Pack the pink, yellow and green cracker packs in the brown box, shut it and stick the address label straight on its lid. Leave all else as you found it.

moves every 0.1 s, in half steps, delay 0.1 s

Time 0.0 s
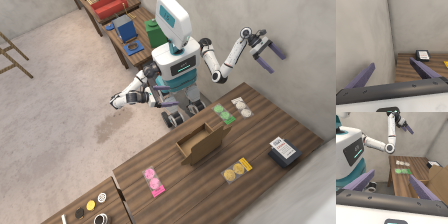C556 R475713421583546532536500407128e372730433 L633697443563548438430499429128e554727461

hold
R500496500 L500496500
R500484500e500484500 L500484500e500484500
R500470500e498468502 L500470500e500470500
R500456500e502460498 L500456500e500458500
R500448500e507458493 L500448500e502450500
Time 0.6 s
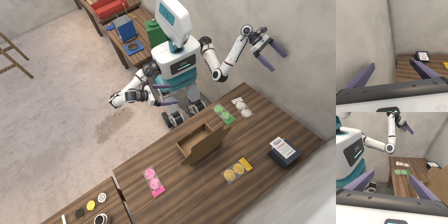C556 R475708421583546532536500407128e372726433 L633693443563547438430499429128e554723461

R500450500e504456494 L500450500e502450500
R500460500e500460500 L500460500e500460500
R500464500e498462502 L500464500e500464500
R500464500e500462500 L500464500e500464500
R500462500e500464500 L500462500e500464500
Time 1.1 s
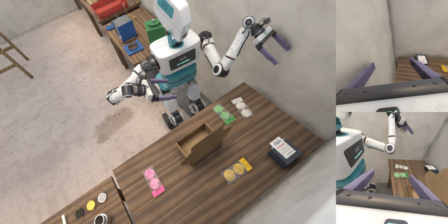C556 R475695421583546532536500407128e373715432 L633680443563548438430499429128e554711461

R500462500e500462500 L500462500e500462500
R500464500e500462500 L500464500e498464500
R500464500e500462502 L500466500e498464500
R500468500e496460506 L500470500e496468500
R500480500e493468507 L500480500e496478500
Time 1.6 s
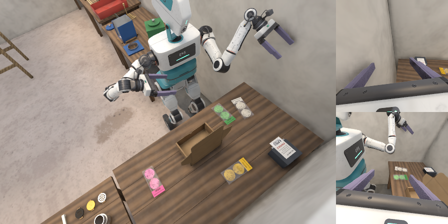C556 R475685421583546532536500407128e373705432 L633670443563548438430499429128e554700461

Re496486506
hold
hold
hold
hold
B500500499
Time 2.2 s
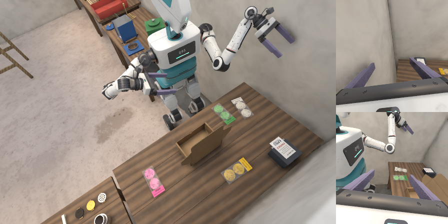C556 R475684421583546532536500407128e372701433 L633669443563548438430499429128e554698461

B500500493
B500500483
B500500473
L498498498 B500500464
B500500455
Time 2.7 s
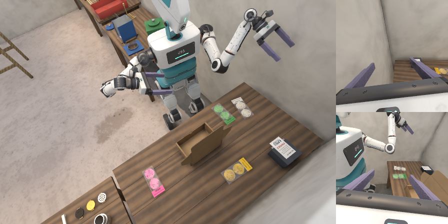C556 R469684422584546527531500405128e368701438 L628669434559548435426499433128e551698458

L498500498 B500500447
R498500500 B500500440
L498500500 B500500434
L498498500 B500500429
B500500425
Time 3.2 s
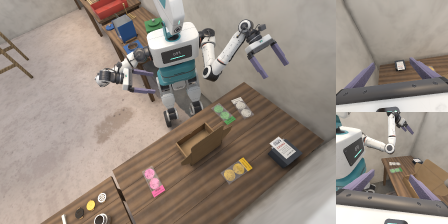C556 R447684426588546508509500400128e353701463 L605669403543548423413499451128e536698444

B500500422
L500500500 B500500420
B500500419
R500500502 B500500420
B500500423
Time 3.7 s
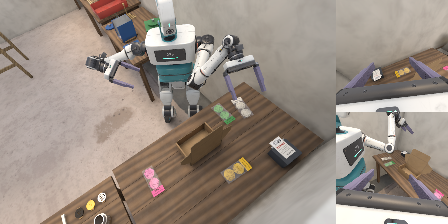C556 R420684440587546481479500402128e342701502 L563669371518548414402499479128e511698431

B500500427
B500500431
B500500436
B500500443
B500500451
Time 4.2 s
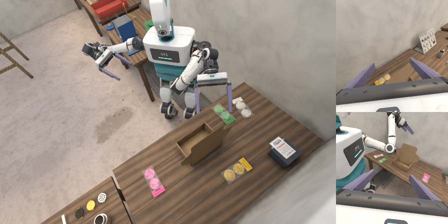C556 R401684458579546459454500411128e342701540 L521669354495548412400499505128e485698425

R500500498 L502500500 B500500459
B500500468
L502500500 B500500477
R502500498 L504500500 B500500487
L504500500 B502500495
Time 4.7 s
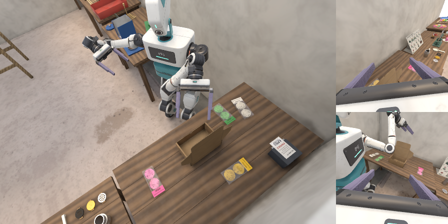C556 R393684469573546449443500418128e346701560 L499669350484548414402499518128e470698425

B511500500
B525500501
B539500500
B550500500
B556500500
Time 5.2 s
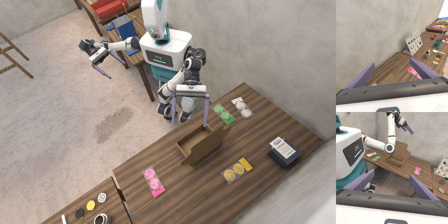C556 R387684458573546449443499418128e341701552 L494668339483547414402499518128e466698417

B559500500
B558500500
B553500500
B544500500
B531500500
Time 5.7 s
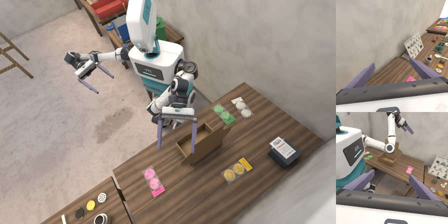C556 R371684429573546449443500418128e323701521 L477669310484548414402499518128e448698386

B517500500
B505500502
B502500509
B505500519
B510500530
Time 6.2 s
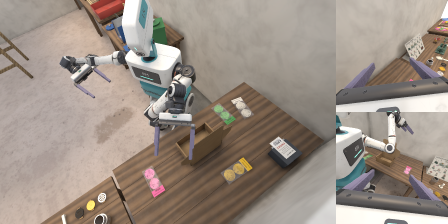C556 R370683424574546450445499417128e321701515 L478668307485547413401499516128e447698382

R500502496 L500502496 B513500541
L504500500 B516501550
R502500498 B519501558
L502502498 B522501565
B523501571
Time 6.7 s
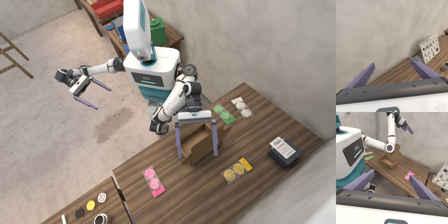C556 R378684402581546465460500408128e313701486 L505668307501547412400499498128e459697375

B524502575
B524502578
L502500500 B525502579
B525502578
B524502576
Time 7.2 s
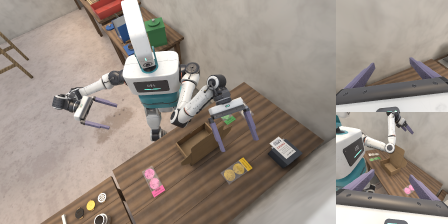C556 R398684370588546490489500401128e312701434 L548668316526547416405499470128e484697369

B523502573
B521501568
B519501562
B517501554
B515501545
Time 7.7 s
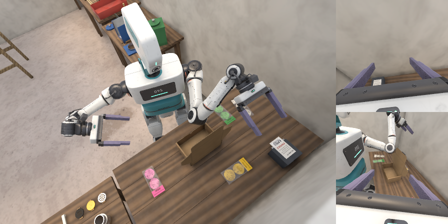C556 R423684349588546513515500401128e324701386 L582668335547548425416499446128e507697369

L498500500 B511500535
B508500525
L496498500 B504500515
R498500502 L498500498
hold
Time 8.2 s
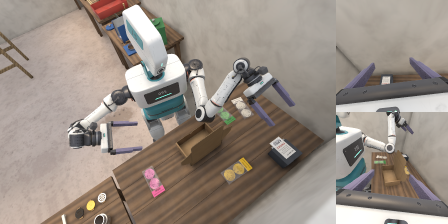C556 R435684342586546522525500403128e334701366 L593669345554548431422499438128e517697372

hold
hold
R500500498
hold
hold
hold
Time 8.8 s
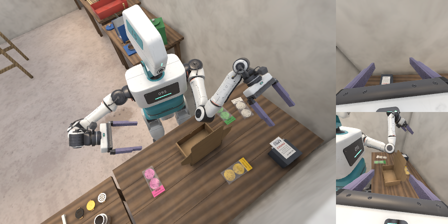C556 R434684342586546521524500403128e334701367 L593669344554547431422499438128e517698372

R500500500500500500470 L522510520508490495470
L549520542517480489500
L575532568525470486500
L591538588534462481500
L594532608540456475500
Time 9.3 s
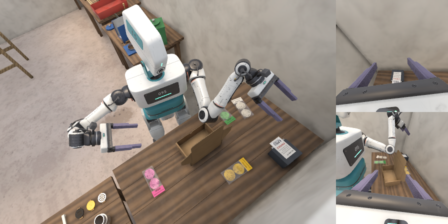C556 R434684342586546521524500403098e334701367 L605674355569551449434515426101e522702373

L587522619544454473500e560564533
L576508630550452472500e565566541
L565494638557452470500
L547478636561452469500
L530462631565452467500
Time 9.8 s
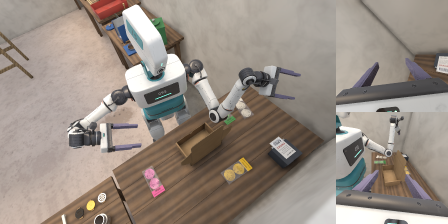C556 R434684342586546521524500403098e334701367 L627675393592536514484569429098e541722386

L511446615565452467500
L496438598563454469500e554550573
L488444569552464476500e547536564
L488456545537474483500
L486464527529480486500
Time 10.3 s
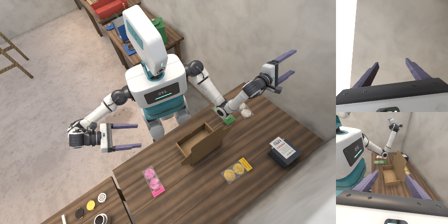C556 R434684342586546521524500403098e334701367 L627662416584497554522593472098e552733400

L483466517527482486500
L477460514531480484500
L471456516535476483500
L473462510531480484500
L476470500525484488500
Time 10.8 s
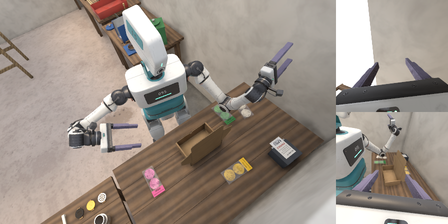C556 R434684342586546521524500403098e334701367 L621651420570468564538592506098e558738411

L466462493533478483500
L449450484548470476500e531508569
L433448463559462467500e537504585
L418454441563458461500e539498591
L412472421566458457500e537490591
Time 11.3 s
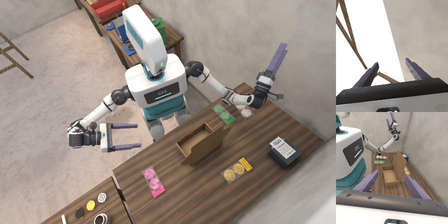C556 R434684343586546521524499403098e334701367 L607640414541428557548570553098e565740426

L409492408564460453500e537480589
L410518400562462449500e535470585
L410542396559464443500e536458579
L411566403553470436500e537446567
L415586413548476430500e536438553
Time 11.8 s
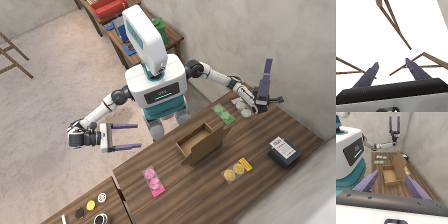C556 R434684342586546521524500403098e334701367 L580646386478403505536496593098e576731453

L419600431540484423500e533434533
L422608448533490418500e531436513
L429610454525494414500
L437612455519496411500
L450618444515494411500
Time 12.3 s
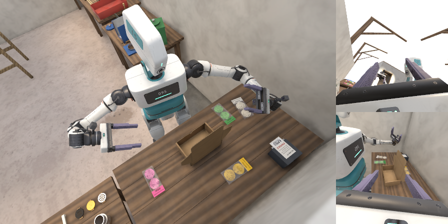C556 R434684342586546521524500403098e334701367 L562672372422441477508455589098e583718456

L465624431513490413500
L480628422511488419500
L492632421510490423500
L504632422508492426500
L512632425508492430500
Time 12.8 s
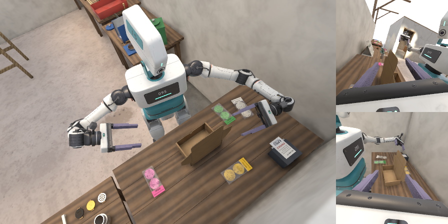C556 R434684342586546521524500403098e334701367 L556706353406513468466456583098e585712442

L516632427507496432500
L518632429507500434500
L518630431507506432500
L516626431508510430500
L508618430508516430500
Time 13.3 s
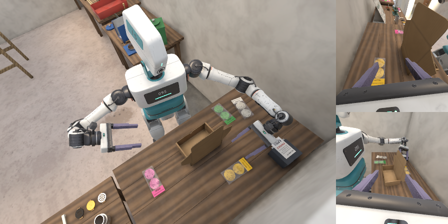C556 R434684342586546521524500403098e334701367 L560741333431567472447480582098e582710424

L498606430507518434500
L491578441506516446500
L487550457503512462500
L492524477502506480500
hold
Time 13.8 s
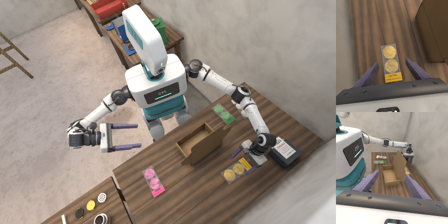C556 R434684342586546521524500403098e334701367 L559763318468593484454500589098e572707404

hold
hold
hold
L496522498500498500500
L494544496500494500497
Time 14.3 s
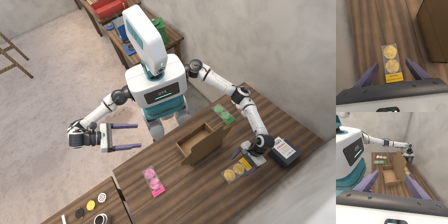C556 R434684342586546521524500403098e334701367 L559763318468593483454500589098e572707404

L494552496500494500500
L494546496
L494538496
L496528496500500500497
L498516498
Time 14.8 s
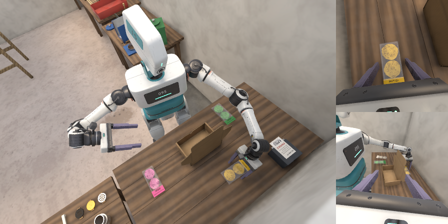C556 R434684342586546521524500403098e334701367 L557776317468593482451500587092e569713403

L498504500500498500497
hold
L500498500500500500497
L502500500
L500500500500500500497
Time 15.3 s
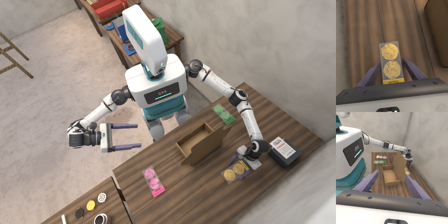C556 R434684342586546521524500403098e334701367 L557776317468593482451500587086e569713403

hold
L500500500500500500497
hold
L500500500500500500497
hold
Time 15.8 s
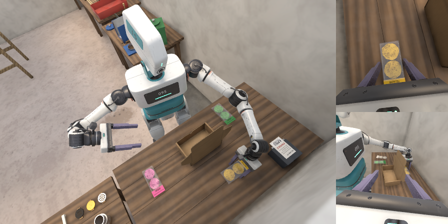C556 R434684342586546521524500403098e334701367 L557776317468593482451500587078e569713403

L500500500500500500497
hold
L500500500500500500497
L500500500500500500497
L500500500500500500497
L500500500500500500497
L500500500500500500497
R500502496500502502500 L500496500500500500497
R506516478504510506500 L500472500500500500497
R509534461507520513500 L502442500
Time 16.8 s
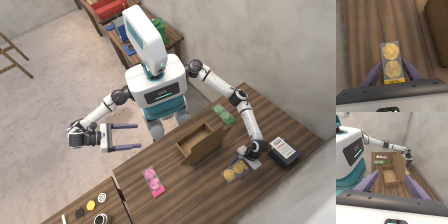C556 R434684342586547521524500403098e334701367 L557776317468593482451500587075e569713403

R510550451507526517500 L504414500498500500497
R510558449508528521500 L504396502
R508564448508530521500 L506388506496498502500
R504568450508530521500 L509390511496498502497
R502572454508532521500 L511392517494498502500
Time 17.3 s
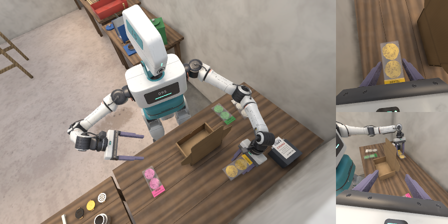C556 R437697330581559506500509400098e335701365 L558753317469593480450502587074e573704405

R500574456506532521500 L508392521494498502500
R497574460506530521500 L506394529494498502500
R495574461506530521500 L503396534492498501500
R495576465506530521500 L499400542490498503500
R492576469506532521500 L494404550490498503500
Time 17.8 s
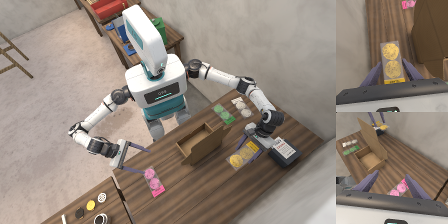C556 R436718318567573489470513406098e336702363 L560724324468591473448507585074e578694410

R490574475507532519500 L485408559492498503500
R488572479507532519500 L479416567492498503500
R487572483507532519500 L470426572492498503500
R489570487507532519500 L464438577492498501500
R489568491507532519500 L453450583494498502500
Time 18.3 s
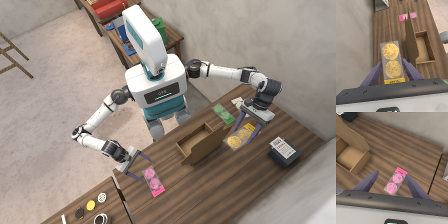C556 R434738311548585477441511420098e340706361 L555700341467587464446514583074e584688423

R488568495507532517500 L441464586496498504500
R488566499507532517500 L433482583
R490564503507532517500 L427498580
R492556501507530517500 L420516572
R494548500505526514500 L417532564506502500500
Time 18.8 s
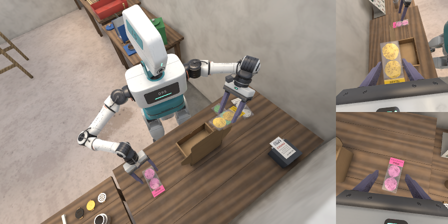C556 R431756310525593472419505442098e346713356 L540692363468585459444517581074e588687437

R496528500503516508500 L416548551508502501500e501502510
L417564537510502501500e500504498
L422578520512502501500
L430588502512502501500
L439594489512502501500
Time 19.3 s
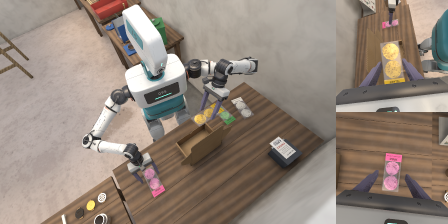C556 R430763310515595472412500453098e351716354 L516708375469589466444512582074e588690435

L447596480514502499500
L458596471512502499500
L469598463510502499500
L479600462510500499500
L485598463508500499500
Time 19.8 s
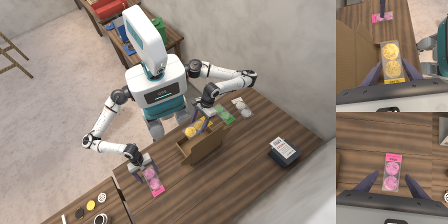C556 R430763310516595472412500453098e351716354 L505732369469592476446504584074e584699424

L492582471504500500500
L497562482
L501532492500498500500
L500510496
hold
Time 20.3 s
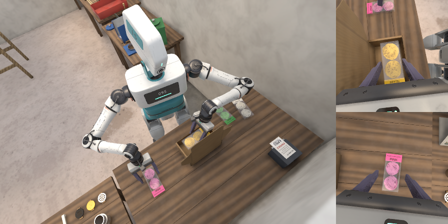C556 R430763310516595472412500453098e351716354 L503751363469593480445500584074e581708421

hold
R498518500500498502500 L504522496
R496534500 L509546493500502500500e501510512
R498540500500498500500 L507564493
R498538500500498500497 L504568494
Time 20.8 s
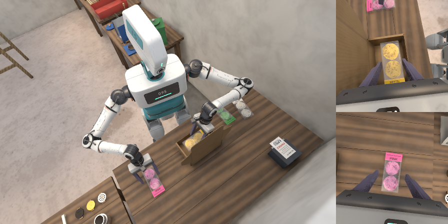C556 R430766310515595472412500452098e350717355 L503756362469593481446500584074e581709422

R500534498 L502568498
R502530496 L502562498
R502524496500500500497 L500550500
R502520498 L500534500
R500510500500500498497 L500516500
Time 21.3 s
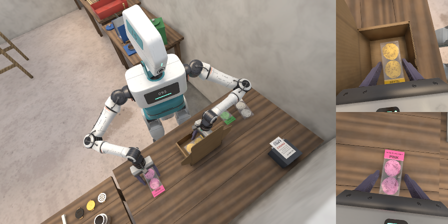C556 R430775309515595473413500451092e350720356 L504773361469593481446500584074e580716425

R500502500
hold
R500500500500500500497 L500500500500500500512
hold
R500500500500500500497
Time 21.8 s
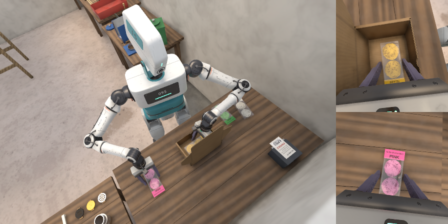C556 R430777309516595473413501451086e350720357 L504776361469593480446500584074e580717426

hold
R500500500500500500497
hold
R500500500500500500497
hold
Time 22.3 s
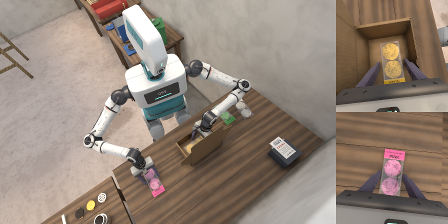C556 R430777309516595473413501451080e350720357 L504776361469593480446500584086e580717426

R500500500500500500497
hold
R500500500500500500497
R500500500500500500497
R500500500500500500497
R500500500500500500497
R500500500500500500497
R500498500500500500497 L500494500
R500482500500500500497 L500472500
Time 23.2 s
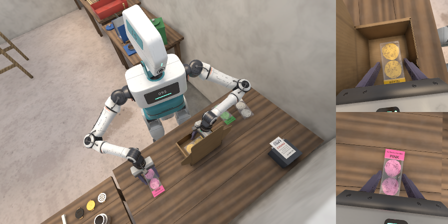C556 R430777309516595473413501451074e350720357 L504775362469593481446500584086e580717426

R502466500500498500500 L500446500
R506468504500490500497 L500432502500502500500
R511476513500480500500 L498428506500508500500
R522470528500472500500 L493438517498520502500
R535458543500468500497 L488450529496530502512
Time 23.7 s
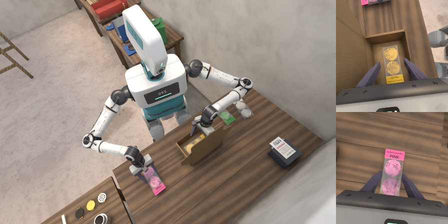C556 R431769311519595474418501442074e350718356 L503760362468593481450500586086e581712423

R546450558502466500500 L493456538496536502500
R551446566502466498500 L502460544496538502500
R552448572502464498500 L516466547496538504500
R552452572502464498500 L528472548498538504500
R553458568502464500500 L540478551498538502500
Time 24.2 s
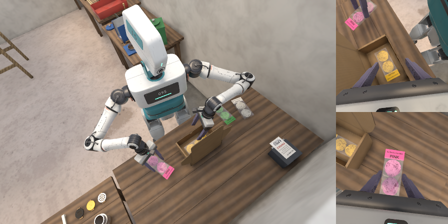C556 R444756328527595483441502419074e355716351 L505749374461592489481504598098e584706429

R551464564502464500500 L550484552498538500500
R551474560502464498500 L560492553500538500500
R552482554502466498500 L568500554502538500500
R556490549500466498500 L572508554502538502500
R559496543500464498500 L578514554502538500500
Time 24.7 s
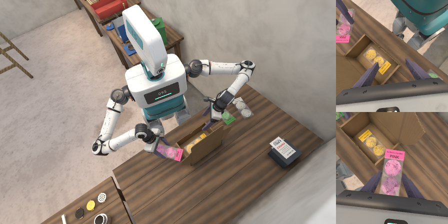C556 R459748345531595493471503404074e368716343 L520746388459591503517505598098e588700446

R563500537500464498500 L580520557504538500500
R570504534500464500500 L580524557504538500500
R576506530498464500500 L580530557506538500500
R580506528498464498500 L576534554506538500500
R582504527498466498500 L568534552506540500500
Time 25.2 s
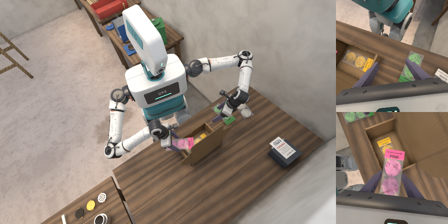C556 R480749355532595505509502400074e391718338 L544753405462590522553502585098e587693463

R582504525498466500500 L560534549506540500500
R578504524498464500500 L551534544504538500500
R570502522498464498500 L541530537504536502500
R557504519498466498500 L530524528504534502500
R543506515498468500500 L517516517502532500500
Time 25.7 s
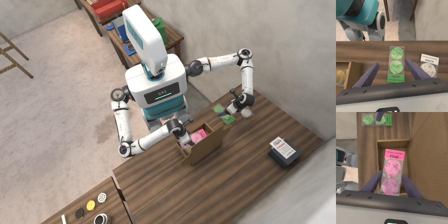C556 R498750361529595513538501408074e409715338 L556761415469588537577500564098e587693465

R525506510500474500500 L507508507500520500500
R512506505500482498500 L502502502
R504504500500490498500
hold
R500500500
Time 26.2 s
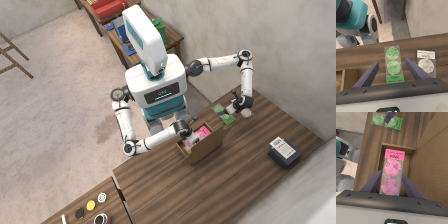C556 R503751363527595518555500416074e416714339 L557763417473587540584500554098e587694463

hold
R500504500 L500502500
R502520496 L500516504500502500500
R507538493 L499532508500504500500
R507554493 L497538508500504500500
R504562494 L497536508500504500497
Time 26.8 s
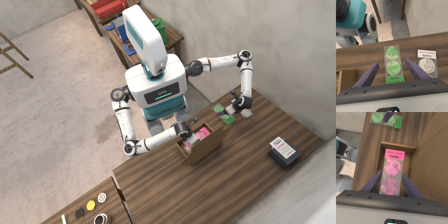C556 R504756362527595518554500416074e415716339 L557766418474587541585500553098e587695463

R500560498 L497532508
R500550500 L498530506
R500538500 L496526506500500500497
R498528500 L498518504500500500497
R500514500 L498510502500500500497
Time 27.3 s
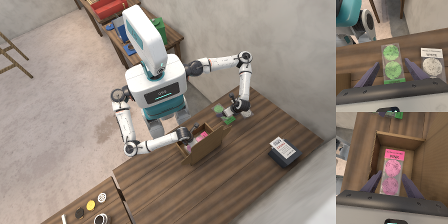C556 R504771361527595518554500416074e413723342 L556775420475587542586500552092e587697463

R500504498 L498504500500500500497
L500500500500500500497
R500500500498500500512 L500498500500500500497
L500498500500500500497
R500498500500500500500 L500500500500500500497
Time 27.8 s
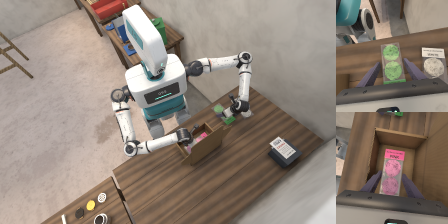C556 R504772361527595517554500416074e413723342 L556776420474587542586500552086e587697463

L500500500500500500497
R500500500 L500500500500500500497
L500500500500500500497
L500500500500500500497
L500500500500500500497
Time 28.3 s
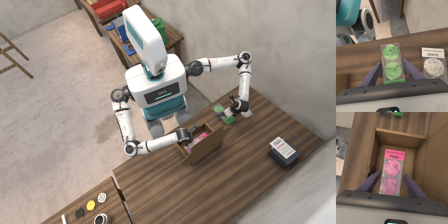C556 R504772361527595517554500416086e413723342 L556776420475587542586500552078e587697463

hold
L500500500500500500497
L500500500500500500497
L500500500500500500497
L500500500500500500497
L500500500500500500497
L500500500500500500497
L500500500500500500497
hold
R500496500 L500498500500500500497
R500474500 L498480500
R500454500 L496460496500494500500
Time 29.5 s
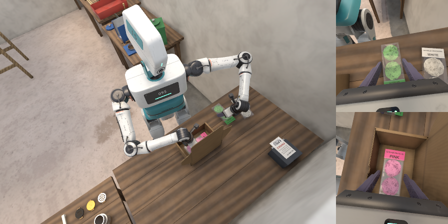C556 R504772361527595517554500416086e413723342 L556776420475587542586500552074e587697463

R500448500 L483448485500482500497
R498454500500502500500 L468444471500472500500
R489466493500508500500 L455442462502466500500
R473476484500512498497 L445442459502464500500
R452476472500512496500e446504492 L437446459502464500500e504498480
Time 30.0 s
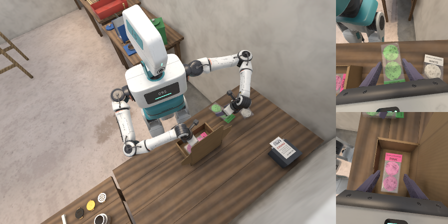C556 R502759360528595516551499414086e411718339 L548761413466587535572500569074e587695462

R433470461498512496500 L433452459500464502500
R424466452498512498500 L433460459500464502500
R422464448500512498497 L435466461502464502500
R424464442500514498497 L435470461502464500500
R429466436502518500497 L435476461500464500500
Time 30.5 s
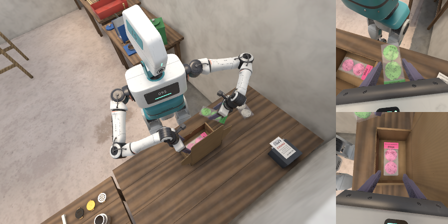C556 R484751348533594511540497409080e389715337 L531749402457587523545499589074e588696455

R433468430504522500497 L439482461500464502500
R436472427504524500497 L441486461500464502500
R434474426502524500497 L445492459500464500500
R430474428502524500497 L449496458500464500500
R427472434502522498497 L453500458500464500500
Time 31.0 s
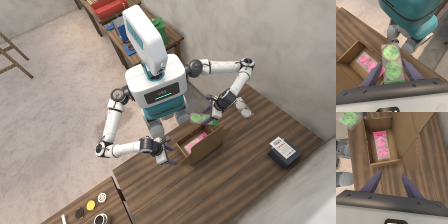C556 R467743331536593507522499402074e376711339 L516746393452587509516499599074e588699449

R431474438502520498497 L457502456500464500500
R442478451500516500497 L461504455498464502500
R457484464500510500497 L468508451498464502500
R477490482500506500497 L476510450500464500500
R494498494500502500497 L482510444500464500500
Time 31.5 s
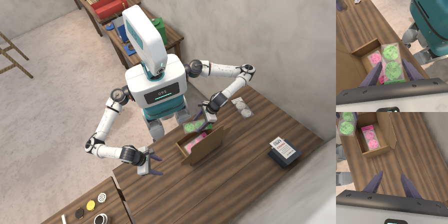C556 R450736316538592502505500400065e362707343 L504747379452587491479499598074e587704438

R500500500500500502497 L491512441498464500500
R502500500500500502497 L498514444498464500500
R500500500500500500497 L504514452498468500500
R500500500500500500497 L507514462498472500500e495500488
R500500500500500500497 L506508478500484500500
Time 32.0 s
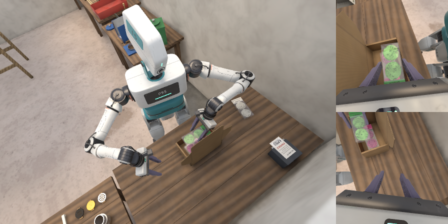C556 R449736315537593502505500400059e363707342 L503750366457587477452500588074e585707432

R502500500500500500497
R500500500500500500497 L500500500
R500500500500500500497
R500500500500500500497
R500500500500500500497
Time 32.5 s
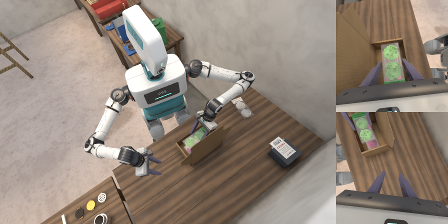C556 R449736315537593502505500400051e363707342 L503751363459587474446500584074e585706431

R500500500500500500497
R500500500500500500497
R500500500500500500497
R500500500500500500497 L500512498
R500500500500500500497 L503534492
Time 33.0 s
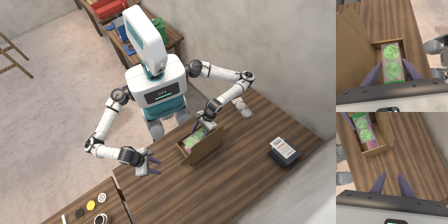C556 R450736315537593502505500400044e363707342 L503751363459587474446500584074e585706431

L503554490
L503564492
L500560498
L500546500
L500528500498500498512
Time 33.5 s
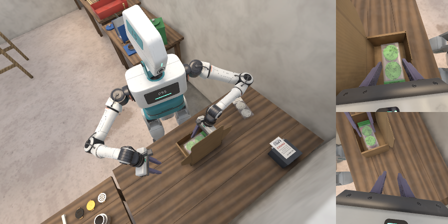C556 R450736315537593502505500400041e363707342 L504765361459587474446499584074e584712433

hold
L498502500500500500500
L500500500
hold
hold
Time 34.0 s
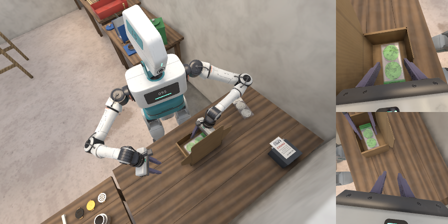C556 R450736315537593502505500400041e363707342 L504768361459587474446500584086e583713433

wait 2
L500480500
L500460500
L502456502
L504458506500500500460
L511452517500500502460
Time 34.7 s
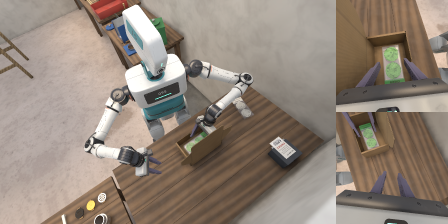C556 R449736315537593502505500400041e363707342 L504762362459587474446500584086e584711432

L518440528500500502460
L525436538
L529438542
L525448534502500498470
L518462524
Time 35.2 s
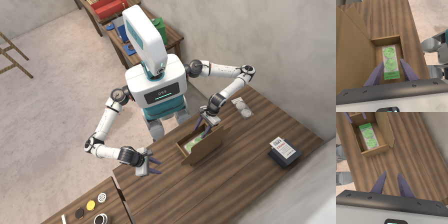C556 R450736315537593502505500400041e363707342 L509746370459587473446500584048e587702441

L509482513
hold
L500500500
hold
hold
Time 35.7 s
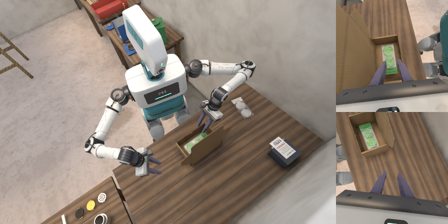C556 R449736315537593502505500400041e363707342 L512741373460588474446500584040e588699445

hold
B496500504
B484500516
B468499532
R502496506 B455498545
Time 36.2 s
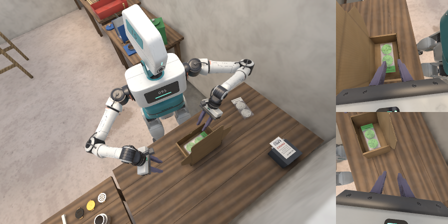C556 R453737321537593504510501400041e365707345 L512741381461588473442499581040e585699457

B448498553
L500500502 B447498554
B452498549
B463498537
L500500496 B479499522
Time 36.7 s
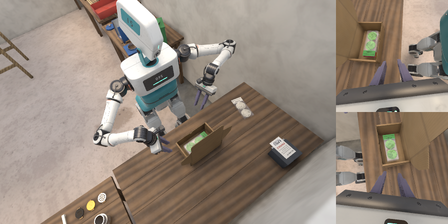C556 R464736347536593510527500404041e373707353 L512741417466588465429500570040e573699499

hold
R500504496 L500502494
hold
hold
hold
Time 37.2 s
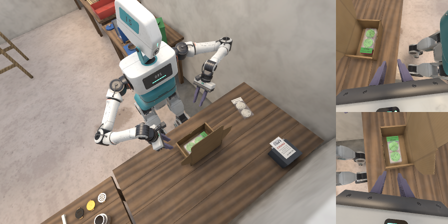C556 R465736350536593511529500404041e374707355 L511741420467588465427500568040e568699508

hold
hold
R505480482501498508500 L519494485502502496500
R509458465505494518500e558454481 L542488471505504492500
R508442452508492527500e574416478 L566486457505504488500
R500432446509492533500e582394484 L580486452503506484500
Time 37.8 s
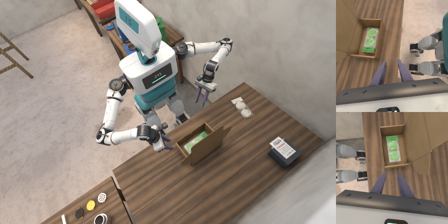C556 R466732346530595513531504405041e381702353 L516740417469589467428501570040e569699504

R492430445509492533500 L584484451503506482500
R486434447509492533500e587394511 L584486453505504482500
R484448449506490529500e576388522 L582484454505504482500
R484454449500488522500e570400534 L580480456507506485500
R492474451493484511500e560430529 L580476452509506485500
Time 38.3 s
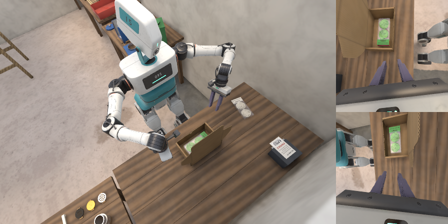C556 R464715332499597524535522409041e404674353 L538736404481594473432507573040e570698490

R506498450486484503500e538464521 L579476444511506485500
R524528454480484494500e516492505 L571474435513508485500
R543550459475482488500e492506495 L560472429517510485500
R549558468477484488500e489516493 L544474423519510485500e457438390
R546552476481488490500 L527478418519510485500e443432387
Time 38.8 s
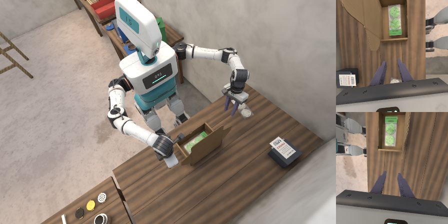C556 R468717320495599510549511413041e412665358 L557729388491599486440505579040e566691467

R533534487487492493500 L510480427515508487500e436448399
R514514495 L495488441511506489500
L493494463507504491500
L495496484
hold
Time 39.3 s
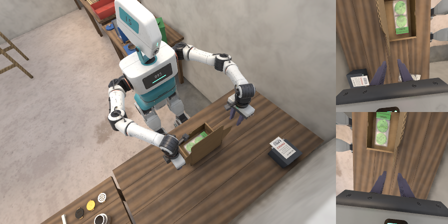C556 R475724316500600500554500416041e412667357 L559724372500600501446499584040e550678442

hold
hold
hold
hold
L500500498
hold
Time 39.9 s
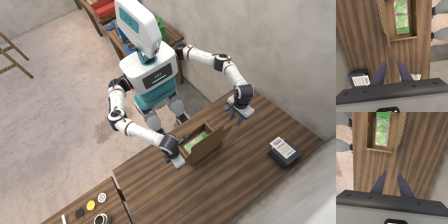C556 R475724317500600500554500416041e412667357 L560724371500600500446500584040e550678443

hold
R502502502 L498502498
R513508509 L485510491
R529518518 L471518482
R542526527 L458524473
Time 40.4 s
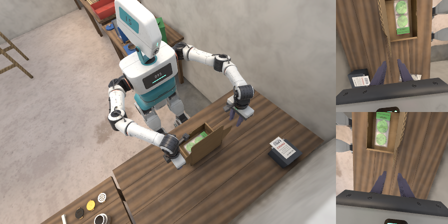C556 R476725317500600500554500416041e413668357 L558725370500600500446500584040e549679442

R548528532500500500479 L454528470500500500480
R544524528 L458526473
R532518521500500500460 L470520480500500500460
R517510511 L483510489
hold
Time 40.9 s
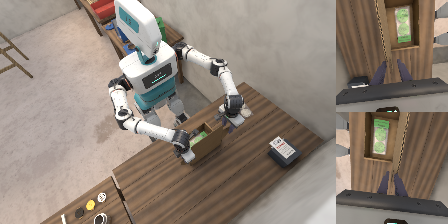C556 R487731324499600500554500416008e420670359 L548731364500600500446500584038e544681436

R500502500
R500502502500502500500 L500500500498498502500
R498502504500518500500 L498500504498482502500
R495502508500536498500 L493500507500464502500
R495502512500548498500 L491500509498452502500
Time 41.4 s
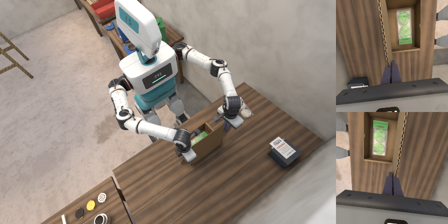C556 R487732325500600499550500413002e420670359 L547732363501600500441500581002e545682436

R495502516500554498500 L487500511498446500500
R495502518500558498500 L485500511498442500500
R497502518498558496500 L485502509496442502500
R499504518498558496500 L483502509496442502500
R499504518498560496500 L481502507496442500500
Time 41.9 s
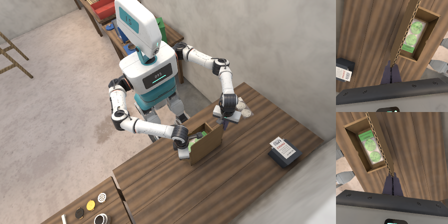C556 R486732330501600497497497400002e414668357 L543732366502600498408503538002e549684441

R501504518498560494500 L481502507494442502500
R503504518496558494500 L480502504492442501500
R503504516496558494500 L480504504492442501500
R505504516497558492500 L480504502492442501500
R505504516497558490500 L480504502490442501500
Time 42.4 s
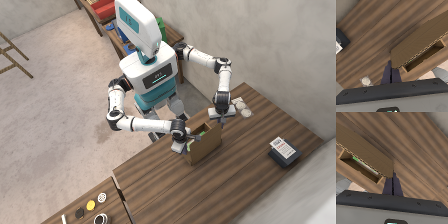C556 R486732335504600492445496416002e409666356 L538733368505600493401504485002e552686444

R505506518497558490500e488484503 L480504502488444501500
R505506518495556488500 L480506502486446501500
R503508518491550485500 L482508503482450501500
R494514522482532480500e488492499 L481514513475468492500e522528530
R486520527472514478500e450484498 L480520524467486483500
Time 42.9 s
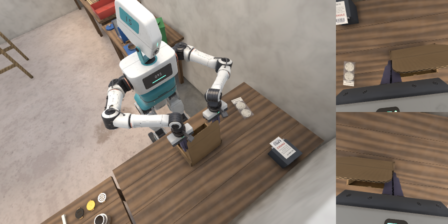C556 R487734340511598482412501452002e403662357 L533734369512598482420499440002e556691449

R482526529466502477500 L480526528466496479500
R480528528466500479500 L482528529466500479500
R482532525466500479500 L484534527466502477500
R484532523464500479500 L486534525466502475500
R486534519463498481500 L488536521468502475500
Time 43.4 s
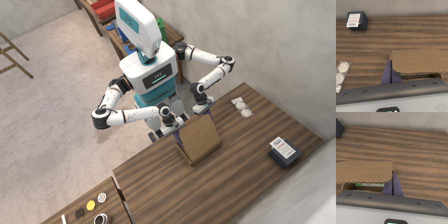C556 R482741347532581451412506452002e395661356 L528741377532581451421495439002e562699460

R487536515465498483500 L490538519468504475500
R491532513467498483500e543540491 L493536515470504478500e499536516
R493528511471498486500e544540496 L493530513476502480500e498494496
R498514506485498491500 L497520508487502489500e501476490
R500504502496500498500 Le500482494
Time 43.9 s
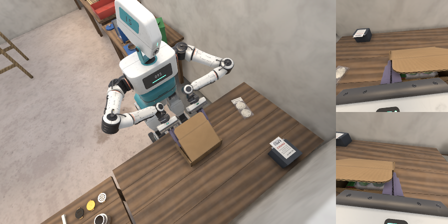C556 R480749351544558431414504449002e403670354 L526749381544557431418495443002e562704463

L500502500500500500500
hold
hold
L500502500500500500512
hold
hold
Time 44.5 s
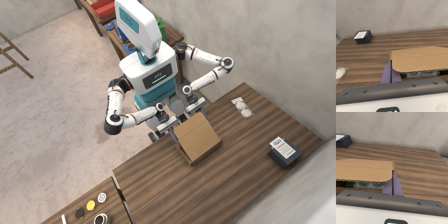C556 R479750351545556430414504448002e404671354 L526750381545555430418496443002e562702462

hold
L498496502
L489484515
L480474530e501482492
L479474532502502502500e501460490
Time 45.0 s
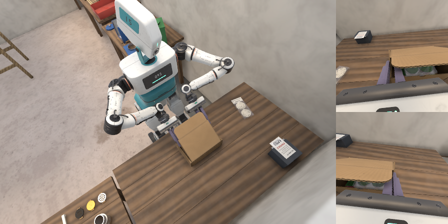C556 R480750351545556431414504448002e404671354 L524748384545556430418495444014e562702462

L486480525502504504500e506456500
L494492520505514510500e521452540
L503502518510524521540e537458593
L516504523516530527540e543464642
Re502500500 L528502528520532530540e529466663
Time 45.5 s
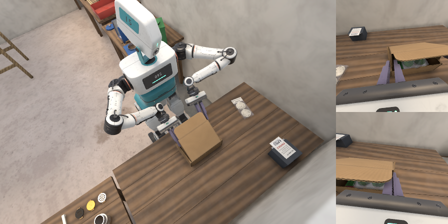C556 R480750351545556430414504448002e404671354 L522745390529564429412489454014e567691470

Re502498500 L540498527520532530540e512468653
L551492518520528530540
L560484501520526530540
L562478483520524530540
L555476462518524528540
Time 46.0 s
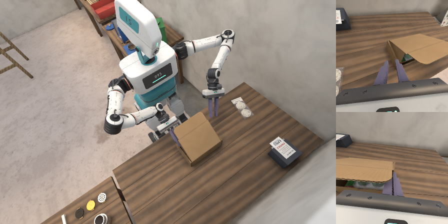C556 R479750351545556430414504448002e405671354 L536743394492579439408471474036e570684504

L547476442516522525540
L532476422512520523540
L517478409506520523540
L498486402502518520540
L484492398501516518528
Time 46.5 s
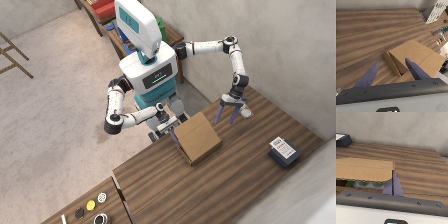C556 R480750351544556430414504448002e405671354 L545736372460579454414450490117e569683478

L466502401497514518500
L451510408493514517500
L438520419493514515500
L428528428491514513500
L418536441489516513500
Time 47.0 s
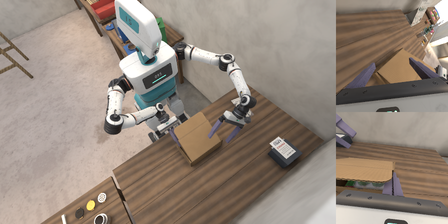C556 R480750351545556430414504448002e405671354 L530740348441569458423436505125e557692451

L413540457489516515500
L420538474493516515500
L431534488495516516500
L454522500493514509500
L477512508490508501500
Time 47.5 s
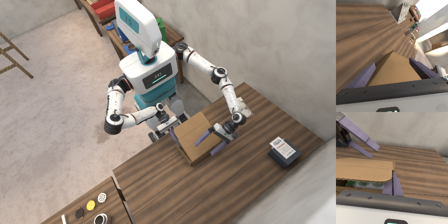C556 R480750351545556430414504448002e405671354 L511749342427558464434428520125e547701440

L489504513487502493500
L491504517483500489500
L491506515483500489500e535498543
L493506513485500491500
L495502510489500493500
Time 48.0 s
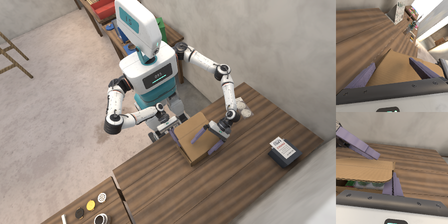C556 R480750351545556431414504448002e405671354 L508750346430558457429437531125e554703448

hold
L498500502
hold
R500500498498500500512
hold
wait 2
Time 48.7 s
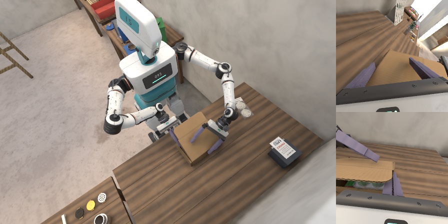C556 R479750352545556431415504448002e404671354 L507750346432558455427440533125e556703451

hold
hold
R500500502
R489488517
R477474534502500500500
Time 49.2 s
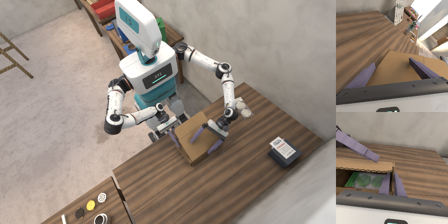C556 R479750351545556430415504448014e405671354 L507750346431557455428439533125e556703451

R477474536512500499500
R485482531524500500500
R494494528536500501500
R502498528546500502486
R507496533550498502500e435480507
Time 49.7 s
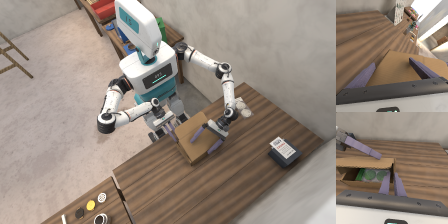C556 R475745360545567440415512449014e396667354 L507750347431557455428439533125e556703451

R511490539550498502500
R514484547548500502500
R516478555548500502500
R515470561550500504500
R515462565550500504500
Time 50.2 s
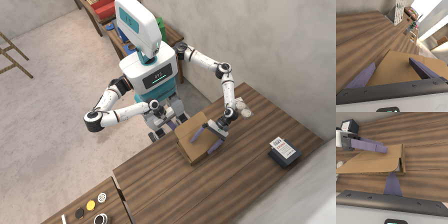C556 R478742372544587476415532459000e383663356 L507750347431557455428439533125e556703451

R515454559550500502500
R514450551550500500500
R515452537550498500500
R518456522550498498500
R519464510550500498500
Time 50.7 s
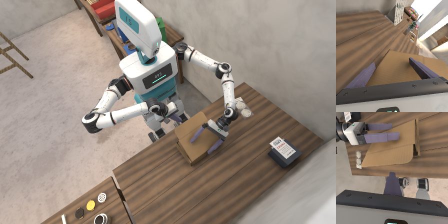C556 R483729386542589518414546477000e381666355 L507750347431557455428439533125e556703451

R520470506550500496500
R520478504550498496500
R518482499548498498500
R516486499548498498500
R514488501548498498500
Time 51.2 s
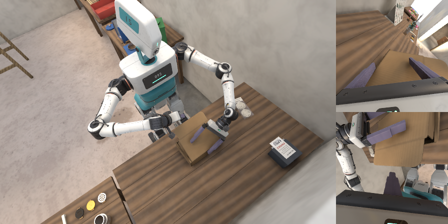C556 R488721387544570556415553500000e383679352 L507750346431557455428439533125e556703451

R510488503548498498500
R508490503548498500500
R508498499538500501500e518536499
R506506496526500500500
R507514493514500499500
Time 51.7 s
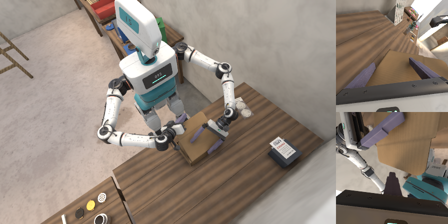C556 R491719387544537582416549523000e389693351 L507750346431557455428439533125e556703451

R509522489
R504526494496500498500
R498528504490500495500
R493530509487500493500
R491536509485500491500
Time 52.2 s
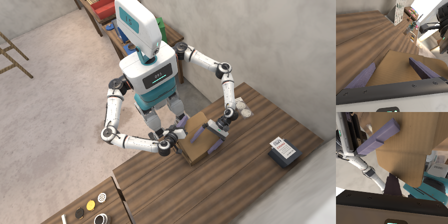C556 R492724386544535582417551523000e390696351 L507750347431557455428439533125e556703451

R493540507481500488500
R496544506479500486500
R498546502479502486500
R500548496477502486500
R503548490477502486500
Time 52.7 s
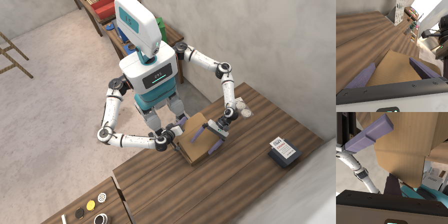C556 R489735390549544575424564512000e382698352 L508750346432558454427440533127e556703451

R507548485477502486500
R514548477475502484500
R516546471473504484500
R521540466473504484500 L483500509506502504507
R518536471475500484500
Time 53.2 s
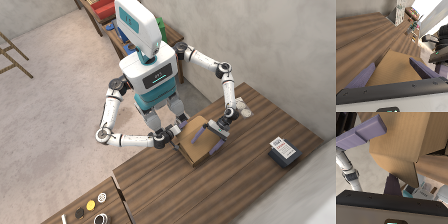C556 R491746387556553564433574497000e379701353 L508750346432558454427441534126e556703451

R520534470477500484500 L494500504504502504500
R521530468477502484500 L494500504
R518520471475502484500
R514510477471500482500
R511504483469500481500e484490501
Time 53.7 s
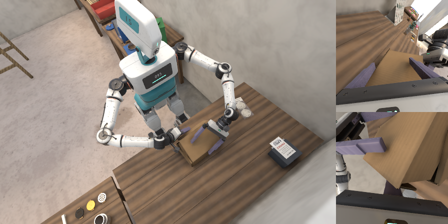C556 R495754381563556554443580482000e379703353 L508750346432558455427440533126e556703451

R509502485470500480500e482488501
R509500487470500480500e482494503 L496502504500502500510
R509498487471502482500
R507496491481502488500
R505496492492500495500
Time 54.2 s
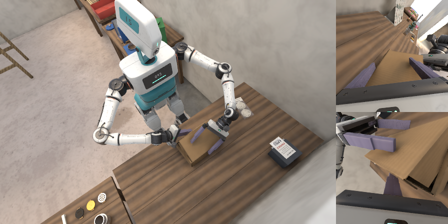C556 R497755378573557538458581460000e374702354 L508750346431557455428439533125e556703451

R502496494 L498506504502502500497
hold
hold
L498506504500500498500
hold
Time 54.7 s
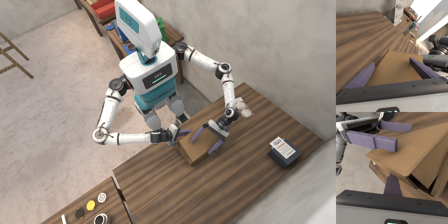C556 R497755377574557536459580457000e374702354 L508750346431557455428438533125e556704451

hold
L496508506493502491500
L493512509483502487500
L491518513479504484500
L491518511479504482500
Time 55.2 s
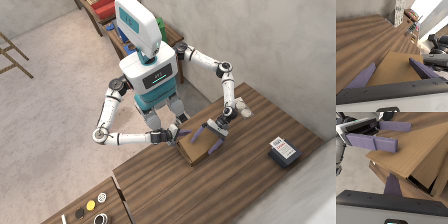C556 R497755377574557536459580457000e374702354 L507750346433556451426444536125e558704454

L493518509479502482500
R500494498 L493516509481502484500
R491490513 L495516510489504489500
R480490530 L498510506494502494500
R478492528498498500500 L498512504491502491500
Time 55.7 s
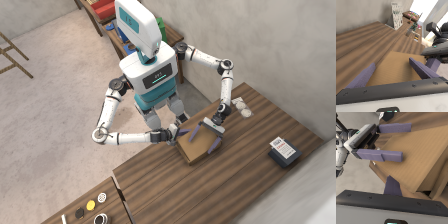C556 R496754379574557536459580457000e371700355 L506752348439554442421459545125e561706461

R480494520494494502500 L498512504485502487500
R481490507486488505500 L498516504481502484500
R478484498477482508500 L498518506479500482500
R476480494475478510500 L500514504479500484500
R477478492475478508500 L500512504481502484500
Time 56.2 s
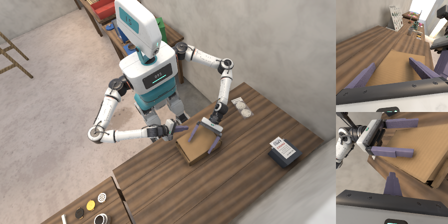C556 R491751382569563535461574445000e370696354 L506754349444551435417473549125e562707464

R481476486473478508500 L500514502483502487500
R483478483473478508500 L500512502487500489500
R488480475473478510500 L500510502489500491500
R491482467473478510500 L500508500489500491500
R495482457473478508500 L500510500489500491500
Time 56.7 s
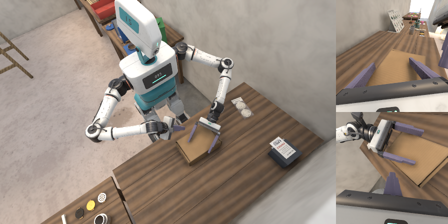C556 R485745377555578530471552420000e374687353 L505756349449546427415490552125e563709468

R496486450475478508500 L500508502489500491500
R499490436473480508500
R502494424473480508500e530476496
R505496414473480508500
R505498408471480508500
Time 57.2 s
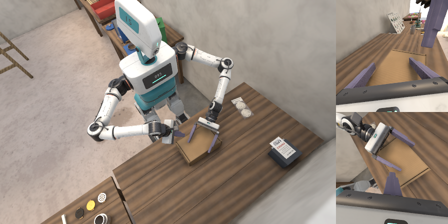C556 R485742363545587521484531406000e379683352 L505757349451543424415497553125e563710469

R505500410471482508500
R503504416473482508500
R503508432475482508500
R504508452477484506500
R502504474486490503500
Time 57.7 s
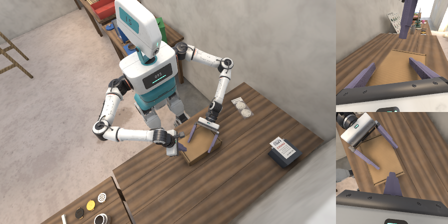C556 R486743339535594505502504400000e389680351 L505757349451544424415496553125e563710469

R499502492494498502500
hold
hold
L500486500
L500468500
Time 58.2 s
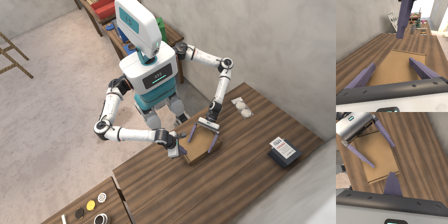C556 R486743337534594501505500400000e389680352 L505757349451544424415496553125e563709469

R500498500 L502458498
L502464500
L500478500e504480498
Le502490500
hold
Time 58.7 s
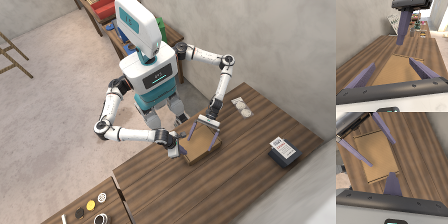C556 R486743337534594501505500400000e389680352 L505749349451544424415497553125e565704469

hold
R500502500 B502500500
B510500500
B524500500
B535500500
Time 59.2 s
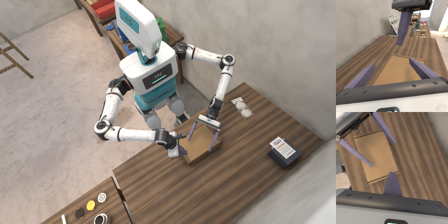C556 R487742335534594501505500400000e392679348 L507748347452544424415497553125e567703465

B536500500
B525500500
hold
L498496504
hold
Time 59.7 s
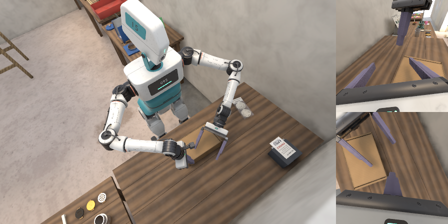C556 R495743323534594502505500400000e398679338 L514749336451544425415497553125e573704456

hold
hold
hold
L522484506503494510500
L547470510506488523460
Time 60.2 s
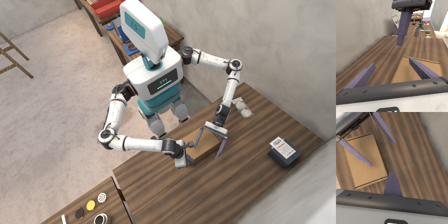C556 R494743324534594501505500400000e398679339 L514748337451544424415496552125e573704458

L569462518507484533460
L582460523511480537460
L592466525513478539500
L596472526513478539500
L598482526513476539460
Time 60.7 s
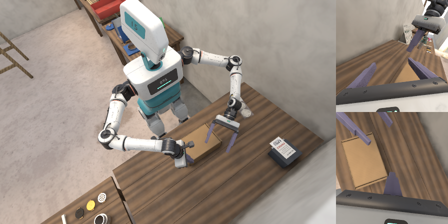C556 R494743324534594501505500400000e398679339 L532739342452537420413467537107e575707469

L598490524511476541460
L596498524511476541460
L597504522511474539460
L597510520509474539500
L595516520507474539465
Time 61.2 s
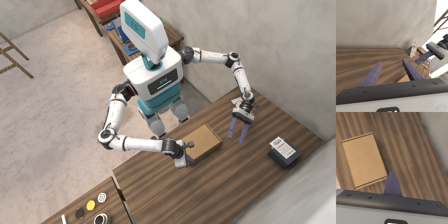C556 R494743324534594501505500400000e398679339 L559737348459529414427433513065e576709480

L593520519505474539500
L587522519503474538500
L583526519503474538500
L581528519503474540500
L579528518503474540500
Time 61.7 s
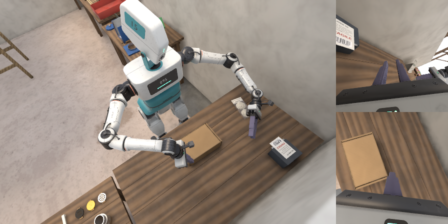C556 R494743324534594501505500400000e398679339 L584742354471520406456411494030e574715485

L577526520503474540500
L574524522503474540500
L570522522505476539500
L563520521505478535500e502496502
L551514516504482528500e504492500
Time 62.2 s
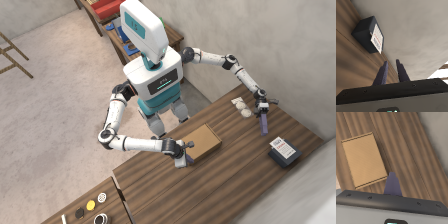C556 R494743324534594501505500400000e398679339 L604749359487515402495401485030e573718485

L529506510503490516500e502496500
L510502503502496506500e500498500
hold
L500500500
hold
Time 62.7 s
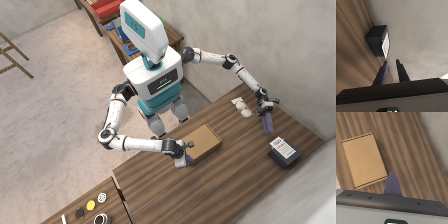C556 R494743324534594501505500400000e398679339 L612751362493516401511402484030e573717485

hold
hold
L500500502
hold
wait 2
L502520496
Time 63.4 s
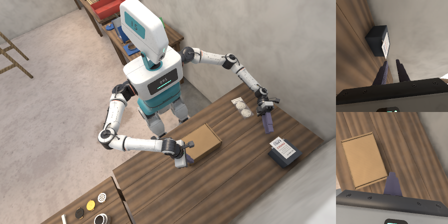C556 R494743324534594501505500400000e398679339 L612751362494516401510402484030e573717486

L505538492
L507540485
L514528477
L516514471
L519504469
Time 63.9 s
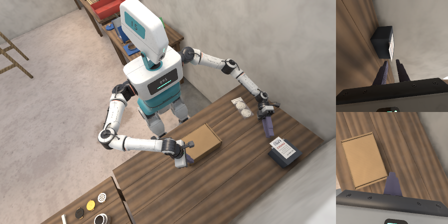C556 R494743324534594501505500400000e398679339 L614759357493516401510402484030e571722475

L518498471
L516498475
L511500485
L504500494
hold
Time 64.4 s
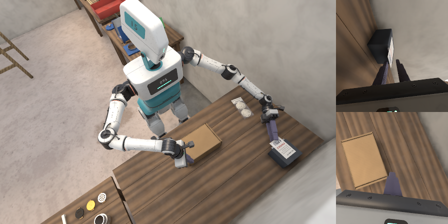C556 R494743324534594501505500400000e398679339 L618759352493516401510402484030e569721465

L500500500500500500470
hold
hold
hold
hold
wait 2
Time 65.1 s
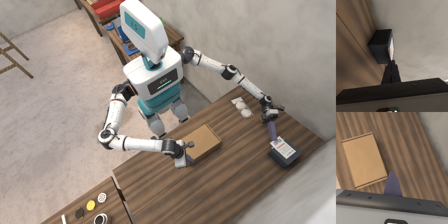C556 R494743324534594501505500400000e398679339 L618759352493516401510402484000e569721465

hold
L500480500504500502500
L498458502506500504500
L498444504508500505500
L496438506508500505500
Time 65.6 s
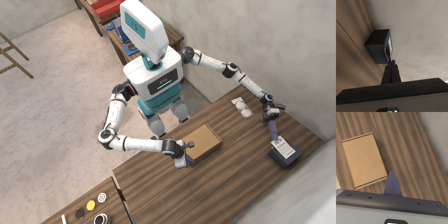C556 R494743324534594501505500400000e398679339 L617754352493518402512402481000e571719468

L486424505510502505500
L469418508509502507500
L437440509508500505500
L407476511
L391496511
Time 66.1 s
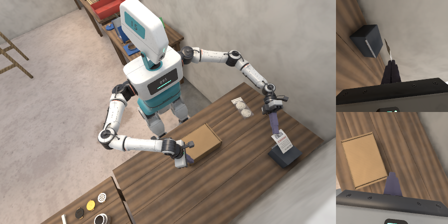C556 R494743324534594501505500400000e398679339 L610736354492526404516405474000e577705482

L387500511500502502500
L387500509
L387500509
L387500509
L389498509
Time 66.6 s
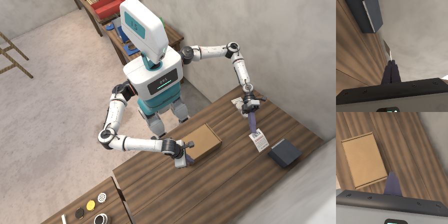C556 R494743324534594502505500400000e398679339 L581736357492526404517405473000e577700494

L389498509502502500500
L389500511
L391502511
L391504511502502502500
L391500509
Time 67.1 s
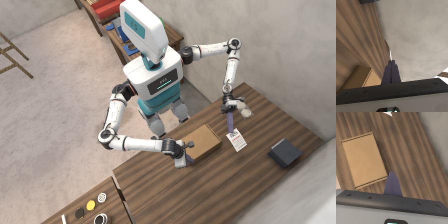C556 R494743324534594501505500400000e398679339 L550736360492527404517405472000e578693492

L391500509
L389502509
L391502509
L391500509e495518413
L395500512502502500500
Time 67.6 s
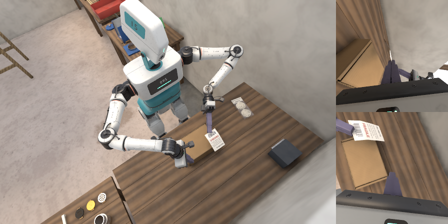C556 R494743324534594501505500400000e398679339 L517736363491527404517406471000e578697472

L413500509
L437500505
L468500503500500502500
L490500501
hold
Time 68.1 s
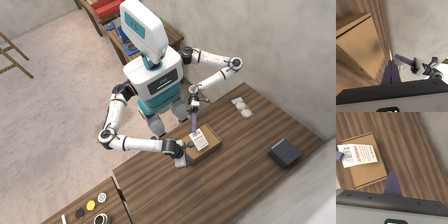C556 R494743324534594501505500400000e398679339 L500736365490528405518406470000e574701459

hold
hold
hold
R512506521 L504520504
R526512546500502500500 L507542511500502500500
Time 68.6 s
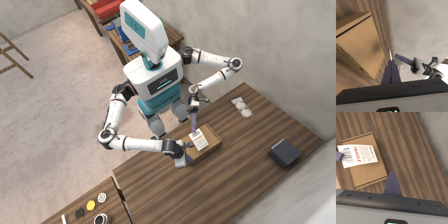C556 R494743324534594501504500400000e398679339 L500736365490528404518406471000e574702460

R539518567500504500500 L505546510e501522516
R546520580500504500500 L500540506500502500500
R548522580500504500500 L493534507
R546524574 L493532513
R544530558500502498500 L493532513
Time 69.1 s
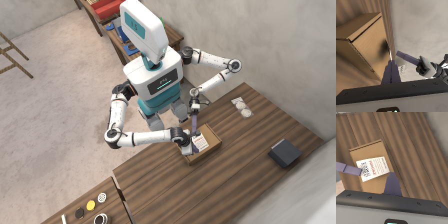C556 R504748342534594500502500400000e407679339 L500747367489528405517406470000e574708462

R539534537 L495530510
R530530522 L496520504
R521524512
R510524505
R502522500 L500500500500500500514
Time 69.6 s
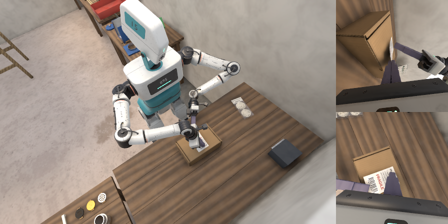C556 R514756352534594500501500400000e417683340 L499753369489528405517406470000e573712463

R500514500500500500500
hold
L500500502
hold
hold
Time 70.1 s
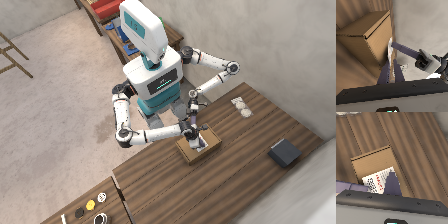C556 R514758352535594500501500400000e417684340 L499753369489528405517406471014e573712463

hold
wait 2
L502500498
L502500496
hold
hold
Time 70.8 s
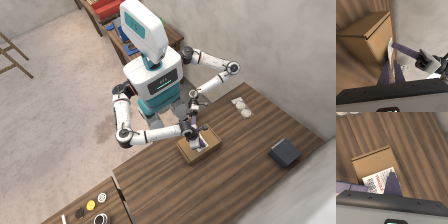C556 R514758352535594500501500400000e417684340 L499753369489528405517406470014e573712463

hold
L493500513
L486500529
L485502537500506500500e505500518
L489500539500512500540e513484533
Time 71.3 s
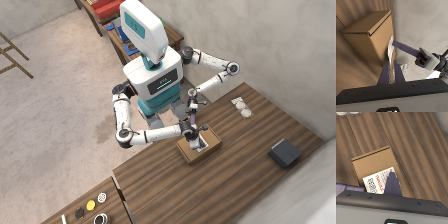C556 R514758352535594500501500400000e417684340 L497752373488528405517406470014e572713464

L501494542498520500540
L514488545494526502540
L534472553488526505540
R500504502 L550458558483520507540
R495492508 L548460552486514505528
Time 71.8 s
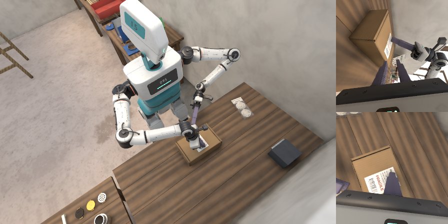C556 R514758352535594500501500400000e417684340 L502748386470521407514404474043e577705487

R488480519 L535472539490510503500
R481484531e490482499 L518486520494506502500
R477500538e490486499 L506496506
R482516529
R491522515
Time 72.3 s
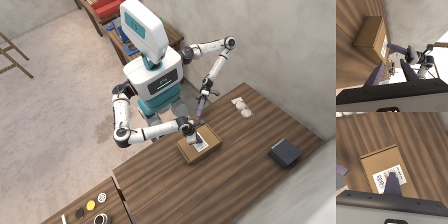C556 R510756359535594500501500400000e415681340 L508743393464515408514403479060e573698508

R496518506
R498504504
R495490510
R491478517
R481482531
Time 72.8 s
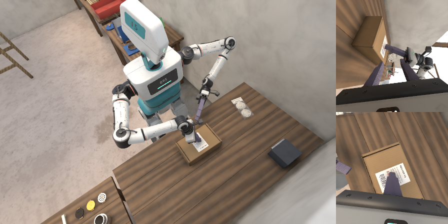C556 R509757361534594500501500400000e414682340 L508743393464514408514403479060e573698508

R477498540
R482516529
R491524515
R496518506
R500506502
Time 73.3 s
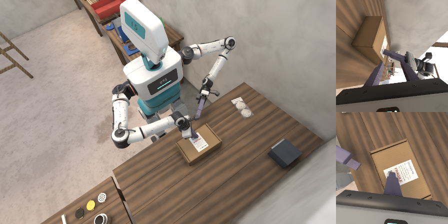C556 R504759368534594500501500400000e413681340 L508743393464514408514403479060e573698508

hold
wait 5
R500478500
R496450500500500500540
R479428492500500500540
R455424486500500500540e444458500
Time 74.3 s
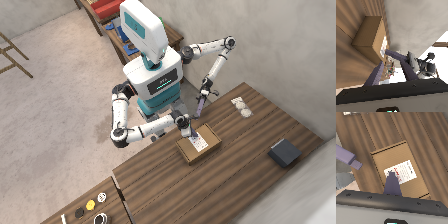C556 R503752368534594500501500400000e410677340 L508743393464514408514403479060e573698508

R431434480500500500540
R420448478500500502538
R414458475502500502500
R416460475
R432466478
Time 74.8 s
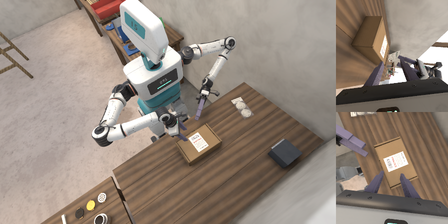C556 R484736362535594500500500400060e385672341 L508743393464514408514403479060e573698508

R451476486
R475488492
hold
hold
hold
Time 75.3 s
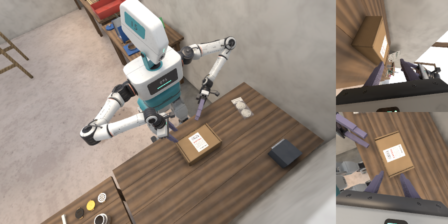C556 R475731360534594500501500400060e378673343 L508743393464514408514403479060e573698508

hold
hold
hold
hold
hold
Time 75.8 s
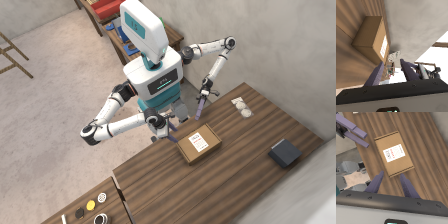C556 R475731359534594500501500400060e379673343 L508743393464514408514403479060e573698508

hold
hold
hold
hold
hold
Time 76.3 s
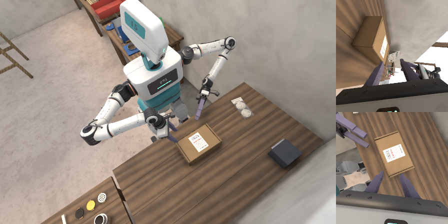C556 R475731359534594500500500400060e379673343 L508743393464514408514403479060e573698508

done
